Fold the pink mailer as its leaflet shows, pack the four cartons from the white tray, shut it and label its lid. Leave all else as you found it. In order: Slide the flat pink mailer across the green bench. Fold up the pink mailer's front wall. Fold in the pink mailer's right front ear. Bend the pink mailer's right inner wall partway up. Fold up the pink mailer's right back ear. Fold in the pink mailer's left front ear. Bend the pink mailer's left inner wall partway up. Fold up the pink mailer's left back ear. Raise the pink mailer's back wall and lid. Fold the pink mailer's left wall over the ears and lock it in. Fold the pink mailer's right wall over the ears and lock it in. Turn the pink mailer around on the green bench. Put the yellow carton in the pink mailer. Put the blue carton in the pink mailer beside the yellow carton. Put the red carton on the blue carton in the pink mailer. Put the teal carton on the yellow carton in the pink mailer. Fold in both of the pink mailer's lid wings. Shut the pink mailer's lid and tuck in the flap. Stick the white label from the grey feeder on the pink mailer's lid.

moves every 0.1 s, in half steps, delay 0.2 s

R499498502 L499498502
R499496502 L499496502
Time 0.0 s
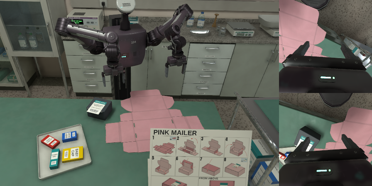C537 R463689519500600500593500536110e393609545 L560681537500600500593500537110e576603611

R499488502e505488497 L499488502e499490496
R499476502e503476497 L499476504e499476496
R499464504e503464497 L499464504e499466496
R499456504e504460499 L499456504e497460495
R499448502e504456501 L499448502e495458495
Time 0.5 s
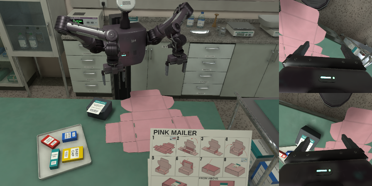C537 R463684519500600500593500536110e393604545 L560676537500600500593500537110e576598611

R499452502e504458499 L499454502e495458495
R499456502e505460497 L499456502e497460495
R499462502e505462497 L499460502e500462494
R499462502e505460497 L499462502e500462494
R499460502e503460497 L499460502e497460495
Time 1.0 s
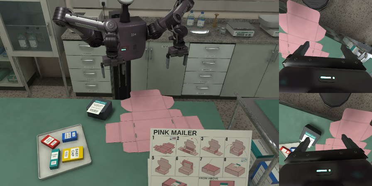C537 R463671519500600500593500536110e394592546 L560663537500600500593500537110e576587611

R499458502e503460497 L499458502e497460495
R499458504e502460499 L499458502e497460495
R499462504e503460497 L499460502e500462494
R499460502e505460497 L499458504e500462494
R499458502e505460497 L499460504e499462496
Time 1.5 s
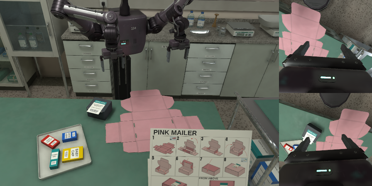C537 R463660519500600500593500536110e393581546 L560652537500600500593500537110e576575611

R499460502e505460497 L499462502e499462496
R499460502e503460497 L499460502e498460493
R499460502e503460497 L499460502e498460493
R499460504e503460497 L499460504e499460496
R499464504e503460495 L499464504e502462494
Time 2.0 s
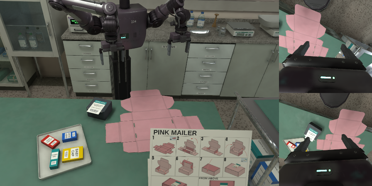C537 R463650519500600500593500536110e394572546 L560642537500600500593500537110e576566611

R499474502e503466495 L499474502e502468492
R499488502e505482495 L499486502e500484492
R499496502 Le500496494
hold
hold
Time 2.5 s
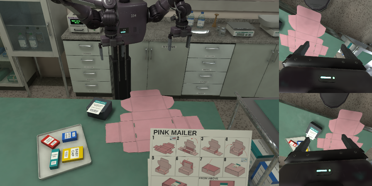C537 R463643519500600500593500536110e394563545 L560635537500600500593500537110e577557611

hold
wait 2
R502496501501496498500
R507496496501492498500
R510496492501488498500
R515494490501482496500
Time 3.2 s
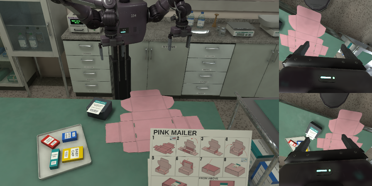C537 R464643519500600500593499537110e393563545 L560635537500600500593500537110e577557611

R518492488502478494500e511506489
R521492485500476494500e512508487
R524492481500472492500e516506486
R527490478500466492500e518504486
R530490475498464491500e521506485
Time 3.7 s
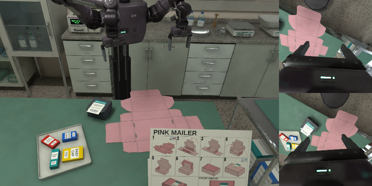C537 R468642515504600502584495553110e396563543 L560635537500600500593500537110e576558611

R532490471497460489500e521508483
R533490469497456487500e522508481
R535488468497454487500e524508481
R536488466493452486500e526512480
R537490462491450485500e526514480
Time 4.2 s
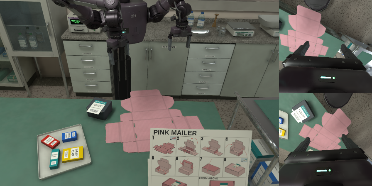C537 R477639506513599504558489580110e400565539 L560635537500600500593500537110e576557611

R537490460490448483500e528514479
R538490458488448482500e528514479
R538490458486446482500e528516479
R538492458484444481500e531518477
R535494455482444483500e533520478
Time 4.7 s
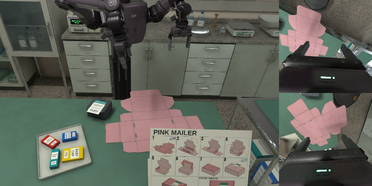C537 R489636494526596506506492599110e408569533 L560635537500600500593500537110e576557611

R533494455480446482500e532522480
R533494455478446480500e530524479
R531496454476446481500e530524479
R527500453474448481500e530524481
R524502455474450483500e529526483
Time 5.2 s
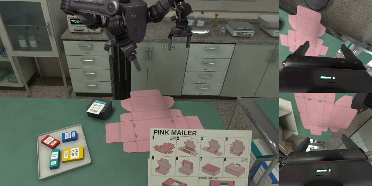C537 R499635480539592507455512588110e415575528 L560635537500600500593500537110e576557611

R522502456472452482500e529528483
R520502458472452482500e529528485
R517506459471454484500e531528485
R515508460471458486500e530526487
R512508464471462486500e528526489
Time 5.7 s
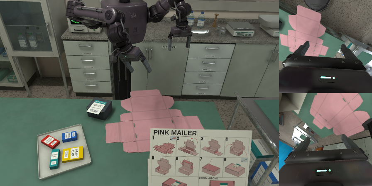C537 R505636467551586506425541551110e422582524 L560635537500600500593500537110e577557611

R509508467470464488500e525528490
R506510469470466488500e525526490
R505510472474470489500e525524492
R503510474475474491500e526520495
R500510475475476493500e524522494
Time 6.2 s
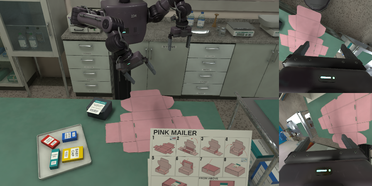C537 R508639457559581504420558513110e425587522 L560635537500600500593500537110e577557612

R499510479477478494500e522522494
R500510485481480493500e522520495
R499510487485484496500e522516495
R496508491486488496500e519514499
R498506493488490497500e515512498
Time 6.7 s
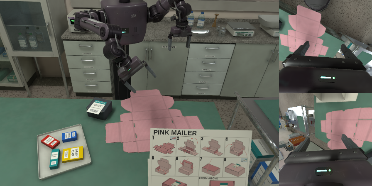C537 R509642449565576501426563479110e430593520 L560635537500600500593500537110e577557612

R497504497490492497500
R498500501
R497500503498500499500
R499500504
R499500504500500500500
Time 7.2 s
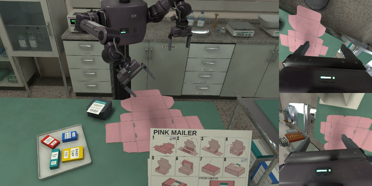C537 R509643447566575499429563468110e430594520 L560635537500600500593500537110e576557612

hold
R498498506
hold
L497500503
L497502503500502500500
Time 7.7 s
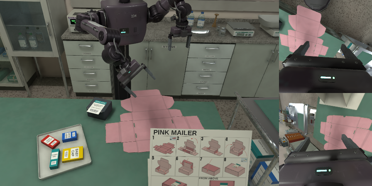C537 R509644447566575499429562468110e430594520 L560635537500600500593500537110e576557612

L498506501501508498500
L498510499501514498500
L497518497501522496500
L497524495502530494500e498512470
L495530495504536493500e499516465
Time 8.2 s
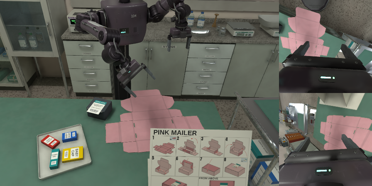C537 R509643447566575499429562468110e430594520 L559637536501600500596499529110e576558611

L493536494506544493500e498516462
L489542493506552493500e496518460
L488546493506558493500e494522459
L486552492508562494500e495526455
L483556493508568494500e494530453
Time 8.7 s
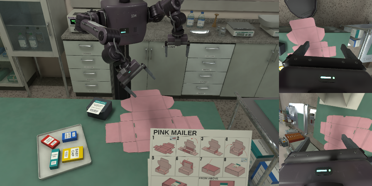C537 R509644447566575499429562468110e430594520 L557649534509600503598491480110e576562601

L479558494510572494500e494532453
L476562496512576495500e493536450
L472564497512580495500e491540450
L467566499513582497500e490544452
L465566501515584498500e490546454
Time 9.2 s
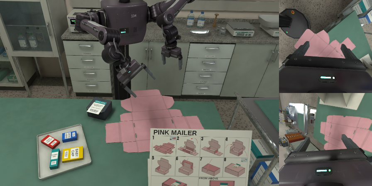C537 R509644447566575499429562468110e430594520 L551666531518598504560492421110e575571589

L462564502513584499500e489550456
L457562505513584499500e490550460
L454562509513584499500e488552461
L454560510514580502500e486552465
L451556512512578501500e487552470
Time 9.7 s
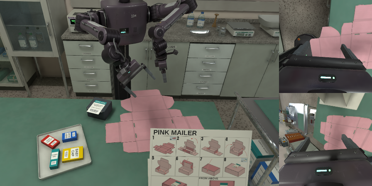C537 R509643447566575499429562468110e430594520 L541683531521598502491504400110e573581580

L451550512510574503500e485552471
L451546514510570503500e488548476
L455542515510564503500e489544480
L457538515508560502500e486546482
L461532514506554502500e491538487
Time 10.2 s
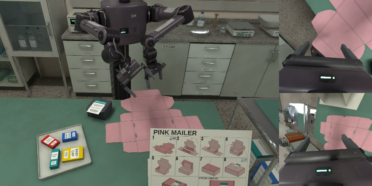C537 R509644447566575499429563468110e430594520 L527699535519598498424514437110e568597571

L463528515505546503500e490534489
L467522514503538503500e492530492
L474516512501530502500e495524495
L481512509502524501500e493520494
Re518506501 L488508507502516501500e495514495
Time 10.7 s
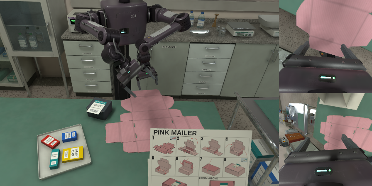C537 R509644447566575499429563468110e430594520 L517707538516599494404514474110e566606568

L492504506499508502500
hold
L501498502500500500500
hold
hold
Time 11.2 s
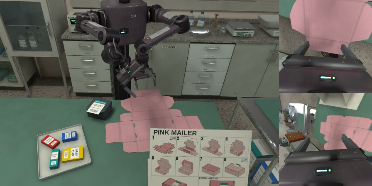C537 R509644447566575499429563468110e430594520 L515708538515599494403514482110e565608568

hold
hold
L501498504
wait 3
L501498502 B502502500
B508506499
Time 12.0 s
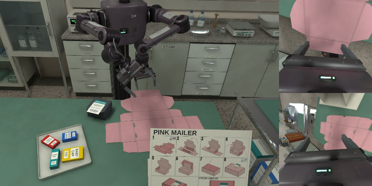C537 R509644447566575499429563468110e430594520 L515708539515599494403514482110e565608567

B516512498
B524519497
B530524497
B535527496
B538530496
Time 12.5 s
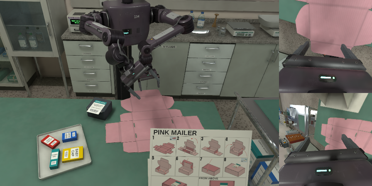C537 R516643442566575499429563469110e438594516 L523708533515599494403514483110e572608563

B540531496
B540531495
B539530495
B536528496
B532524497
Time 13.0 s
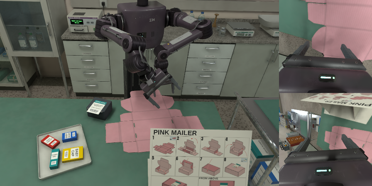C537 R537644426566575498428563470110e458594503 L545708518515599494402514484110e594608547

B526520497
B519515498
B511509499
hold
hold
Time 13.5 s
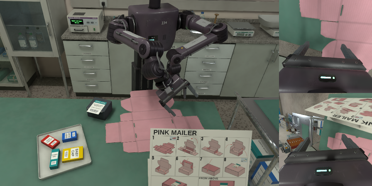C537 R552644415566575497427562471110e474594492 L561708507515599494402514485110e611608535

hold
hold
hold
hold
hold
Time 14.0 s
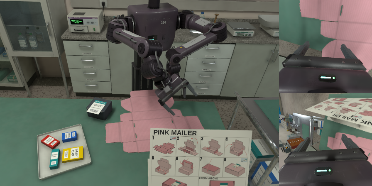C537 R550643416566575497428563471110e475594492 L560708508515599493402514485110e611608534

hold
hold
L499498504
R495506513500500502460 L502498502500500500460
R475528537500502510460 L502500502500500500460
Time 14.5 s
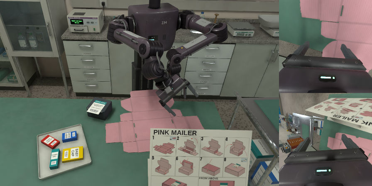C537 R551643416566575497428563471110e475594491 L560708507515599494402514485110e612608534

R451548563500504516460 L502500502500500500460e496486499
R435552575499504520500 L499498506e494480499
R433554579499504520500 Le496484499
R438558580499504522460 L501498504500500500460
R441560579501502523460 L503500503500500500460
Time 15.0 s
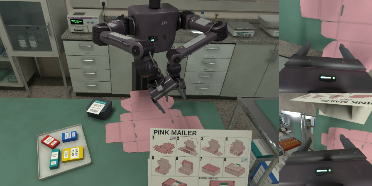C537 R539654428556583494419552473091e457597492 L560708508515599494402514485091e611605534

R441558577501502523460 L503502503500500500460
R440558574499504522460 L503500505500500500460
R437556576499504522460 L501498504500500500460
R437556576501504521500 L501498504498500500460
R437556576501504521500 L501500504498500500460
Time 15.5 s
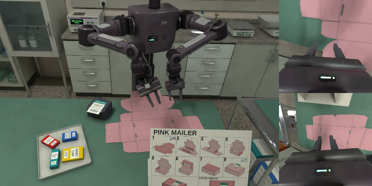C537 R520672451535593491408532476012e435602500 L560708508515599494402514485041e610604534

R440554574499504522500 L501500504
R440554574499504522500
R437556576499504522500 L503498505
R437556576499504522500
R437556576501504523500 L501498504
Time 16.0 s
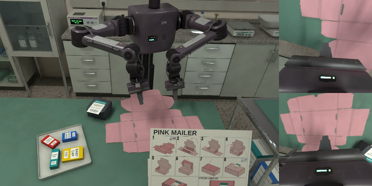C537 R504687469517598490403514480000e427606505 L560708508515599493402514485000e611604534

R438554574501504521500 L501500504
R438554574499504520500e492508506 L501500504
R437554576499504522500e498506502
R443550571499504520500e502510500
R465530545499504512500e500510498
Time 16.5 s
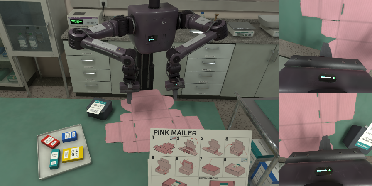C537 R486702490496599489402494484000e421610509 L560708509515599493402514485000e611604534

R491506514 L502498502
R500498502
hold
R502502502 L501504504
R502524502 L501524504
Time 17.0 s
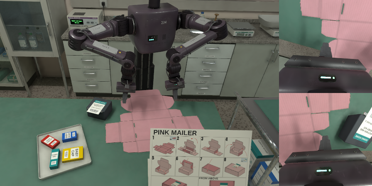C537 R480708497488599489402487486000e421612509 L560708509515599493402514485000e611604534

R502548500 L502548502
R502560500 L502560500
R502560500 L502560502
R502548502 L502548502
R501534504 L501534504
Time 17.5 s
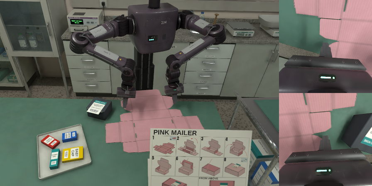C537 R480719497488599489402486486000e423615508 L561719509515599493402514485000e609610533

R502522502500500500500 L501524504
R505514505 L503516507
R521506517500496500500 L515508526500496502500
R536502531500492500500 L530502550500494500500
R546502541500492500500e546508469 L541502565502492500500
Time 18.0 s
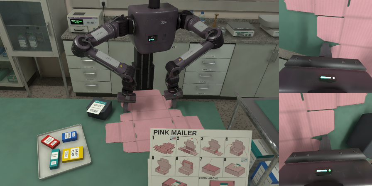C537 R480727497488599489402486486000e426619506 L561727510515599493402514485000e608616533

R549502546500492500500 L542502567502492500500
R551502547502490498500 L543502565502492500500e536494521
R549502546502490498500 L541502565500492498500
R546502541502492498500 L537506564500492498500
R542502540502492498500 L536508559502492500500
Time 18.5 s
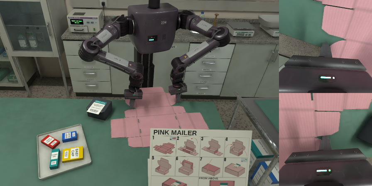C537 R493727508488598487404485476000e440623497 L572727527515599494404513477000e621615540

R542502538500492498500 L536506559502492500500
R542502538500492500500 L534502559500490498500e546522539
R544502541502492500500 L534500559500490500500e548522548
R542500538502492500500e567504485 L533496555500492500500e546514550
R525488526e553478485 L521480534e534508541
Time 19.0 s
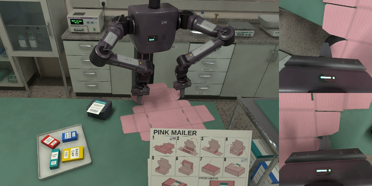C537 R503727517489599487406485470000e451626494 L580728542516599496406514469000e630618547

R515474506500498498540e527460490 L509464504500496500500e521494523
R534476475507500497540e512464492 L515466460501484506500e524476528
R565488447515502497540e515478495 L529478420503470513500e529472535
R583494435517502496540 L536484404503462515500e524478530
R587494436517500496540 L539484400502462517500e515488522
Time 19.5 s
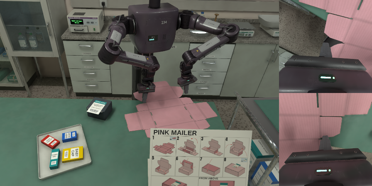C537 R513723517490599490407488467000e463621490 L587722542513599498409511459000e639617558

R584492437515500495540 L539484402502462517500e508490510
R584492439515502495540 L538482404500462516500
R584492439515502495540 L534482405500462516500
R577496442515500495531 L530484404502460517500
R545512465509500498500 L518488406502460517500
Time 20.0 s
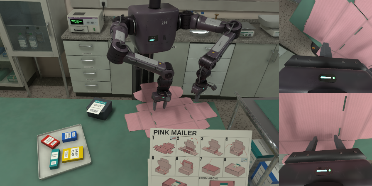C537 R537721498494600507406497467064e474620490 L598718514496600502430499429000e643614563

R513528489 L503492406502458517500
R496528501 L482496408502454517500
R493520503 L466500408502452519500
R495516503 L455504410501450521500
R496518501 L451508411501448521500e445532453
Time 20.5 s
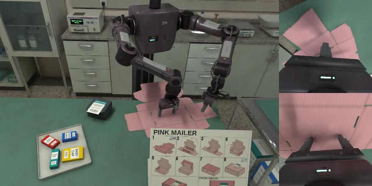C537 R546726492495599513406500466088e484623491 L599716487478598500466492406000e636618554

R496520501 L447510408501448521500
L448510406501448521500
L448512406503448521500
L453510411501450521500
L471504446499470512500
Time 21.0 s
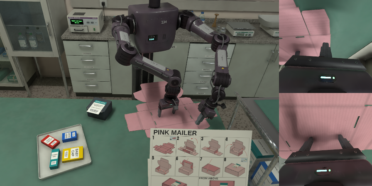C537 R546726492496599512406500466087e484623491 L585718461461591487517493402000e621627542

L493500484499490504500
hold
hold
hold
hold
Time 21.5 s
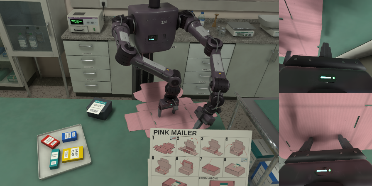C537 R546726492496599512406500466087e484623491 L580719452457588479536496407000e610631537

L498498500
L498498498
hold
hold
hold
L484510500500504500500
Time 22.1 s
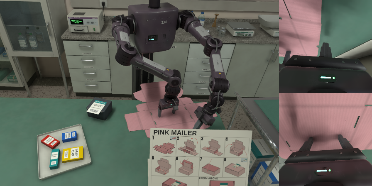C537 R546726492496599512406500466087e484623491 L580719451457588479536495407000e610631536

L466522496500510500500
L456526496500512498500
L458522496500510498500
L475520500500506500500
L492516506
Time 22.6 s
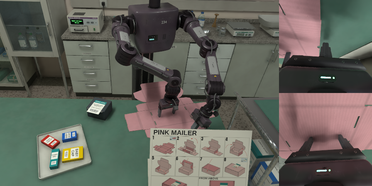C537 R546726492496599512406500466087e484623491 L574723450456588482530495405000e601633533

L497510520
L495506530
L494498527504502501500
L496490518508504502500
L492478517512506503500
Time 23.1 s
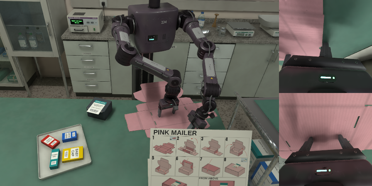C537 R546726492495599513406500466087e484623491 L571726452456588482528494404000e602635534

L491468521516508504500
L490462526518510504500
L488456534519510504500
L486456542519508504500
L484464550519508506500
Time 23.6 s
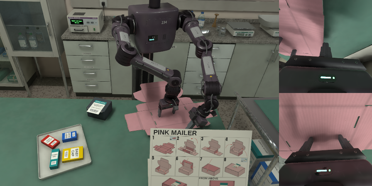C537 R546726492495599513406500466087e484623491 L570720454454588493522503403000e594631531

L483476558513506505500e553486510
L482484561
L480494569
L479510575
L481518574e566520542
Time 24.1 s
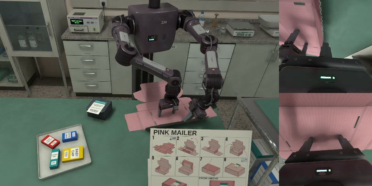C537 R546726492495599513406500466087e484623491 L567710465451587504517514402000e610626535

L482526568
L485532556
L492528537
L498502508
L508462475500502498500
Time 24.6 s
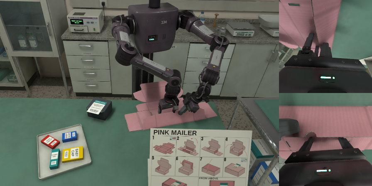C537 R546726492496599512406500466087e484624491 L563714480451587505517515403000e622631543

L525442471496522491540
L545444494487554476540e474416463
L561458512481578467540e476416472
L571468512477590464540e478426481
L573486494478590472540e477446484
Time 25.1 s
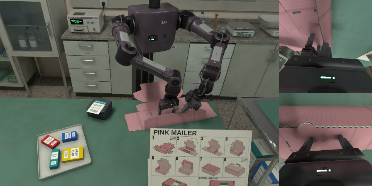C537 R546726492495599513406500466087e484624491 L568706478460591509498509400000e619621539

L574506466482584490540
R496520501 L570522446487578501534
L565526439490572506500
L553522447492560506500
L528510469493534503500
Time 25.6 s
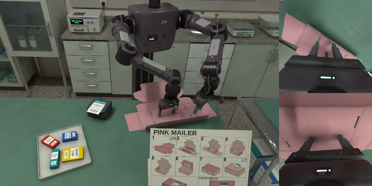C537 R546726492495599512406500466087e484623491 L588704473486598511426497433051e610610534

L506502493496510501500
hold
hold
hold
hold
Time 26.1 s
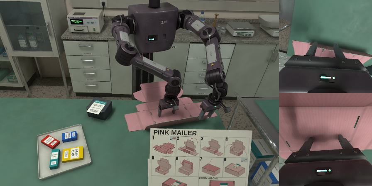C537 R546726492495599512406500466087e484623491 L596707465486598511410492456056e600613530

L499502504
L499502504
hold
hold
L500526508
L499550512500498500500
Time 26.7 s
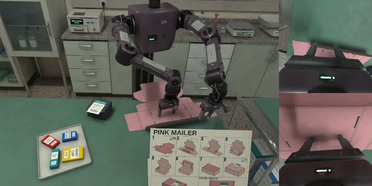C537 R546726492495599512406500466087e484623491 L595707465486598511411493456056e601613530

L498558510
L498550510500496500500
L491534529502484498500
L485514546505464495500
L482500553508442494500
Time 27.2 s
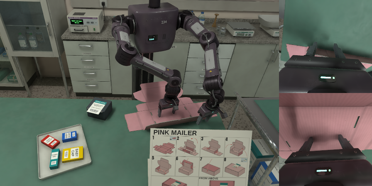C537 R546726492495599513406500466087e485623491 L594720469486598511414493450056e603620531

L475494554510424492500
L472494543512410491500
L470496532513400489500e525516516
L468496521510394490500e520518513
L469494511507392489500e515524516
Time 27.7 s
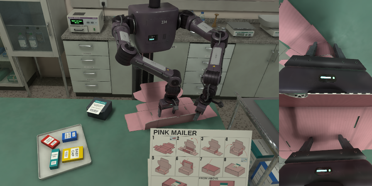C537 R546726492495599512406500466087e484623491 L588719481487599510471506404056e619622539

L472492498504392491500e505518507
L474492488506392493500e493502496
L476490478507392495500e481490483
L479490475511394496500e473484482
L485490476511410498500e472490479
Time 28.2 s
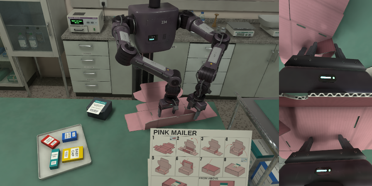C537 R546726492495599512406500466087e484623491 L582718481489599503560509421056e621625541

L490488481506440499500e479486483
L498476498498512502500e499472494
L509460514491580502500e517456508
L521450523489606504500e526448512
L525446524490612506500e522442513
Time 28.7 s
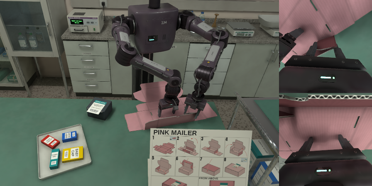C537 R546726492495599512406500466087e484624491 L580712478489599503579511439056e619617538

L538454531494612507500
L552468541494610509500
L568490553494606509500
L579506559494600509460
L577520557494588507460
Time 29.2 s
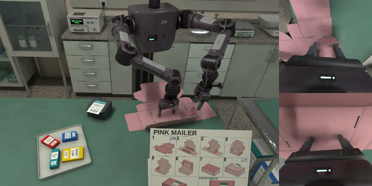C537 R546726492496599512406500466087e484623491 L592702489487599508485506401056e628604546

L572530553493576503460
L567536546494566501500
L562540543494558499500e524516528
L560544541493554496460e531530536
L560544541493552496473e532530540
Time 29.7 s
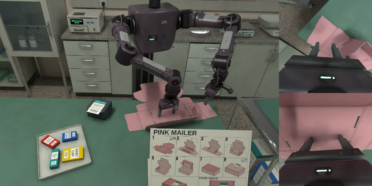C537 R546726492496599512406500466087e484624491 L612710503491599511424500435028e638603557

L560542541493554496500e529526542
L557540538493550496500e524520538
L533524524497530497500e514510522
L509508506e502506502
L498500498500502500500
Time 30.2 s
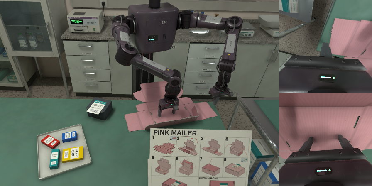C537 R546726492495599512406500466087e484624491 L627721513498600507404500474000e645609567

hold
hold
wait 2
L498498498
hold
hold
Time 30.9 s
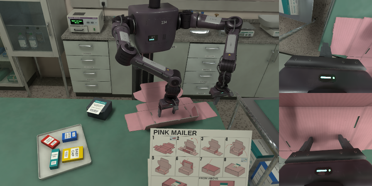C537 R546726492495599512406500466087e484624491 L627721513498600507403500474000e645609567

hold
L493518496
L487536495
L489532495500500498500
L491520496501500496500
L482510496
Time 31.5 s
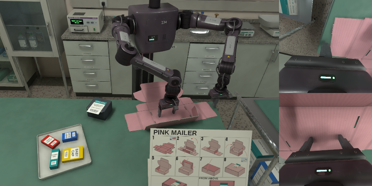C537 R546726492495599512406500466087e484624491 L626725512498600507403500474000e644612565

L475502494
L479496495499502504500
L482488496498502508500
L481474496497500514500
L477464495496500519500
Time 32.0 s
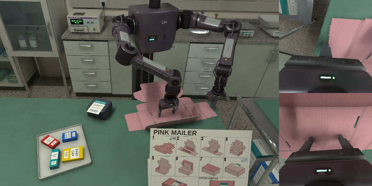C537 R546726492495599512406500466087e484624491 L624727511500600507403502474000e642613562

L471458493495502521500
L465456492494502525500
L457458490494500527500
L450464486492500525500
L438478484494500519500
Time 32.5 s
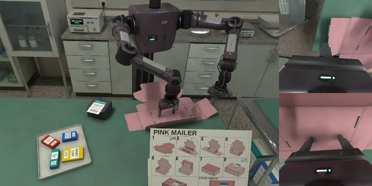C537 R546726492495599512406500466087e484624491 L621718511486599504404487475000e646610569

L434490483497500512500
L430500482e488504471
L432508482e482504463
L446512486
L470506495
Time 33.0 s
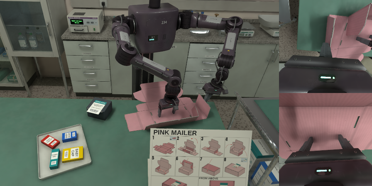C537 R546726492496599512406500466087e484624491 L603713506472596500407473476000e645610567

L507472514501500494500
L531442536503500488500
L520452564506500483500
L500480588507500479540
L491502594505500479540
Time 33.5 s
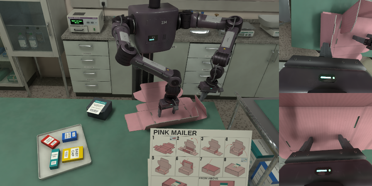C537 R546726492495599512406500466087e484624491 L602706510478598501405479475000e647606571

L491516586503500480540e508498520
L501536558498500483540e504506509
L512554529491500488540e506522512
L519562517488500489500e506526512
Re505510503 L518558512486500491500e507532516
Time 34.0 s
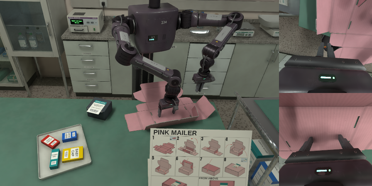C537 R546726492496599512406500466087e484624491 L601709530495600502403496474018e649606577

L511536507491500494500e506524512
hold
hold
hold
L489518502
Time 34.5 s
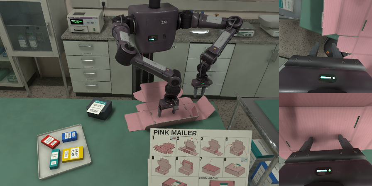C537 R546726492495599512406500466087e484624491 L605721533502600493403500475043e650612580

L480536506
L485532505500500498500
L490518500
L482510496500500498500
L475502492
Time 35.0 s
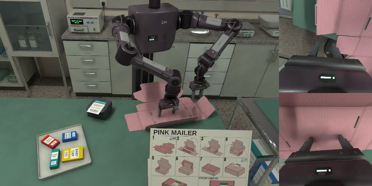C537 R546726492495599512406500466087e484624491 L602727534503600494403501475043e649615576

L481494494499500504500
L483486494498500510500
L485476493495500513500
L481470492494500517500
L476464490493500521500
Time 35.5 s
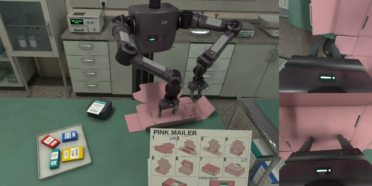C537 R546726491495599512406500466087e484624491 L600726534501600494403499474042e648616575

L470462489493502523500
L462464487492502525500
L454470485492500525500
L444480483496500519500
L444488485498500510500e493498470
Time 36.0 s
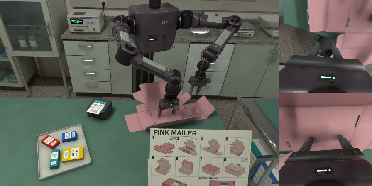C537 R546726491496599512406500466087e484624491 L594716532482598488405479475043e652613586

L442498485
L442508485
L443518487
L447524488
L455534490
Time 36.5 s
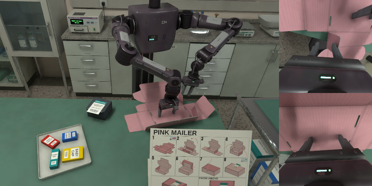C537 R546726491496599512406500466087e484624491 L578716528476596486407473475043e649614578

L465542492
L479538495
L490518498
L508468502e505478507
L519422504500500498540e515450522
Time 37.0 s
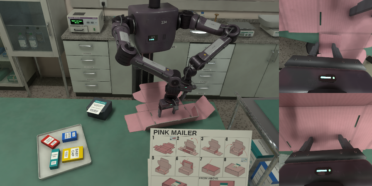C537 R546726491496599512406500466087e484624491 L569725525476596486407473475043e644621566

R495516505 L530412503504500491540
R495510505502502500469 L530428493509502486540
R491488502 L503462460516502483540
R486462499 L469494427522502483540
R471430485e471442491 L450508413526502483536
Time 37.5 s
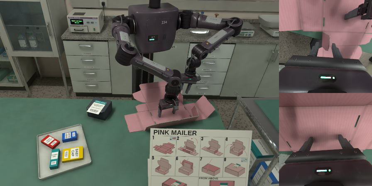C537 R546726492495599512406500466085e483623491 L575707522484598493405483475052e643610563

R454414475e461422489 L447512416524502485500
R450420460500506498500 L460522433517502488500
R449438445503512497500 L477536448512502492500
R451458429504516493500 L495550460
R454470416504520491500 L506558473
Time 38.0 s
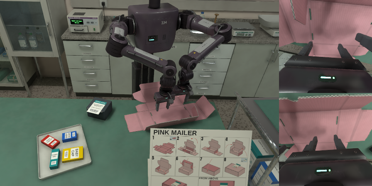C537 R534706482498599514404502471056e470608489 L564713501496599513403500475088e616612536

R464480416504520493500 L507552487
R476492425501518496500 L503540497
R492506435500514500500 L502530502
R508516440500512500500 L502520502
R517522442500512502500 L503516503
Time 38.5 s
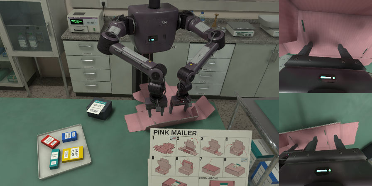C537 R526702461506599516401508487056e463607490 L564725497496599514403500475088e611618534

R518522449500510502500 L503520503
R511514470 L503522503
R505504489
hold
hold
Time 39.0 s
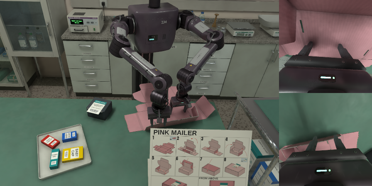C537 R529706449507599516400508495056e478612490 L564726497497599513403500475088e610620534

R500526498
R500552498500498500500
R502560502
R500552508500502502500
R494532525501518504500
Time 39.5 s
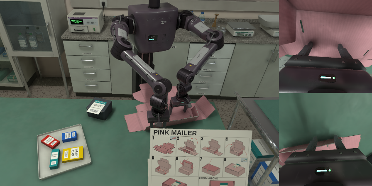C537 R529716448507598516400508494056e481617490 L564726497496599513403500475088e610620534

R492512543503536505500
R491500555504558509500
R495496558503576513500e451510499
R504496552505590513500e463512502 Le491506496
R511496542505600513500
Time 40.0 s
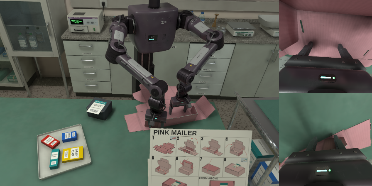C537 R527720458506599516404501528056e472620490 L564726497497599513403500475088e610620534

R515496532503606515500
R521494523501608513500e491520504
R528492513500610510500e502506500
R530492503500610508500e508504500
R532490493505608507500e518510500
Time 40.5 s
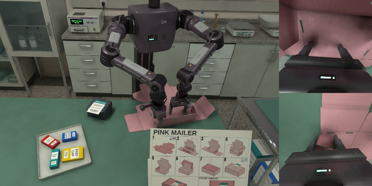C537 R531718467508599511471492595056e464625491 L564726497497599513403500475088e610619534

R530488486508604508500e529512500
R526490485506588508500e529494498
R519490490505560503500e522474495
R502476500498490498500e499462494 L503522503500500500500
R488460509493422494500
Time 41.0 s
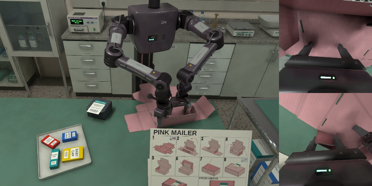C537 R537717465508599508559489580057e469626491 L564726497496599513403500475088e610619534

R477446509494392492500
R470442507496384491500e478432497
R455452508498386489500e467430501
R436468510498390489500e455450508
R415488511498394489500e442468513
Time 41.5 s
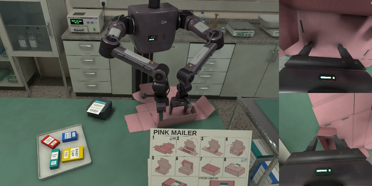C537 R532704467508599510484491598056e464613490 L564726497496599513403500474088e610619534

R401506510498400489460e434478518
R403520511497412493460
R411530510497422495460
R421536506495434497460
R425542505492444500460
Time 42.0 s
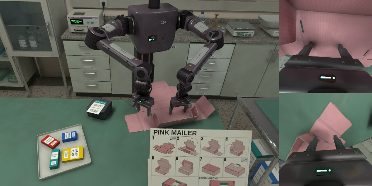C537 R505706470505599515408499539041e445604495 L564726497497599513403500474088e610619534

R427542504492446500500e463522516
R427542504494446501500e457528519
R427544506494446501500e454524522
R433540505492450500500e457526525
R460524503496470499500
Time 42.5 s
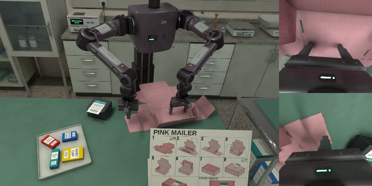C537 R486716471499600510400500492000e436607499 L564726497497599513403500474088e610619534

R488506499498490500500
hold
hold
hold
hold
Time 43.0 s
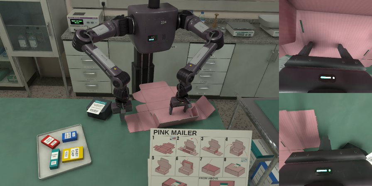C537 R478721472498600506404500473000e429611503 L564726497497599513403500474088e610619534

hold
R504500499
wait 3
R508518500
R515534497500498500500
R515530497500498502500
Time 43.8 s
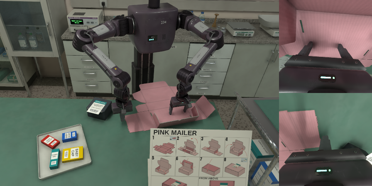C537 R478721472498600506404500473000e429611503 L564726497497599513403500474088e610619534

R512520501499500504500
R518510504
R523502507
R521496507500498498500e500510502
R517486506504498493500e488510508
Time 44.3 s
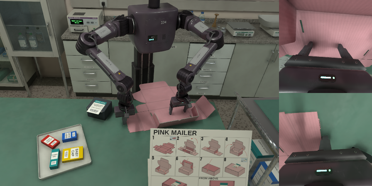C537 R482727472496600506404498473000e435614499 L564726497497599513403500474088e610619534

R517472506505500487500 L501522504
R521464507504500481500
R527460508505498479500
R533456510507498477500
R540458511508500475500
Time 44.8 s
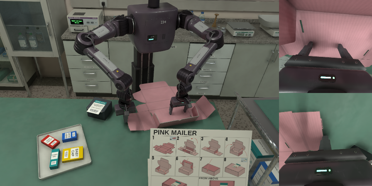C537 R484723472503600508404505473000e430614502 L564726496497599513403500474088e610619534

R548464513508500475500
R560476518506498481500
R565490519503500488500
R571502520501500494500
R567510520
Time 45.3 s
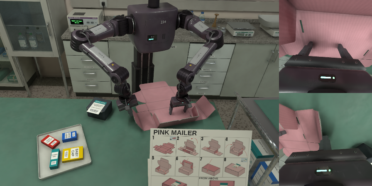C537 R495712476522596514407525473000e427613505 L564726496497599513403500474088e610619534

R552512514
R528504511
R490470508499500506500e493482503
R456442514497500512500e471464518
R448452546494500517500
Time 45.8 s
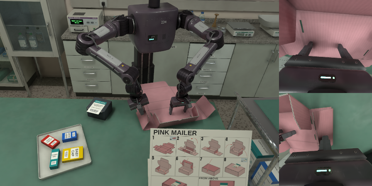C537 R508713480523596514407526473000e431613501 L564726496497599513403500474088e610619534

R455480578493500521540
R461504588495500521540
R464518576494500519540
R468536548489500512540
R475552521484500507539
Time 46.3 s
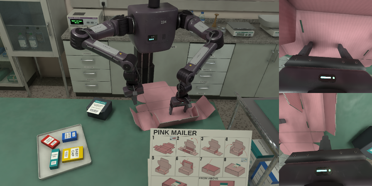C537 R495706496507599508404509473000e424610507 L564726496497599513403500474088e610619534

R476562507483500504500
R479560501483500502500e497520505
R488536499e497510503
Re496502501
hold
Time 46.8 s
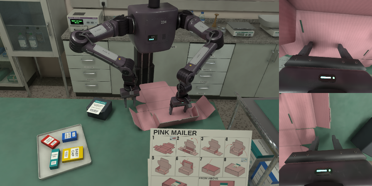C537 R488720501501600495404500472044e422615508 L564726496497599513403500474088e610619534

hold
R510518502
R517534506498502500500
R515532506498502502500
R512520503499500504500
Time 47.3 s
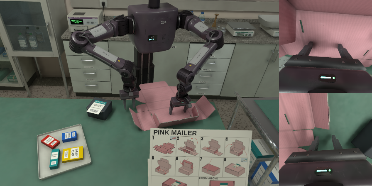C537 R489724501502600493404500472044e424617506 L564726496497599513403500474088e610619534

R518508504
R525502508
R519498506501500496500
R519490506502500490500
R518478504503500486500
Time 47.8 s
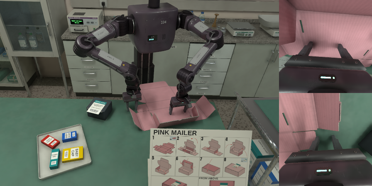C537 R492727502499600492404497473042e429619503 L564726496497599513403500474088e610619534

R519468504504500482500
R526464504505500479500
R532462505505498477500
R539464509508500475500
R547468511508500475500
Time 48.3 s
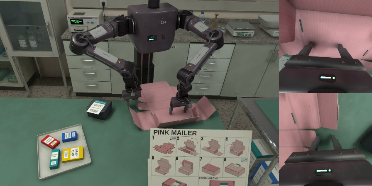C537 R494722503510599496404509473042e422617509 L564726496497599512403500475088e610619534

R557480513504500481500e505494497
R564492517503500488500
R562498516
R558506517
R554518516
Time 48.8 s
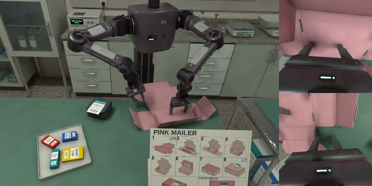C537 R506715506528596501407527473044e420615510 L564726496497599512403500475088e610619534

R552526516
R544536512
R535542510
R521536507
R509518504
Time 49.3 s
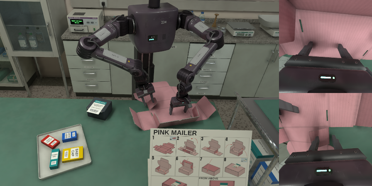C537 R520720510528596501408527474044e434620500 L564726496497599512403500475088e610619534

R494468499500500502500
R479422495499500504500e473454508
R465410492496500509500e475446511
R461422491493500515500e485454505
R473452500487502520500e522470485
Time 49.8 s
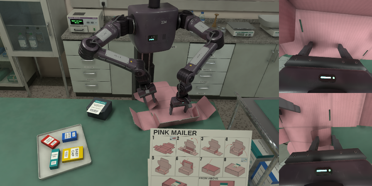C537 R521717510527596500407526474044e435618499 L564726496497599512403500475088e610619534

R490480508481502520500e561478467
R501492515477502521500e587486459
R501494515477502519500e597492463 Le491514496
R502496509487500511500
hold
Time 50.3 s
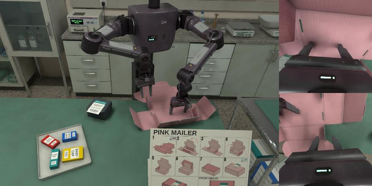C537 R515705511509598484404504473044e450610493 L564726496497599512403500475088e609619534

hold
R500502500500500500500
hold
R502502500500500500478
R502518502500502500500
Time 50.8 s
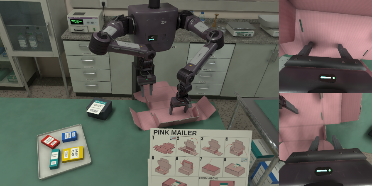C537 R515705512505598480404500473044e452610492 L564726496497599512403500475088e610619534

R503536503500504500500
R509534504
R515520506
R513508505500500500468
R505502503
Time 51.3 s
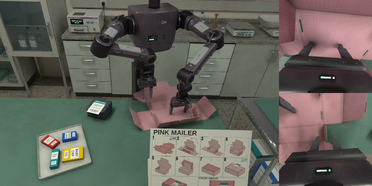C537 R516711512505598480403500474032e455614491 L564726496497599512403500475088e610619534

hold
R500500498
R504494491506500501500
R506488481512500503500
R510484467516500504500
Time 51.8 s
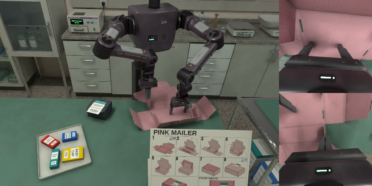C537 R517712513505598481403500474002e456614491 L564726496497599512403500475088e610619534

R514482456519502504500
R519482443521504505500
R523486434522504503500e509482498
R526496430524506503500e528476492
R527506428523508505500e547486490
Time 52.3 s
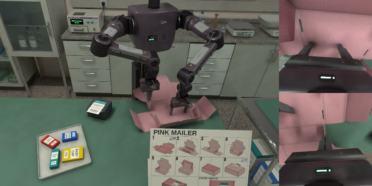C537 R519709504497600506404499472002e455611491 L565726495497599511404500473088e610619534

R524524430523508505500e558506491
R524540430517508506500
R518556439513508505500
R514564458511508505500e564538500
R506564481502506502500e538526503
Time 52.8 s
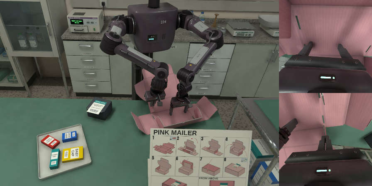C537 R523708490490593535404500471003e469609489 L565726495497599510404500473088e610619534

R502558502e506518501 L498518516
R497550514 L501500513
L506474508504496501482
L510434490502466500500
L512404482500438498500
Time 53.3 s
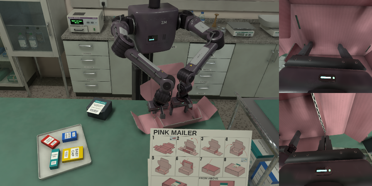C537 R526715483489590543403500474002e481613490 L565726496497599513403500474088e611618534

L516406483497424495500e531452515
L524422485497420495500e531452517
L535452490497420493500e527464518
L545480494498418491500e525482518
L548492495498418491500
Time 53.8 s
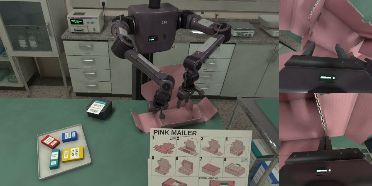C537 R525715483489590543403500475002e480612490 L569705492493599508432501427070e619608538

L550492495498418491500e523494518
L550494497498418491500e517492514
L546492498496424491500e514498511
L527496500497454493500
L508500502500484498500
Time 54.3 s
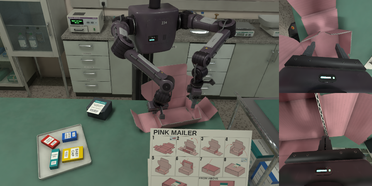C537 R525715483489590543403500475002e480612490 L583701490497600501505501400070e626605544

L500500500
hold
L498500498
L505514487
L509526478500498500500
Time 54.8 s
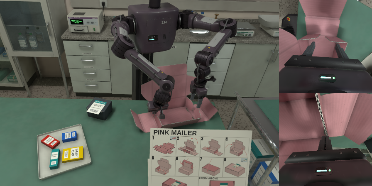C537 R525715483489590543403500475002e480612490 L586701490500600500526500403070e627605545

L505526489
L498520508
L493514521
L491516529500500500500
L491518529
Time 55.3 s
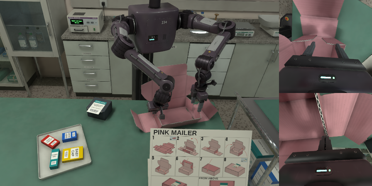C537 R525715483489589543403500475002e480612490 L588706487500600500527500404070e626608544

R495528511494500499512 L492520527
R495526511 L493522523
R494524507 L494522519
R495520505 L488524516
R497504503494500499500 L481522510
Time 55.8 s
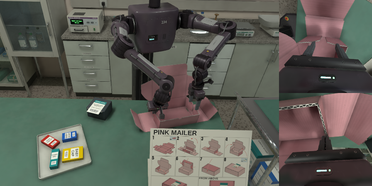C537 R525715484489590543403500475002e480612490 L586708493500600498527498404068e629609546

R500472500 L476524505
R496450499498500500486 L476524505
R486438491497500497500
R470438479493500494500
R445460463490500491500e433458505 L497522512
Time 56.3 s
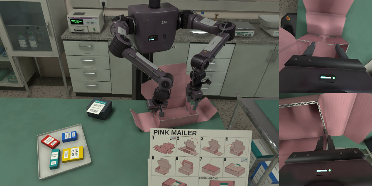C537 R524711484489591540403500474014e474608489 L581708492500600500526500404069e626610543

R419486451487500487500 Le498508500
R407500456487500476500
R405506468487502466500
R406510479489504460500
R417514485491504459500e371538563
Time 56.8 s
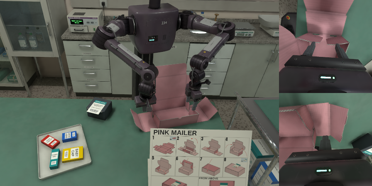C537 R508704474501595531404510474000e453601492 L581708492500600501527501404069e626609543

R445528491497502460500e413550550
R470544495502502466500
R490552498505502468500
R500552498507500471500
R502532500504500482500
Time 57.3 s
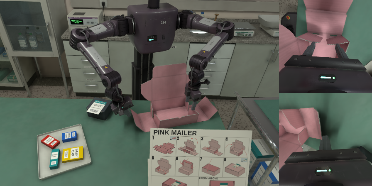C537 R488711470537589525413543476000e424611506 L581708492500600500527500404069e626609543

R502508502501500494500
hold
R502500502
R505502503 L506522510500500500492
R526512510502502492500
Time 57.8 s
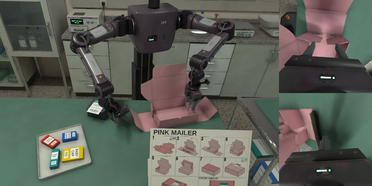C537 R488718470550582528420556477000e424615507 L581708492500600500527500404069e626609543

R547522517505502487500
R555528521506500485500 L504522509498500500500
R557524521504500484500 L505522507496500499500
R545500519502502490500 L504522509494500499500
R534474512501500496540 L504524509495500497500
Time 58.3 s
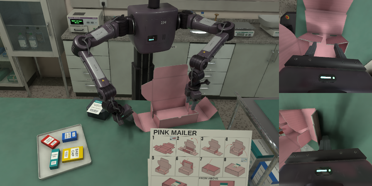C537 R497722472556577530425563479000e427620505 L581708492500600499527499404060e626610544

R533458510504496499540
R536454512511490498540
R536468512521480499540
R535480510529472498540
R547478511521480497540
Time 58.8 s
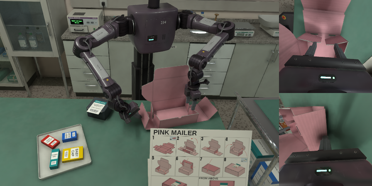C537 R506717476559572536429568481002e429620504 L581709492502600496526495404060e626609544

R562472516509492498539
R563476521501498504500
R563482521497500512500
R560490518497498524488
R554500516498494534478e580476473
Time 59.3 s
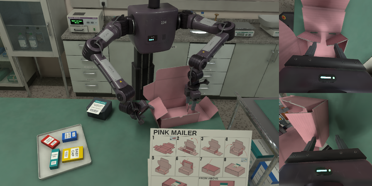C537 R520710480553566553431570481069e444619495 L581709492502600495527495404060e627610544

R535512510496494542500e592474474
R514524503493496550470
R500530500488498551500
R494532499487500548494
R494534501488500542500
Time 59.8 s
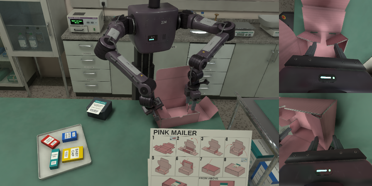C537 R530711482527581553413544476041e462614490 L581709492502600495527495404060e626610544

R496532501490500537500
R496532501491500531500
R492532500492500525478
R486528499496500516500
R480522497498500508487
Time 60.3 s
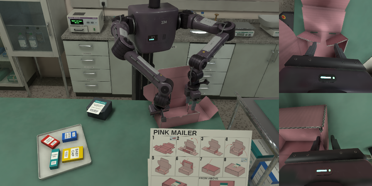C537 R529719482495590544404507474035e483615490 L581709492501600495527495404060e626610544

R484514498
R486514499
R486522499
R486532499
R486540499
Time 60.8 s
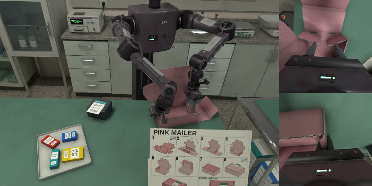C537 R528722482488590542404500473009e488617491 L581709492501600495527495404060e626610544

R486542499
R485540501
hold
R485534503
L503520507502500500500
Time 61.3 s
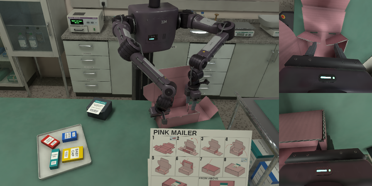C537 R529724481489591540404500473009e488618491 L581709492501600495527495404060e626610544

hold
L505514507502502500460
R489528504 L518490512504518501460
R491522504 L538466521505538503460
R493516505 L565468531504566509500
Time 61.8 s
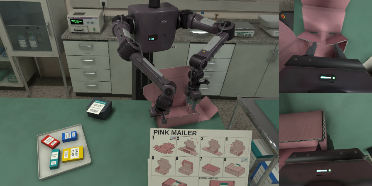C537 R529724481489591539404500473009e488618491 L581709492501600495527495404060e627610544

R497510505 L587482534503590515460
L594496538500598516460e550478567
L592500536494600519472e543480565
L587502534486598526500e538488566
L581506531481592530500
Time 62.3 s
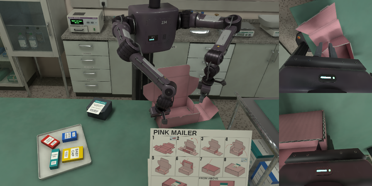C537 R529724481488591539404499473009e487617491 L603704501487599501453495412006e642602563

L570516526478582534500e525528545
L559530522477568536500e515546524
L537554517478542540500e509554506
L513568507482518541500
L502550502490504526500
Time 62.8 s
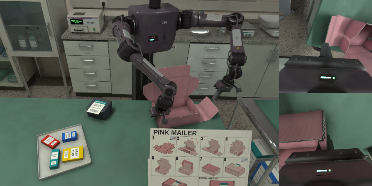C537 R529724481488591539404499473009e487618491 L622708508461592502413464467000e648607574

L498516500496500509500
L496500499
hold
hold
hold
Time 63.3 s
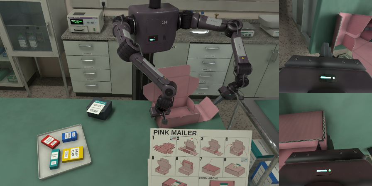C537 R529724481489591539404499474009e487617491 L624718509443582498420444477000e648615573

L475514492498500508500
L453526483496500516500
L445532479496502518500
L447526480494502515500
L458502486
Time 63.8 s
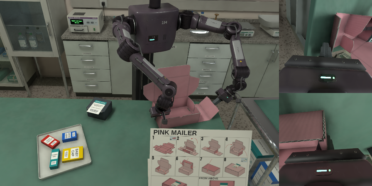C537 R529724481489591539404499474009e487618491 L618721507437577497425438478000e647618572

L467474492500500502540
L465456492503504503540
L463454491509510506540
L463468491518520512540
L465482492525528518540
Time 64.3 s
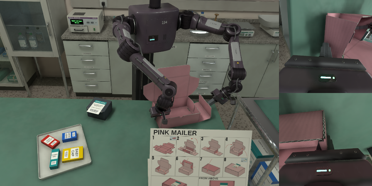C537 R529724481488591539404499473009e487618491 L608718504432573499429433480000e646621569

L454478485517520514540
L437472481505506505540
L432476484503500497528
L437484488505500489500
L440490486509504479488
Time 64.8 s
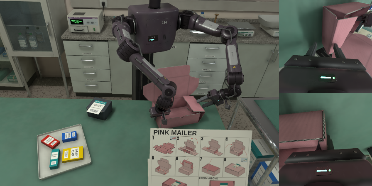C537 R529724480489591539404499474009e487617491 L596710500426565518433428481064e636619553

L447500488515506469478
L465512492518506459500
L486522497519504455469
L498528500517502453500
L505532503515500452478
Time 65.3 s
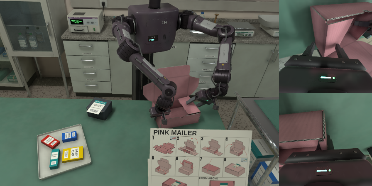C537 R529724480489591539404499474009e487617491 L583711497450581531414456476057e624614542

L507532504512500458500
L503534503508500465497
L503532503507500469500
L505528505508500475480
L509524506504500484500
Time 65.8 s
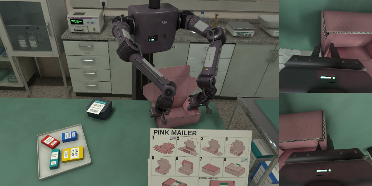C537 R529724480489591539404499474009e487617491 L584720497482590540404493473033e607615532

L509522506501502496490
L505520505500502502493
hold
hold
L499514504
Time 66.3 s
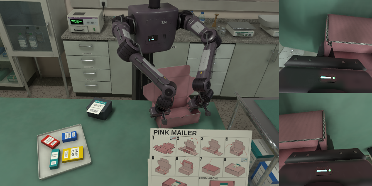C537 R529724480489591539404499474009e487618491 L587722497489590542404500473009e603617531

L499522504
L499532504
L499540504
L499546504
L499546504
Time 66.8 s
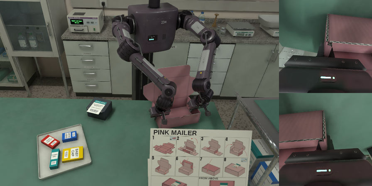C537 R529724480489591539404500474009e488618491 L587723497489590542404500473009e602618531

hold
hold
L498536508
hold
hold
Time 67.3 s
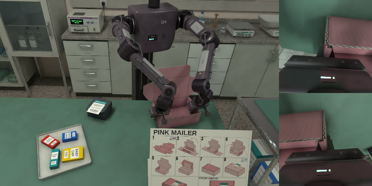C537 R529724481489591539403500474009e488618491 L587724497489591541404501473009e601619530

L497520505
L495508503503500503515
L493504503
hold
hold
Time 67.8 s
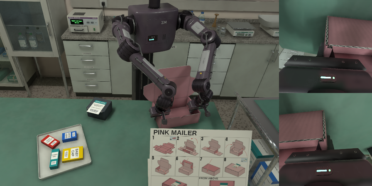C537 R529724481489591539403499474009e487618491 L587724497490591541404501474009e602619531

hold
hold
L497496503
L500460492
L505418479
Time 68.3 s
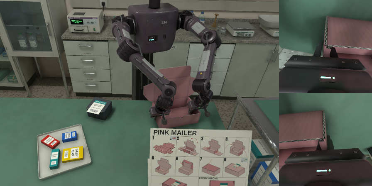C537 R529724481489591539403499474009e487618491 L586724496489591541404500473024e603618531

L510400476502498500500
L514408483500490498500e496440499
L526438512498468491500e552442524
L537468543493448484500
L544482557491438484500
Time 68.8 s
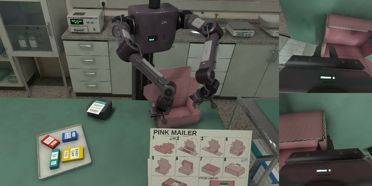C537 R529724481489591539403500474009e487617491 L590702492487591539408503462024e607602533

R496508509 L546484558489434483500
R498502508 L544486557490430481500
R498494508 L544486559490430479500
R501476506506506501500 L546486560490432479500
R503460507504514501500 L545486562490432481500e553498590
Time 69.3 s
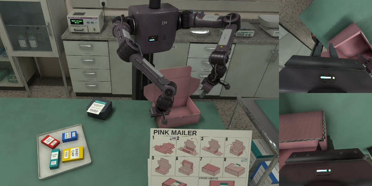C537 R529724481488591540404499474009e487617491 L603697508485597520450510414024e638600558

R507470506502532498500 L545486562490432481500
R513486505502548498500 L547486562492432482500
R516496504502556498500 L547488562492430482500
R516498502500558498500 L544486557490434481500
R514498501500556498500 L526492537494460488500
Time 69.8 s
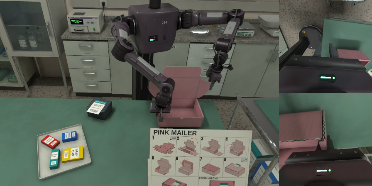C537 R532718482500590543400499502009e480616490 L615694523493600504509505400024e649601580

R514498503500556498500
R512500501500556498500
R511500498500556498500e444518512
R508498500498556498500e446514510
R508498500498556498500
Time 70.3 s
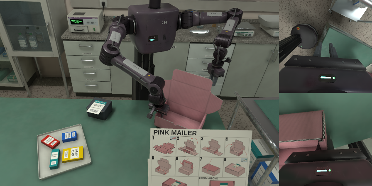C537 R536718482523590537416499555009e463623491 L620693529500600500533500406024e652603592

R508500500498556498500
R506500499500554498500
R505500497500556498500
R505500495498556498500
R503500497498554498500
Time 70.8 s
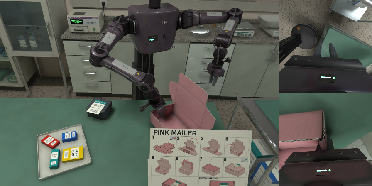C537 R539718481540590517463500593009e446629496 L620693529500600500533500406024e652603592

R503500497500554498500
R503500495500556500500
R501500494498556500500e497510505
R502500492498556500500
R500500492498556500500
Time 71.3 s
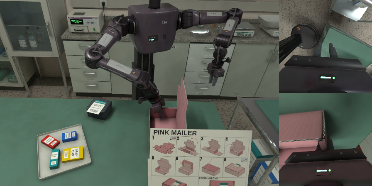C537 R540719479543590495511500599009e441633499 L620693529500600500533500406024e652603592

R500500492498554500500
R500500492500554500500
R503498488500556500500
R503498488498556500500e537514490
R501496486498556500500
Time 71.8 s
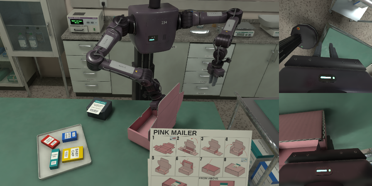C537 R541719476533590471565500576009e444638500 L620693529500600500533500406024e652603592

R501498488500554500500
R500500490500554500500
R500502490498550500500
R499516494500534500500
R498528500500516500500
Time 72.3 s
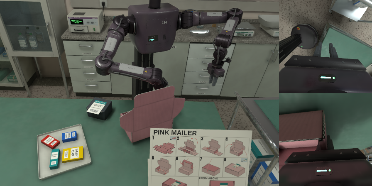C537 R542719472516590459593500537009e454642498 L620693529500600500533500406024e652603592

R498524502e512504501
R496514501500500502500
hold
hold
L498498500
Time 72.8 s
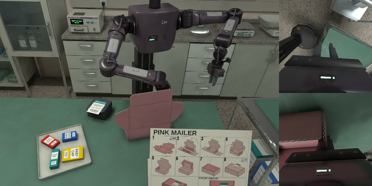C537 R542724472511590458597500525009e459645498 L620693529500600500533500406024e652603592

R496506501496500499500
hold
hold
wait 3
L495498503
hold
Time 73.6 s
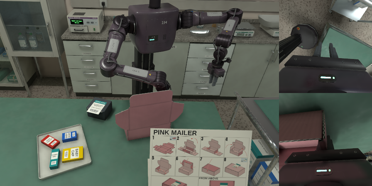C537 R542724472510590459597500525009e460646498 L621693529500600500533500406024e652603592

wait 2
R500504500
R500504498496500499515
hold
R500504498
L500498500
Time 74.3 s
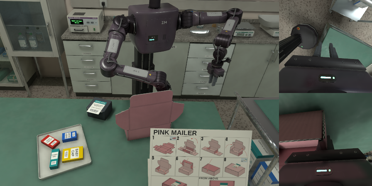C537 R542724471510591459597500525009e460646498 L620692529500600500533500405024e652603592

R497496503
R494460515 L498498502
R491418529e501476488
R488398534500498500500e506446475
R480404532502490502500e501412467
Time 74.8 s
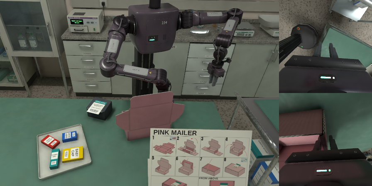C537 R542718473511590458597500525024e460645498 L620693529500600500533500406024e652603592

R456434521504470509500e462404479
R432464511509448516500e425406497
R418480508510436519500e408428516 L496498499500500498500
R414484507510432519500e409454530 L496498501
R416486507512430519500
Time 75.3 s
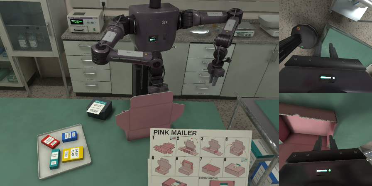C537 R531700479515592465585506552024e451624493 L621692529500600500533500406024e652603592

R418486508512430519500
R419484506510432519500
R417484506510430521500
R415486505510430521500
R417488505510434521500e475470521 Le499502494
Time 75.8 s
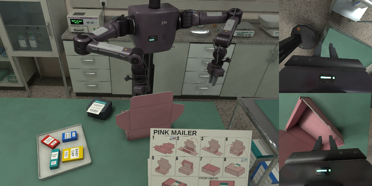C537 R508696480514598485533510594024e428615503 L620692529500600500533500406024e652603592

R429490506509442516500e484460515
R442488503507452514500e490464510
R452492503506462512500e494474507
R463492502504470509500e499480504 Le497496493
R477494501503482507500e502488498
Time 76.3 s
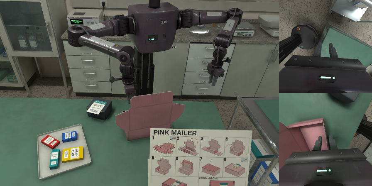C537 R487693481503600499475502597024e420606511 L620693529500600500533500406024e652603592

R491498502e505498495
Re505498495
hold
hold
hold
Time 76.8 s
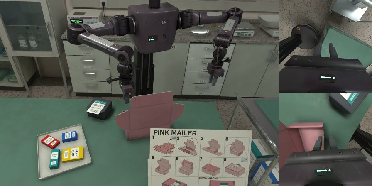C537 R484692481500600500467500594024e420605511 L620692529500600500533500406024e652602592

hold
R497498503
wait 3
B499497502
B495488507
B489475514
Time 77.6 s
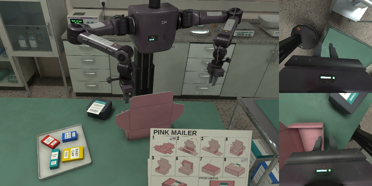C537 R484692481500600500467500594024e420605511 L620692529500600500533500406024e652602592

B484462520
L485492502 B481453525
B479447528
B479445530
B480447529
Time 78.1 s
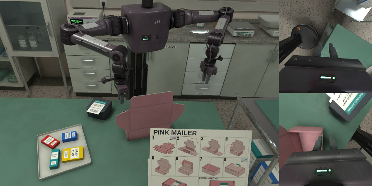C537 R474692480499600500462500592024e408605506 L608692536500600500538500408024e636602600

B481453527
B484461522
B489472516
B494485508
hold
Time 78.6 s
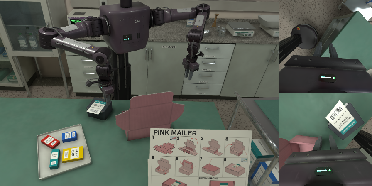C537 R455692476500600500452500587024e387605494 L582692546501600500548500413024e602602614

hold
hold
hold
hold
hold
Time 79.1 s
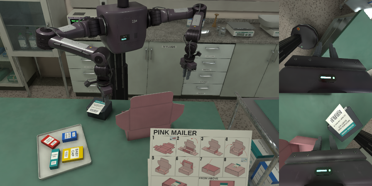C537 R456692476499600500451500587024e387605493 L582693547500600500549500413024e601602614

hold
hold
hold
hold
R473514456498506499540e494496504
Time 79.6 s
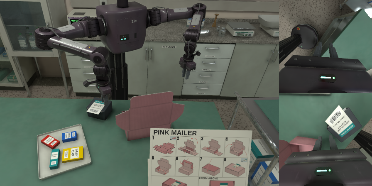C537 R455692476500600500451500587024e386605493 L580692547500600500549500413024e601602614

R446528407496512498540e488498508
R436532390496516498540e494502504
R436534390494516498540e501510498
R438532391494514498540e508516492
R437532393494514498540e525514482
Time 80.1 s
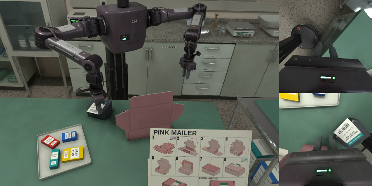C537 R446697459500600498458502591027e385605495 L580692547500600500549500413024e601603614

R438534391494516498531
R439532393494516499500
R446528407496512500500
R457522423496510498500
R466518437496510498500
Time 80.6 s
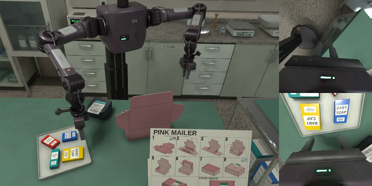C537 R429707429502600494471506596086e390608491 L580692547500600500549500413024e601602614

R474512454496508500500
R488506477
R497500497
hold
hold
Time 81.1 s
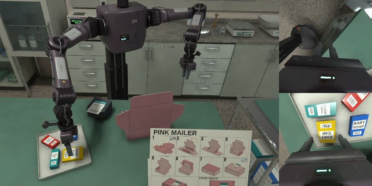C537 R420712413502600492478508597087e401613486 L580692547500600500549500413024e601602614

hold
hold
R498526504
R498554504
R500556504
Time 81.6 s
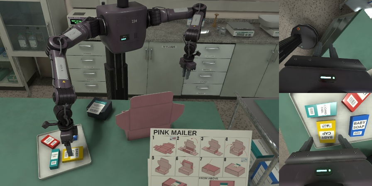C537 R420713413502600491479509597087e400613486 L580692547500600500549500413024e601602614

R501544503
R498524504
hold
hold
R501496503500500500497
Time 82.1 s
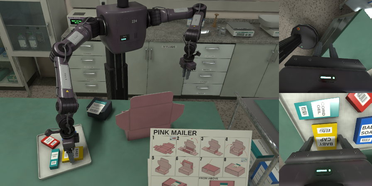C537 R420725413502600491478509597087e404620485 L580692547500600500549500413024e601602614

R501498503
hold
hold
R498498504500500500497
hold
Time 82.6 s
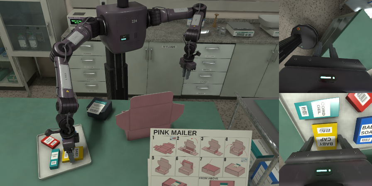C537 R420725413501600492478509597084e405620484 L580692547500600500549500413024e601602614

R500496504500500500497
hold
R501498503498500499497
hold
R499498502500500500497
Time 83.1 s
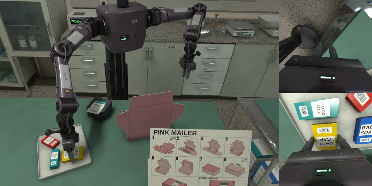C537 R420725413502600491478509597076e404620485 L580692547500600500549500413024e601602614

hold
R500494504
R500476504
R501456503
R501446503
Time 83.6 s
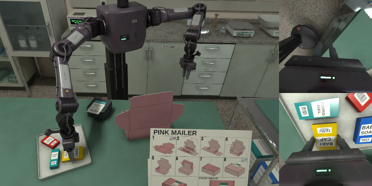C537 R420724413502600492478508597074e404620485 L580692547500600500549500413024e601602614

R498448504e494474498
R498468504e503482499
hold
R501498503
hold
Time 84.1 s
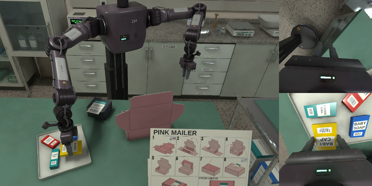C537 R420713413502600491478509597074e401613486 L580692547500600500549500413024e601602614

hold
hold
R499496506
R499494506
hold
hold
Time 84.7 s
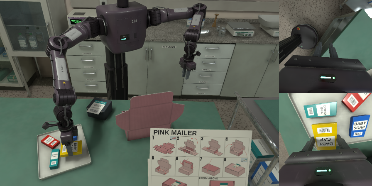C537 R420713413502600491478509597074e400613486 L580692547500600500549500413024e601602614

hold
R531486548502498501500
R563472592
R575462604502498501500
R580462602
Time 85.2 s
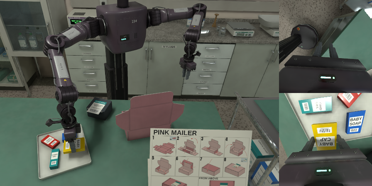C537 R427711423501600492478508597074e393611489 L580692547500600500549500413024e601602614

R588466594503500499500
R594468590504498500500
R599472584e534488482
R602474577504498502500e550488474
R606474572e563488470
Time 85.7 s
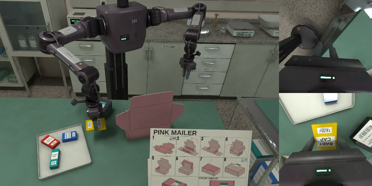C537 R451702448501600494476506597074e392608490 L580692547500600500549500413024e601602614

R610478567504500500500e579482469
R616484559e600474469
R620490549503498499500e609474475
R622494541503498499500e616488483
R623500533504498502500e624504490
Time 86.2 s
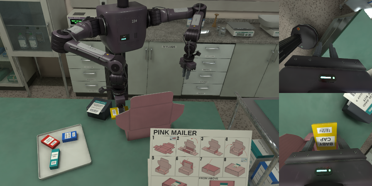C537 R480697464501600497476503597074e409604483 L580692547500600500549500413024e601602614

R624508525e628510501
R622514515
R609524510501498498500
R590538508503498499500
R550564500
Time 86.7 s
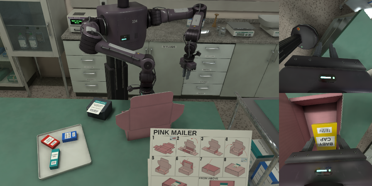C537 R517700470500600499474500597074e449605483 L581692547500600500549500413024e601602614

R513584495
R496582494
R493568495
R494546498
R497526501498500499513
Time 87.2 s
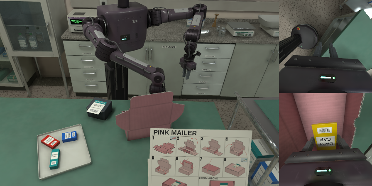C537 R524721470499600500474499597074e460618487 L580692547500600500549500413024e601602614

R497512501
hold
hold
hold
hold
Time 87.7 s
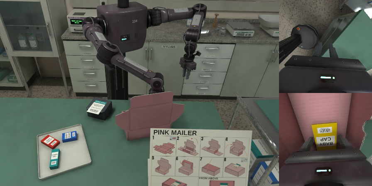C537 R525725470500600499474500597087e461621488 L581692547500600500549500413024e601602614

hold
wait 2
R496498500
R494498498
hold
hold
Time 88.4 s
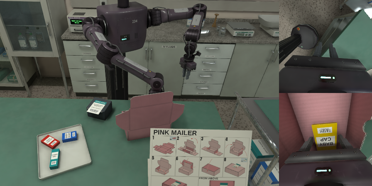C537 R524725469500600500474500597087e461621488 L581692547500600500549500413024e601602614

hold
R494452504
R493406506501500498473
R488392503
R474404504e472438490
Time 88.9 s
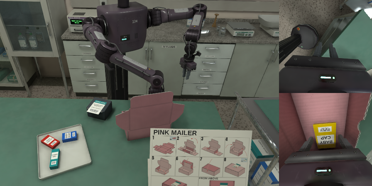C537 R524714469500600500474500597087e457615486 L581692547500600500549500413024e601602614

R436434501e445440485
R396466499e407462479
R375484492e388482482
R369490485e386486492
R369496481
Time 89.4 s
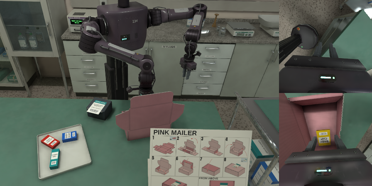C537 R507699469500600500474501597060e442603482 L581693547500600500549500413024e601602614

R372498473
R374502468
R377508462
R378514459
R379516457
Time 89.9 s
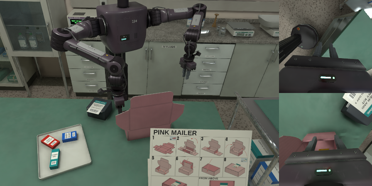C537 R472699462501600500474500597060e409602483 L581692547500600500549500413024e601602614

R380520455499498502500
R380522455
R380526459
R381526462e466510524
R390524468
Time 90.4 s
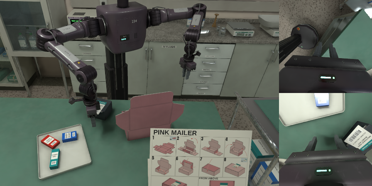C537 R435705448500600500473500596060e384607495 L580692547500600500549500413024e601602614

R401520473
R417518482
R436512488e490516509
R466506494e492512503
R489500500
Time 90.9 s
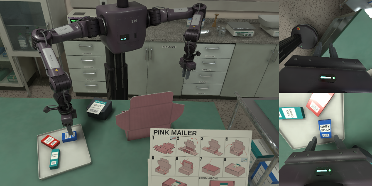C537 R409711441500600500473500596060e377610500 L580692547500600500549500413024e601602614

hold
hold
hold
hold
R503498503
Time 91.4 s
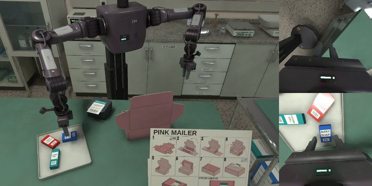C537 R408712440500600500473500596060e377611501 L580692547500600500549500413024e601602614

R505498504
R505498504
hold
hold
R499524502
R499552502
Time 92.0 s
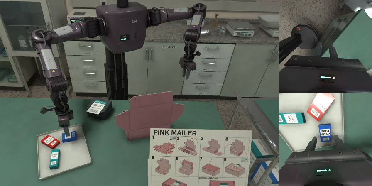C537 R408712441500600500473500596060e377611500 L580692547500600500549500413024e601602614

R500556504
R501544503
R501522503
R499504502
hold
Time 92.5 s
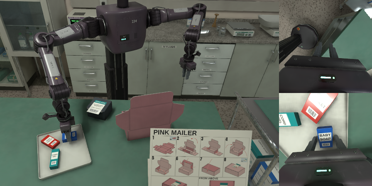C537 R408723441500600500473500596060e380614497 L580692547500600500549500413024e601602614

R500498504500500500497
R501498503500500500496
hold
hold
R500498504500500500497
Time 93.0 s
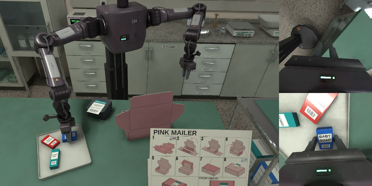C537 R408724441500600500473500596060e381614497 L580692547500600500549500413024e601602614

hold
R499498502500500500497
hold
R501498503500500500497
hold
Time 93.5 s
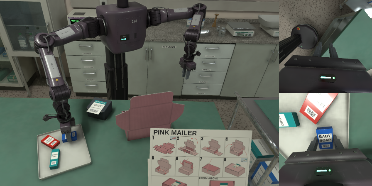C537 R408724441500600500473500596050e381614497 L580692547500600500549500413024e601602614

R501496503500500500497
hold
R499494502
R499476502498500499496
R501456503498500499508
R500446504
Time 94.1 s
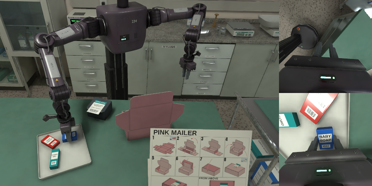C537 R408724441500600500473500596048e381614497 L580692547500600500549500413024e601602614

R500450504
R501468503
hold
hold
R499498502
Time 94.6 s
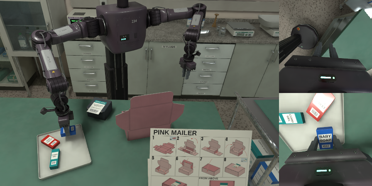C537 R408713441500600500473500596048e377612501 L580692547500600500549500413024e601602614

hold
hold
hold
hold
R553486514
R606474528
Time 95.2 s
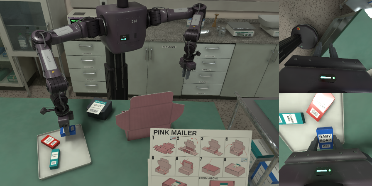C537 R408713441500600500473500596048e377612501 L580692547500600500549500413024e601602614

R626466537e542484468
R623464542
R619464542
R618466544
R618468544
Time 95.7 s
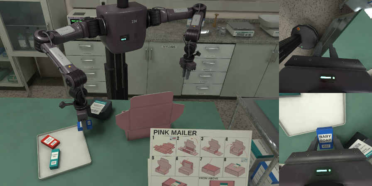C537 R434706448500600499473501596048e383609495 L581692547500600500549500413024e601602614

R619472542e583484459
R622480539502502501500e594484460
R624486536e606476465
R625496528e614480473
R621504517
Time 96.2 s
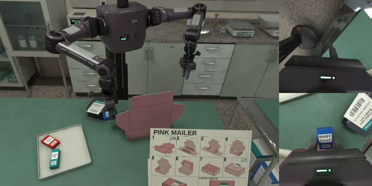C537 R471699460499600500474500597048e409604483 L580692547500600500549500413024e601602614

R601524513
R575544508
R539568501
R509584495
R494576493
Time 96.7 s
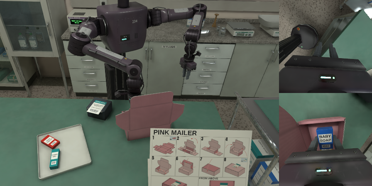C537 R497704464499600501474499597048e431607480 L581692547500600500549500413024e601602614

R495558496
R496538498
R497522501498500499513
R497508501
R497502501
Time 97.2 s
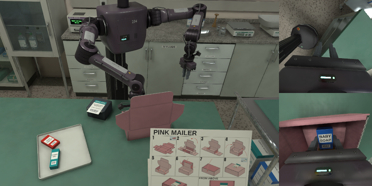C537 R499723462500600500474499597048e437617481 L580692547500600500549500413024e601602615

hold
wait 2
R497498501
hold
R494498499
hold
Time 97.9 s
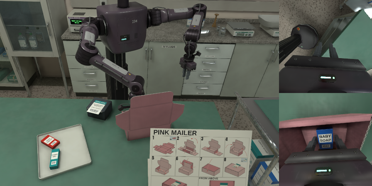C537 R499724462500600500474500597061e437618481 L581692547500600500549500413024e601602614

hold
hold
R498452504
R495406507
R489392506500502500500
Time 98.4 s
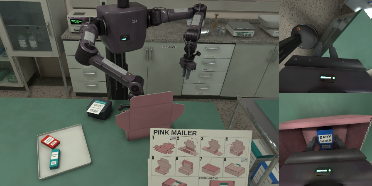C537 R499720462500600500474500597061e435616481 L581692547500600500549500413024e601603614

R475404507500504500500
R436436503500512500500e437452504
R393468500502520501500e411462510
R371488490502524501500e393486517
R368500483500524500500e391502525
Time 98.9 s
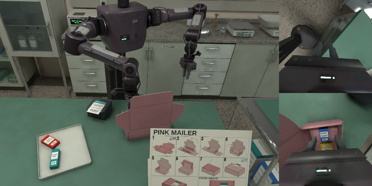C537 R489700463500600499481501598061e424605481 L581692547500600500549500413024e601602615

R371508477500524500500e404506531
R376512470500524500500
R378516465500524500500
R379518461502524501500
R381522458499524502500
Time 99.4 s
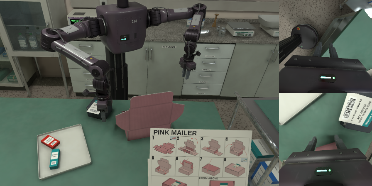C537 R450702455501600500507500600061e390605491 L580692547500600500549500413024e601602614

R380524455499524502500
R381522453500524500500
R383520454500524500500
R384518457499524502500
R386518457499524502500
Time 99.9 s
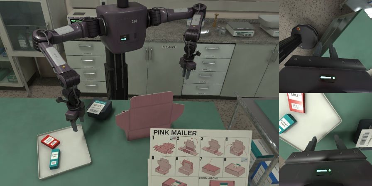C537 R416708442501600501530499596061e378610499 L580692547500600500549500413024e601602614

R396512464498520499500
R410506472498518499500e504498495
R428502480499516502500
R447498486499510502500
R472498494499506502500
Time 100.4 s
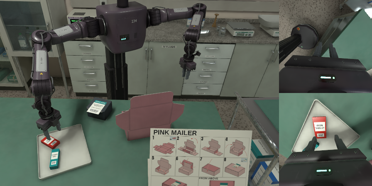C537 R389712433501600500547499588061e378611500 L580692547500600500549500413024e601602614

hold
hold
hold
hold
hold
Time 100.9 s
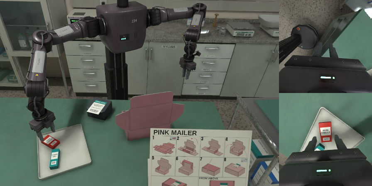C537 R385712432500600500550500587061e378611499 L580692547500600500549500413024e601602614

R503498503
R504498506
R502498505
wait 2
R498526504
R496552505
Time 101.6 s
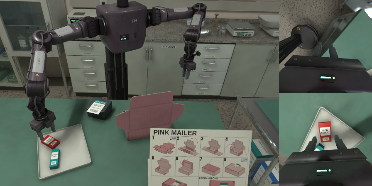C537 R385712432500600500550500587061e378611500 L580692547500600500549500413024e601602614

R498556506
R501544503
R501524503
hold
hold
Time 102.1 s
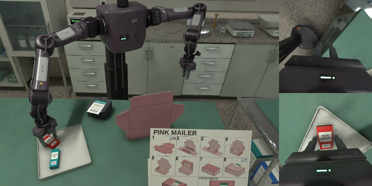C537 R385724432500600500550500587061e381615497 L580692547500600500549500413024e601602614

R498496504498500499497
R499496502500498500496
hold
R501498503500500500500
R500498504500502500497
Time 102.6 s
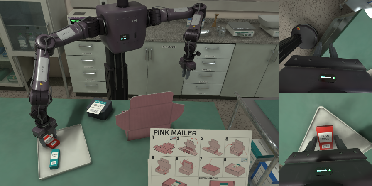C537 R385724432500600500549500587057e382616497 L580692547500600500549500413024e601602614

hold
R501498503498500499497
R501498503
R501496503500500500497
R501496503
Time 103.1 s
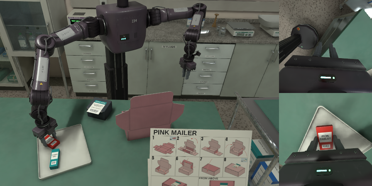C537 R385725432500600500550500587051e381616497 L580692547500600500549500413024e601602614

R501494503
R501476503
R501456503
R500446504
R500448504
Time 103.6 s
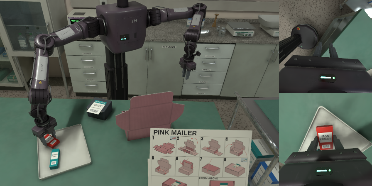C537 R385720432500600500550500587049e380614498 L580692547500600500549500413024e601602614

R501468503
hold
R501498503
hold
R510496507500498500500
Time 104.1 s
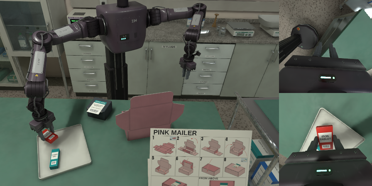C537 R385713432500600500550500587049e378612500 L580692547500600500549500413024e601602614

R553488518500488500500
R600478532500478500500
R620470541499474502500
R623470544500474500500
R619470547500474500500
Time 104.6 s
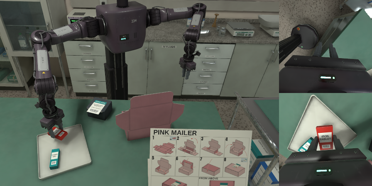C537 R400710436500600500539500592049e377612501 L580692547500600500549500413024e601602614

R617470548500474500500
R617470546501476498500e533486473
R619472547501476498500e545484465
R619476547500476500500e556484461
R620478545500478500500
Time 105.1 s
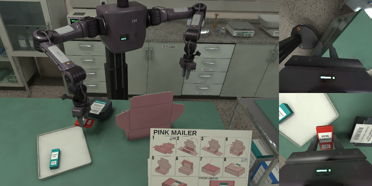C537 R436702450500600500513500599049e383609495 L580692547500600500549500413024e601602614

R622482541500478500500
R623486538501476498500e595482456
R625492534501476498500e602476461
R625498528500478500500e615484466
R624506521500478500500e620496475
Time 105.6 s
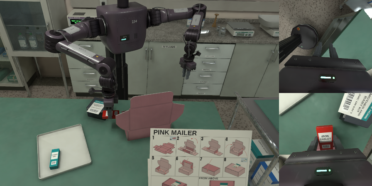C537 R471698461500600500490500600049e405604484 L580692547500600500549500413024e601602614

R620516515501480498500
R588538507501484498500
R549560502500490500500
R517570496
R502566494
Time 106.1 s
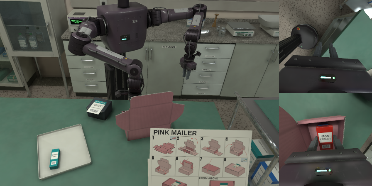C537 R498705464499600500475499597049e430605480 L581693547500600500549500413024e601603614

R495548496
R496528500499500497513
R497512501
hold
hold
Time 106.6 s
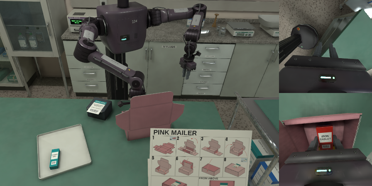C537 R499718463500600500474500597049e435614481 L581692547500600500549500413024e601603615

hold
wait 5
R494500499
hold
hold
hold
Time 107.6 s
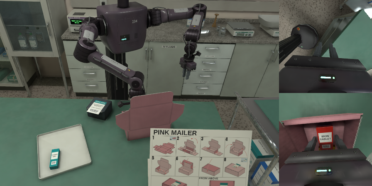C537 R499719462500600500474500597062e435614480 L581692547500600500549500413024e601603614

R498452504
R492408508500498500486
R466408507499488502500
R436432507497476501500
R403460498497462501500
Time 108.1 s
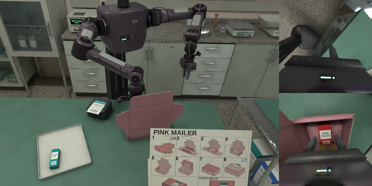C537 R498709463500600500474500596062e432609480 L581692547500600500549500413024e601602614

R378484485497452503500
R372498469496450505500e408486521
R377504456496450505500
R385508444497450503500
R390512437497450503500
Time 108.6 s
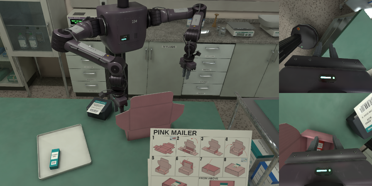C537 R471699460499600496441502580048e407602484 L580692547500600500549500413024e601602614

R394514428495452502500
R396518423495454502500
R398518419494452504500
R400518418494452504500e489522504
R402520419497454503500
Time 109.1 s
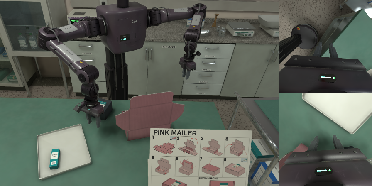C537 R441703441500600492411503545048e390604491 L580692547500600500549500413024e601602614

R407520418495456502500
R407516417494454504500e528524481
R408516419494454504500e542526474
R420514433495460502500e549530473
R438506447495468502500
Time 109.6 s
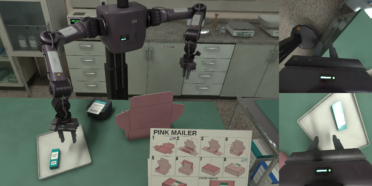C537 R414709417501599488400502502048e390610491 L580692547500600500549500413024e601602614

R467502475497482501500
R492498494
R501496503
hold
hold
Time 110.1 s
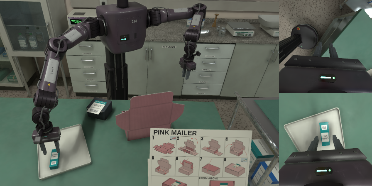C537 R399711405503599487402501479048e399615486 L580692547500600500549500413024e601602614

hold
R502498505
R504498506
R504496506
hold
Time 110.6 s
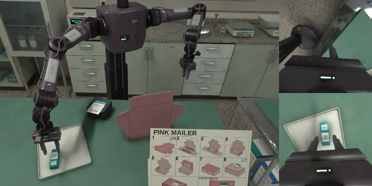C537 R400711405503599486402500479048e399615486 L580692547500600500549500413024e601602614

hold
hold
R499520502486498498500
R500538500476498496500
R499536502480500496500
R501532503
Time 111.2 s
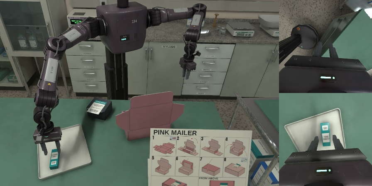C537 R400713405504598482402500478048e395615488 L580692547500600500549500413024e601602614

R504530502496500498500
R504526502
R501514503
R498502504
hold
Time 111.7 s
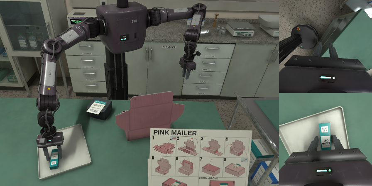C537 R400724405506596473402500478048e392619490 L580692547500600500549500413024e601602614

R500496504500500500497
R501498503500500500496
R501498503
hold
R501496503500500500497
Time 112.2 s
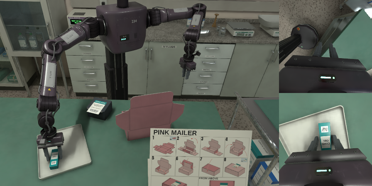C537 R400724405506596473402500478044e392620490 L580692547500600500549500413024e601602614

hold
R500496504498500499497
hold
R499498502500500500497
hold
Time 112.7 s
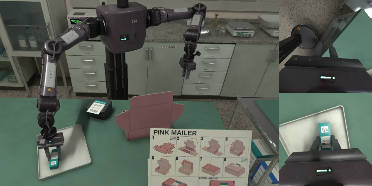C537 R400724405506596473402500478038e391619490 L580692547500600500549500413024e601602614

R501498503499500502497
hold
R501494503
R501476503
R500456504
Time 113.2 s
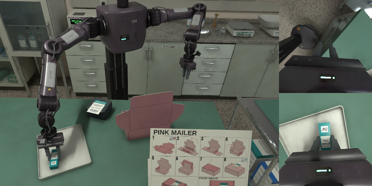C537 R400724405506596473402500478035e391619490 L580692547500600500549500413024e601602614

R500446504
R500448504
R501468503
hold
R501498503
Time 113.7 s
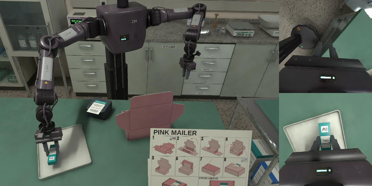C537 R400713405506596473402500478035e387614492 L580692547500600500549500413024e601602614

hold
R507496509500502500500
R543490536500514500500
R583482566500524500500
R599476579500530500500
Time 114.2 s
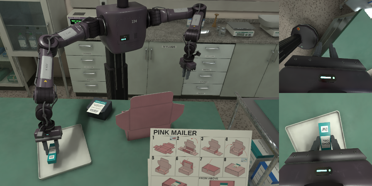C537 R401713405505596473402500479035e387614493 L580692547500600500549500413024e601602614

R602476581500532500500
R601476578500534500500
R601478578501534498500e526490481
R601476578501536498500e541488470
R599474578500538500500e555492463
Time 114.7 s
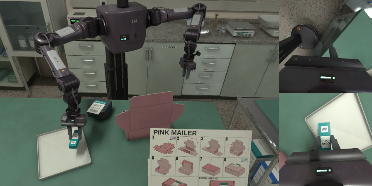C537 R429707427497596472401500510035e383611495 L580692547500600500549500413024e601602614

R599474578500540500500e570494458
R604476577503540499500e589484455
R606476574503542499500e613464455
R608478568500544500500e631446463
R610480563500546500500e645440477
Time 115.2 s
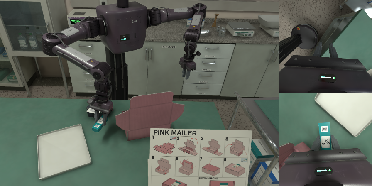C537 R455701446489596475409500542035e398609487 L580692547500600500549500413024e601602614

R611484561500546500500e655444495
R614488553500546500500e656454512
R617494546501546498500e652474526
R621500537501544498500e642500535
R620508530500542500500e636526543
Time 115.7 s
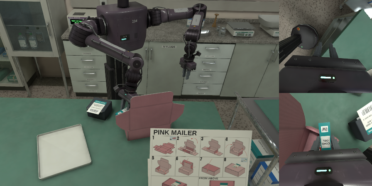C537 R489696464478596483439500579035e445593485 L581692547500600500549500413024e601602614

R612516522500538500500e628542553
R604520516501534498500
R575540508499524497500
R539568501498510499500
R511578494498504499500
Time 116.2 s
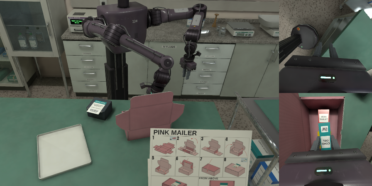C537 R519699470473596492469499595035e473601496 L581693547500600500549500413024e601602614

R499570493499500497500
R495552496
R496532500500500500513
R495516502500500500500
R497504503
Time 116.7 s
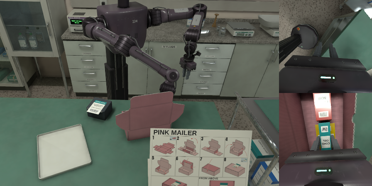C537 R525718469473596493474500597035e482618503 L580692547500600500549500413024e601602614

hold
hold
hold
hold
hold
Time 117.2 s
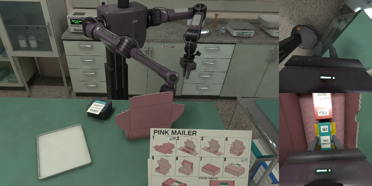C537 R525720469473596493474500597048e483620505 L581692547500600500549500413024e601602614

hold
hold
R491498501
R488498502
R490498502
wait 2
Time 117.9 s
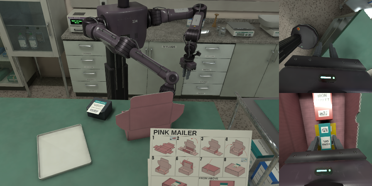C537 R524720469473596493474500597048e482619504 L581692547500600500549500413024e601602614

R494450504
R491406507
R476396509501498498500e459412465
R458408510502494494500e440410461
R434424511504490491500e411418453
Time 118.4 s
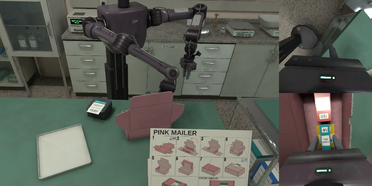C537 R524710469473596493474500597048e479611500 L581692547500600500549500413024e601602614

R416438514506488487500e385426453
R409442515506486485500e374436463
R408442517509486484500
R408442517508486486500
R413442515506486485500
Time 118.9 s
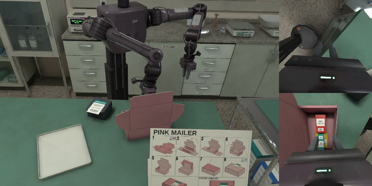C537 R506690473484598494464500593048e451588488 L581692547500600500549500413024e601602614

R422450514506488487500
R434458513507490490500
R449468508505492493500
R463478506504494495500e455492513
R479488504e479494508
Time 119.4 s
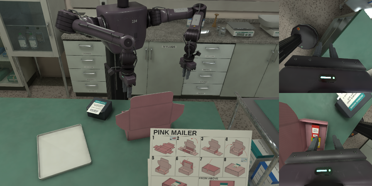C537 R483674477499600499453500588048e412582488 L580692547500600500549500413024e601602614

R494494504500498500500
hold
hold
R497500501
hold
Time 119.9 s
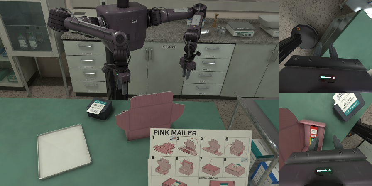C537 R479672477500600500450500587048e409581490 L581692547500600500549500413024e601602614

R498500499
hold
R500500500
hold
hold
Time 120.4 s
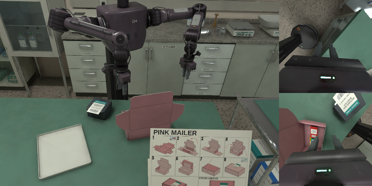C537 R480672477500600500450500587048e409581490 L581692547500600500549500413024e601602614

hold
B499500495
B498498483
B496497466
B495496451
B494495441
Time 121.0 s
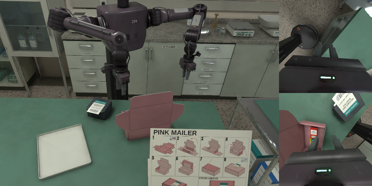C537 R477672477500600500452500588048e407581491 L579693545500600500547500412024e601602612

B493494438
B493494441
B494496450
B496497465
B498499482
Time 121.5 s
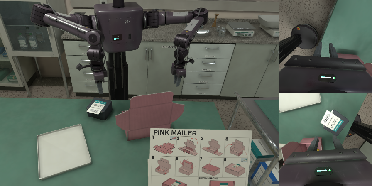C537 R446672480500600500472500596048e381581509 L560692524500600500527500404024e596602585

hold
hold
hold
hold
hold
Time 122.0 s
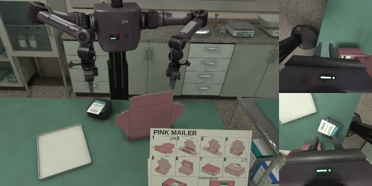C537 R437672482500600500479500598048e374581516 L554692518500600500521500402024e594602576

R526498464503498486478 L500482458500498502500
R556496425507498475500 L506468414497498506500
R565498408507498471500 L508462394497498510500e470466437
R567498408507498471500 L508460396499496510500e464460436
R567494412505498470500 L506456402497496508500e460470434
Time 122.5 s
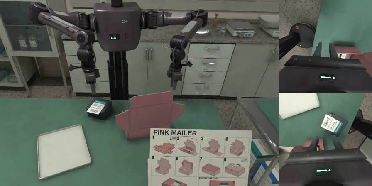C537 R443672475510600503478499598048e377583513 L555689510498600499521500402024e592601571

R567492416503498468500 L501456406497498506500
R567490416505498468500 L501456404495498506500
R563492416505498470500 L499462403497498506500
R560494422505498472500 L501468412498498504500
R549496434504498476500 L500474424498498502500e428488433
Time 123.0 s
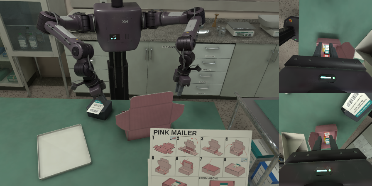C537 R462671449537592510476499597026e391590504 L557678480490599497524500403024e581593553

R528494465501498486500 L501476434498498502500e424486438
L500474442498498502500e421498442
L499482470
R495498506 L497492494498500500500
hold
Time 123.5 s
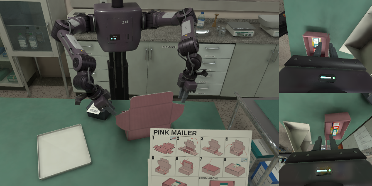C537 R473670434551585514474500596026e407597499 L557671458487599497526500403024e563590537

hold
hold
hold
R497498506 L499500508
R499498508 L499500510
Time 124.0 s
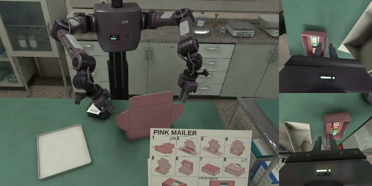C537 R473670434551585514474500597026e407597499 L557670457487599496526500403024e561590536

R501498506
hold
hold
hold
R509518507500502500500 L496522504
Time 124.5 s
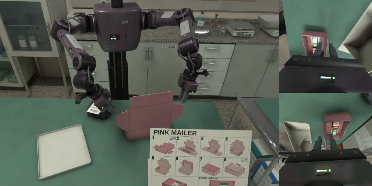C537 R473670435551585514474500597026e407597499 L558670457487599496526499403024e562590536

R519536510500504500500 L494542501
R523542510 L494550501
R523538508500502500474 L494544501500500500476
R513522507 L494526503
hold
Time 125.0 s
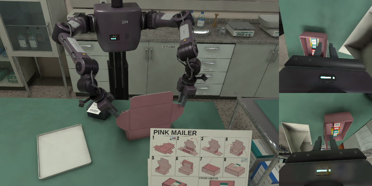C537 R477677436551585513476500597026e408601498 L557678457487599496526500403024e562594535

hold
hold
hold
R500500504
hold
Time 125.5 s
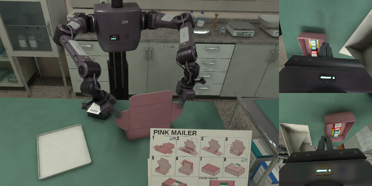C537 R479679436552585513476500597002e408602498 L556681457487599496526500403002e562596535

R499500506500502500500 L497498506500498500500
R497502512500518500500e472502501 L497498512500482500500
R496502520500536500500 L492498517500464500500
R497502528500552500500 L487500525500448500500
R499502532500564500500 L483500528502436502500
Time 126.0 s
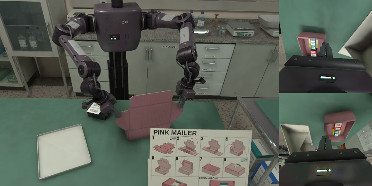C537 R479679437552585508485500599002e400602499 L556681458487599495535499406002e566596537

R505502535502572500500 L477500528502428502500
R511502535502576500500e467514509 L473500526502422502500e517510514
R517502534502578500500e496506500 L470500521502420502500e507506507
R521500532502578500500e527506491 L468500517502418502500e496500496
R526500527502578500500e556504481 L467500511502418500500e483484488
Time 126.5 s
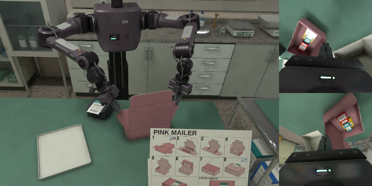C537 R479679444548585477543501590002e385607503 L552681464492599488581499441002e574598543

R528500523502578500500e583500476 L467500507502420500500e472482479
R528502519502574500500e603500478 L468500503500424500500e468486475
R526502517498566500500e604504486 L470502501498432500500e472494477
R514510523486542495500e559510494 L479508514484456498500
R499518532473516491500 L485516529471482493500
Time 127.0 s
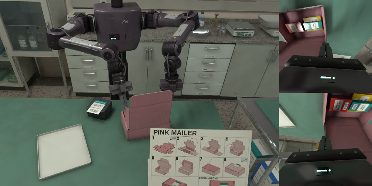C537 R487679451516584449595500530002e406607498 L542681466503599486598500521002e570595540

R490522539467502491500 L489520535467496493500
R490524537467500491500e488538499 L491522533465500492500
R491528531465500490500e486558503 L491526529465500490500
R493530527465500490500e483562504 L489528527465500492500
R493530527465500490500e491542505 L489530525465502492500e526538523
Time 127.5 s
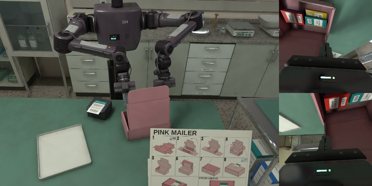C537 R486684459516564425598497518002e404616498 L539686473513590458594502534002e580599551

R493532527467500493500e516506500 L489530525467504493500e524550524
R492530523468494497500e547460493 L494530522469508489500e527554533
R490530519468488503500e573444493 L498528520473514485500e527550537
R491520511478488504500 L500520516481512488500e519530534
R496508504492494503500
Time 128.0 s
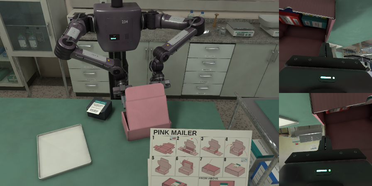C537 R484693465522534408597497522002e412614497 L537694478520569431595502530002e587611559

hold
L494500499
L498498502500500500500
L498498502
hold
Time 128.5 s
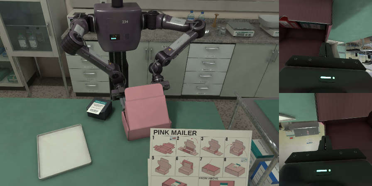C537 R483695466525527407596500526002e416612497 L538696480521564426596500527002e588612561

hold
hold
L498498500500500500518
hold
hold
hold
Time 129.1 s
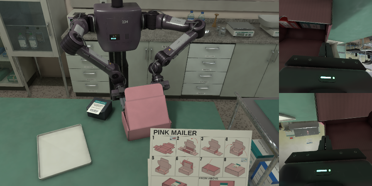C537 R483695466525528407596500526002e416612497 L538696480521564426596499527002e588612561

hold
hold
L496486518500504498500
L493460550502506496500
L500442562509516487500
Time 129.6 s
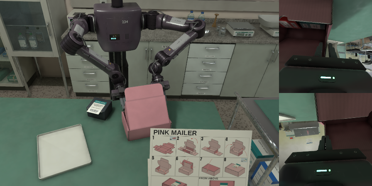C537 R483695466526528407596500526002e416612497 L538695481521564426597499526020e589612562

L521438552521532470500e518464546
L537438534528546457540
L537438516533552455540
L526440499536556459540
L514440477538558464540
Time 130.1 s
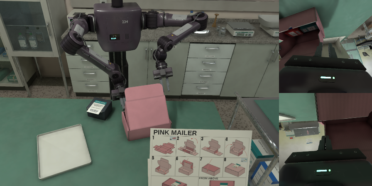C537 R484695466525528407596500526002e416612497 L543680492517571432596473496020e594606574

L502440462539558468540e474446453
L495440453539558470535e462438436
L481450452537554473500
L452468457530546479500
L424486458524540484500e424448412
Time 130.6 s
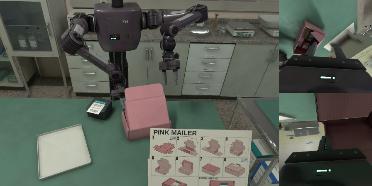C537 R484695466525528407596500526002e416612497 L544663482510590457561460431060e587590565

L403502460519532490500e412456411
L393508461515528493500e410476415
L391512465515528493500e407490421
L409520481511522495500e417486444
L444532515504512498500e458492476
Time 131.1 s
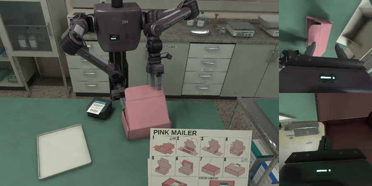C537 R484695466526528407596500527002e416612497 L522663471508595470534469411066e569581546

L476540536e495508493
L490546535
L495548526
L499548514502500500500
L499546506
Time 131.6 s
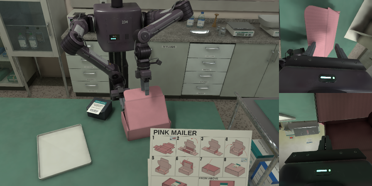C537 R483695466526527407596500527002e417612498 L510674475507596472526471408066e559582538

L502540498e501532486
L502530498
L502518500
hold
hold
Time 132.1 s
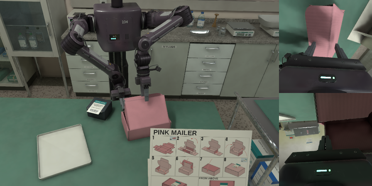C537 R483695466526527407596499527002e417612498 L510682474508596474525472407066e559587536

L499492508
L499482512
L499476510
R500498500500502502514 L501476508
L501484506
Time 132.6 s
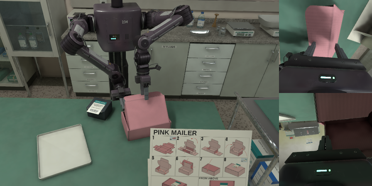C537 R483695466526527407596499527002e416612498 L510678476508596474525473407066e559586536

hold
hold
R497498508502500500500
R484488537504494504500
R468480559509488513500
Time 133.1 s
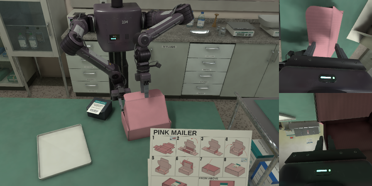C537 R483695467525528407596500526016e416613497 L510677476507596474526473407066e560585537

R448488535526478527500e445414505 L500498502
R436500500538470540540e438368522
R451504483534466538540e423396531
R478504482525462529540e411452529
R490506481522460524540e415488526
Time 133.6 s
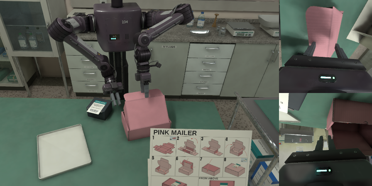C537 R471693472532553421588514546016e404596500 L510676476508596474526473407066e560585537

R503510474520448524540e423508523
R515512467520434524540e440524516
R517514466522430526540e465534505
R515514465522428526536e495538491
R513516467522428526500e526542478
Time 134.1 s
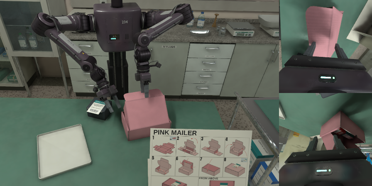C537 R472696463549578460544518588068e381594506 L510676476508596474526473407066e560585537

R513516467520430526500e561540468
R517516474520436522500e594526465
R522514480516444520500e614518469
R537522496509464513500e600528480
R547530509504484504500
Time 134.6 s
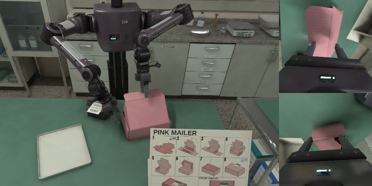C537 R475701455542591503485504599090e392601501 L510676476508596474526473407066e560585537

R531532511502496502500
R510524505
R500522502
R500522502
hold
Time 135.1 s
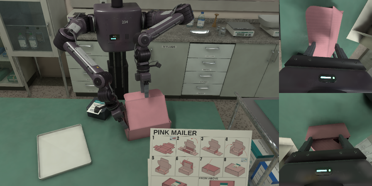C537 R483707455538592511473499596090e408607498 L510676476507596474526473407066e560585537

hold
L498518496500498500500
L497532494500496500500
R498522502 L497540492
L499542490
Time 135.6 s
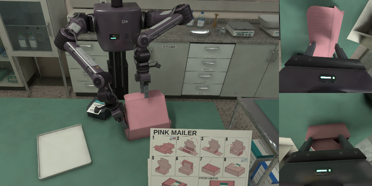C537 R483708455538592511473499596090e409608498 L510679476508596474527473408066e559585536

L501546488
L504546484e493520489
L504542482
L504534484
L501528490
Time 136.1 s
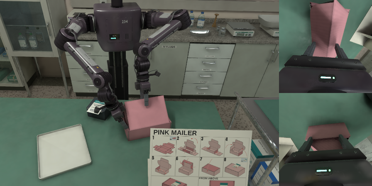C537 R483708455538592511473499596090e409608498 L510691473508596474527473408067e557592532

L501526494
L498528502
L497530508
L495528512508500505500
L495526514518500506497
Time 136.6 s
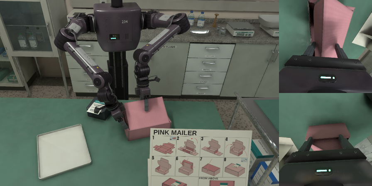C537 R483708455538592511472500596090e409608498 L510698473508596473527472408067e556597531

L497516508514500503496
hold
hold
hold
hold
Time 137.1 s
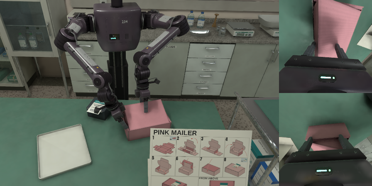C537 R483708455538592511472500596090e409608498 L510701475506598480528479406064e556599530

hold
L497514508518500506500
L497522510529500509500
L499524508533500511503
L499522506533500511500
L500520504527500509500
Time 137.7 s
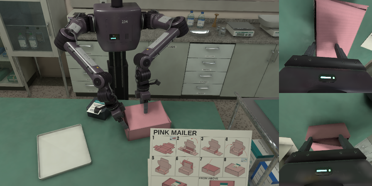C537 R483708455538592511472500596090e409608498 L510703476504599489529489405064e554600529

L500518502520500506500
L500514500514500503500
L500514500508500503500
hold
hold
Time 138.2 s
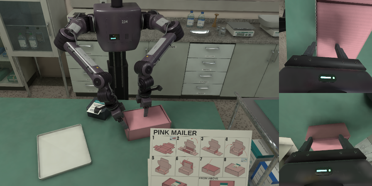C537 R483708455538592511472500596090e409608498 L509707476497599510529511405067e547605526

R498492502498502502460 L500484502504500500477e494484499
R492464501498500500460 L502454500504498500500
R482452502493490491460 L504442496500484500500
R469458511487478485500 L508450499498468500500
R458476516482468476460 L517466494496454498500
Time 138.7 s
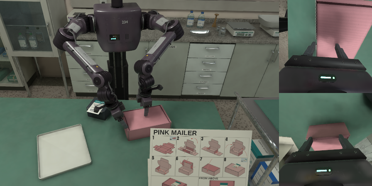C537 R482703454539591511471501596089e404604498 L510701475497599511531512406063e549600527

R452490513481462470460 L521478488494444497500
R449498509481458468471e430524517 L522484482494440497500
R451498509479458468500e440522518 L524484480494438497500
R451496511479458468500e448526519 L524484482494438497500
R450494515479458468500e458528518 L524482484494440497500e508498505
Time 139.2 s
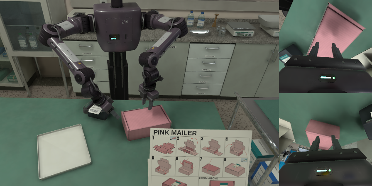C537 R471699457555582512447524581033e387605502 L514694472495600505568507427044e554600529

R448496517479458468500 L523482486494440497500e502486504
R448494515479456468500 L524480484492440497500e502492502
R448494515479456468500 L526484482494440497500e500500500
R448496515479458468500e498522502 L528484483494438497500e496502498
R448496515481460468500 L526482482494438495500e490492497
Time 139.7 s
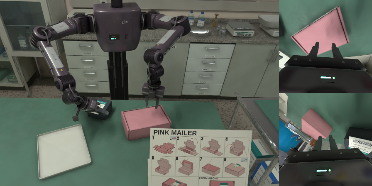C537 R457698460572566523433557548024e375609507 L520689466497600496597502478044e558599531

R446494517481458470500 L523482486494442497500e488490495
R446494517479458470500 L515488493496466500500
R448496519479458468500 L506496501498488500500
R450496517481460470500
R450496515483462472500 L502500504
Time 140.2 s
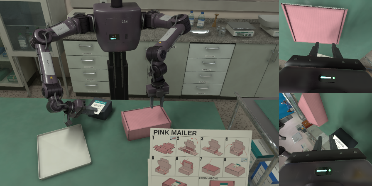C537 R441697464576549542443582508024e375612507 L526685461502600492596500528044e558597532

R454496516482464474500
R458496516484470476500 L502500504
R477496512491482485500
hold
hold
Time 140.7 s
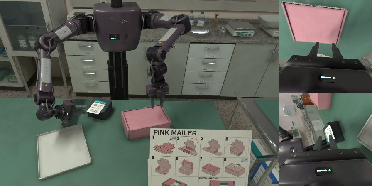C537 R427696467570538561470592477024e379619505 L527685461502600492596500529044e558597532

hold
hold
hold
R504496502 L502498502
hold
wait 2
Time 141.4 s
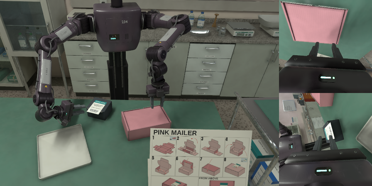C537 R427696467569537562472593475024e379619505 L527685461502600492596500529044e558597532

R509520511
R516542518
R520546520
R522538520
R522526522
R524514524
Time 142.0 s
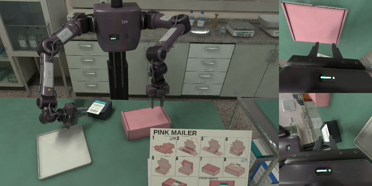C537 R430703470569537562472593475024e381624505 L527685461502600492596500529044e558597532

R526510527
R524508524
R515504516
hold
hold
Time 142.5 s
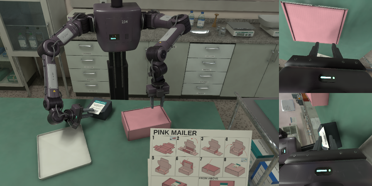C537 R436709476569537562472593475024e381624505 L527685461502600491596500529044e558597532

R500498502500500500476
hold
R502498504
hold
hold
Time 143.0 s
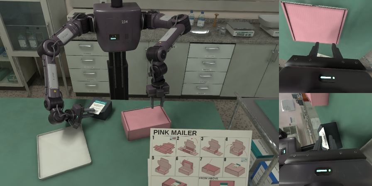C537 R436709476569537562472593475008e382625505 L527685461502600492596500529044e558597532

hold
R500508500
R497498494
R493482485
R490464477
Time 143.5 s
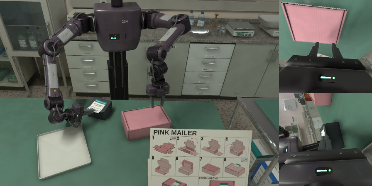C537 R437707476569534563475594477000e382625505 L527685462502600491596500529044e558597531

R488450477
R482442474
R481442472498500502500
R488464481
R497488494
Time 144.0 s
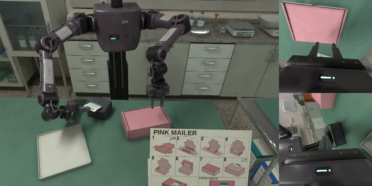C537 R433695468569537562472593475000e380619505 L527685461502600491596500529044e558597532

R502498502
hold
hold
hold
hold
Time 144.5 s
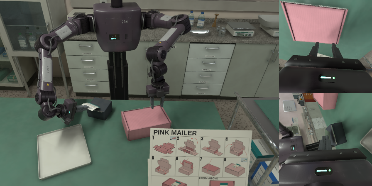C537 R432693466569538562472593475000e380617505 L527685461502600492596500529044e558597532

R501498506
hold
hold
hold
R550486501498522496500 L520494498500490500500
R599474500499546492500 L537490492500480500500
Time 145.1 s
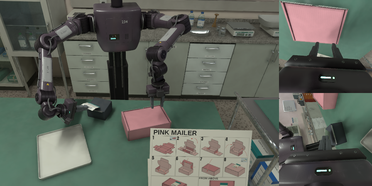C537 R431693467569538562472593475000e380617505 L527685461502600492596500529044e558597532

R614470501497554492500 L543488490500476500500
R615474499497556492500 L543488490500476500500
R613478497497558492500 L543490490500476500500
R609484495497558492500 L541490490500476500500
R607488495499558492500 L541490490500476500500
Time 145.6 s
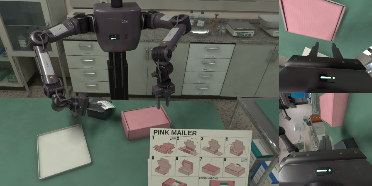C537 R455688466589533531470594484000e367617513 L535683458504600492589500545044e558597532

R605490496499558490500e506534501 L543490488500476500500
R603492498497558490500 L543488490500476500500
R602494500497558492500 L541488490500478500500
R600496502497558492500 L541488490498478500500
R598498504497558490500 L539490492498478498500
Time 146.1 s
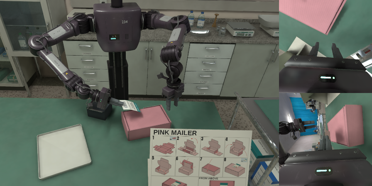C537 R484685464594526480473596498000e364626516 L547680454505600494577500564044e557598531

R598500506497558490500e609582471 L524492496500486500500
R598502508497558492500e639588480
R597502512497558492500e665590496
R597500516497556492500e681590524
R585500516499550492500e672576545
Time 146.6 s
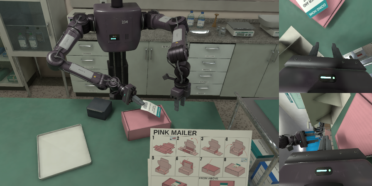C537 R511685464572517433483598508000e389646509 L554678452506600494566500575044e554599529

R569500515501542494500e655546554
R557496514499534494500e636520552
R545496512498528496500
R523496508498516498500 L496500504
R506496505500506498500
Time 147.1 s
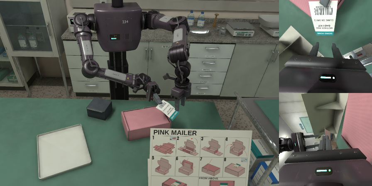C537 R535685468536513408495599511000e438661522 L555678452506600494566500575044e554599529

hold
hold
hold
hold
R496498502 L497498506
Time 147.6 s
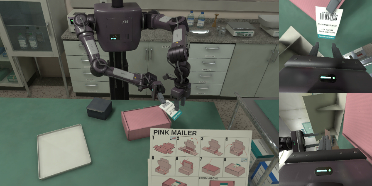C537 R537685468532512406496599512000e441661524 L555678452506600494566500575044e554599529

hold
L495498506
hold
hold
hold
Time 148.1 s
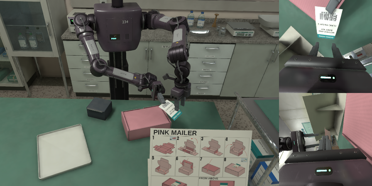C537 R537685468532512406496599512000e440661524 L555678452506600494566500575044e555599530

B499502497
B496508487
B492516473
B488524460
B485531450
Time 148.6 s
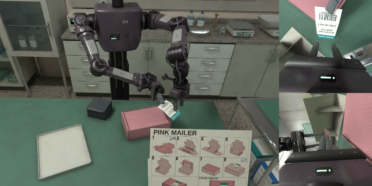C537 R534685467528512405497599512000e440661527 L551678450506600494569500572044e555599528

B483537441
B481542433
B481544429
B481544428
B481543430
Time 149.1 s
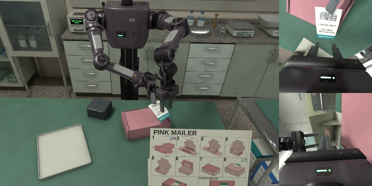C537 R520685467505512401500599512000e443661547 L533678447504600493584500554044e554599521

B482541434
B484536441
B486530450
B489523461
B492516474
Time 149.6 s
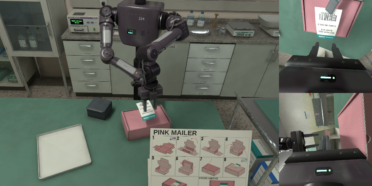C537 R507685470482512402502599512000e449661563 L515678447502600492594500533044e552599515

B496507488
hold
hold
hold
hold
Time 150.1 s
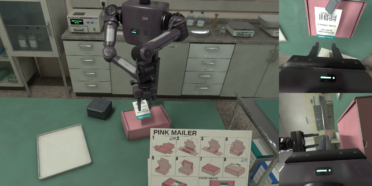C537 R503685471476512404503599512000e452661570 L510678448502600492596500527044e551599513

hold
hold
Re495490491 L498498505
Re492480484
R498506505e495484487 L499506507
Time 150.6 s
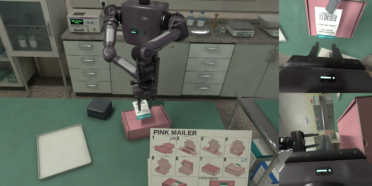C537 R503685471476512404503599512000e452661570 L510678448502600492596500527044e552599513

R507538514e513506504 L507530514
R515564521500498500500e528524519 L514550520500498500500
R514564520e527526522 L514544518
R504550512 L509536513
R496534509 L502548508
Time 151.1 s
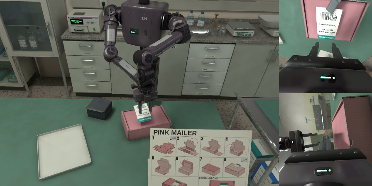C537 R505695474477512404503599512000e454661569 L511686450502600492596500528044e555601513

R496524509500500500500 L496564506
R496518506 L497570504
R498512505e504498498 L500562504
R498504505 L502540504
L502522504
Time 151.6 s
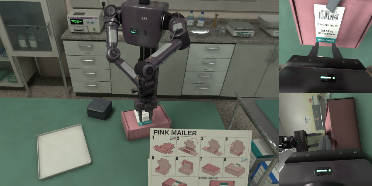C537 R505704475477512404503599512000e458665573 L512702451502600492596500528044e556609512

L500514504
L498512505
hold
hold
L499508503
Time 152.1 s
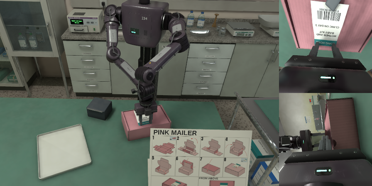C537 R505704475477512404503599512000e458664572 L512707451502600492596500528044e554614512

R499496503
R496492502500500500512 L499508503498500501500
hold
hold
hold
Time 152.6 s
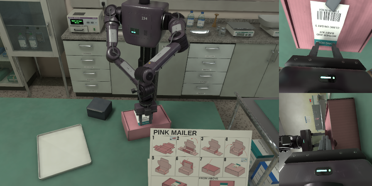C537 R505703475477512404502599512000e457664572 L512707451503600492596500528044e554614512

R497496504
hold
R498498505
R491496531
R482498557
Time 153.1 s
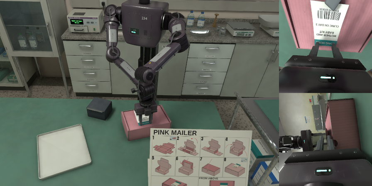C537 R505703475477512404502599512012e457664572 L512707451502600492596500528044e554614512

R482512557
R486528543
R493534522
R497530504
R503516492
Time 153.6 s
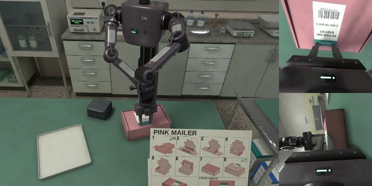C537 R501708487477512403502599512012e453667575 L512707451502600492596500528044e554614512

R502508490 L499508507
R502502495 L493508522
R500498500 L487508540
L485510555
L484510557e517500498
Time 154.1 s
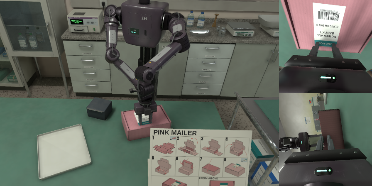C537 R502710485476512404503599512012e455668576 L511707454503600490596500528044e557613512

L484510557e511496499
L483510558e512504501
L483510558
L484510560
L484510560e513538500
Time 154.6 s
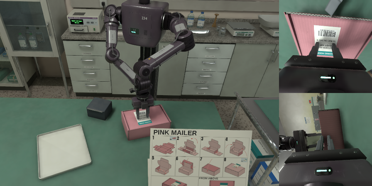C537 R502710486476512404503599512012e455668576 L508707464503599489596500528044e562612512

L485506555e518556504
L491490536e513540504
L497474515e505514502
L500476504e499496498
L499488503e495496498
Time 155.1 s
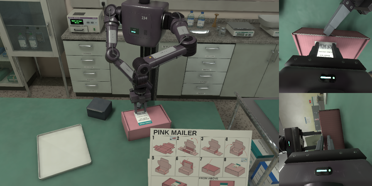C537 R502710485476512404502599512012e455667576 L505706475502600491596500528044e567619512

hold
hold
hold
hold
L496498502
R496498502
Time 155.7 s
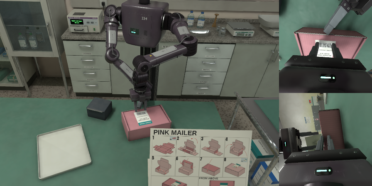C537 R502710485477512404502599512012e455667576 L505704475502600492596500528044e567619512

hold
hold
hold
R472472516500500500540 L516464510501524497540e516464501
R442448527500500500540 L536432518500548496540
R427436515499500498540e411486501 L559434528500550496540e557418511
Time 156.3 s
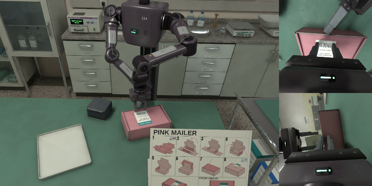C537 R501710485477512404502599512012e451667575 L505703475502600492597500525044e569615512

R422434493499500498540e411496519 L578452539502544495540e570410523
R420432480498500501540e416500529 L592458543503540496540e577428532
R422432479498500501540e420492528 L593464545503540496540e585458540
R422432479498500501540 L593464545501540497533e584470547
R425436480500500500540 L586466541500538496500e576476549
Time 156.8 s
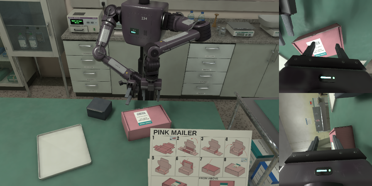C537 R482694485477513404503599512055e432665578 L522689483502600491599496485077e585598517

R453460491 L549478526501522497500e542486530
L514492511e508496507
L499500503501500497500e493500495
L497500499
R499498503
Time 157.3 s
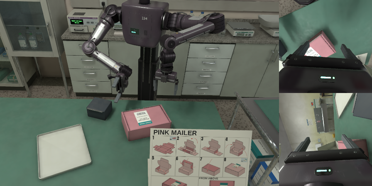C537 R468682481477513404503599512109e417658581 L540683491502600491592495460110e602593528

hold
hold
L500496504
hold
hold
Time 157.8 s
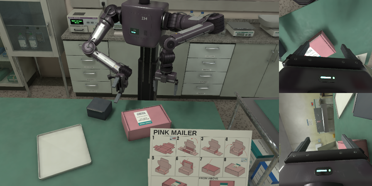C537 R468681481477513404503599512109e417658581 L540683491502600491592494460110e601593527

hold
hold
hold
hold
hold
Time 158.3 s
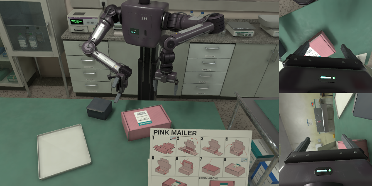C537 R468682481477513404503599512109e417658581 L540683491502600491592494460110e601593527

hold
hold
hold
hold
hold
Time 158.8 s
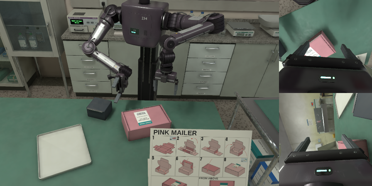C537 R468682481477513404503599512109e417658581 L540683491502600491592494460110e601593527

done
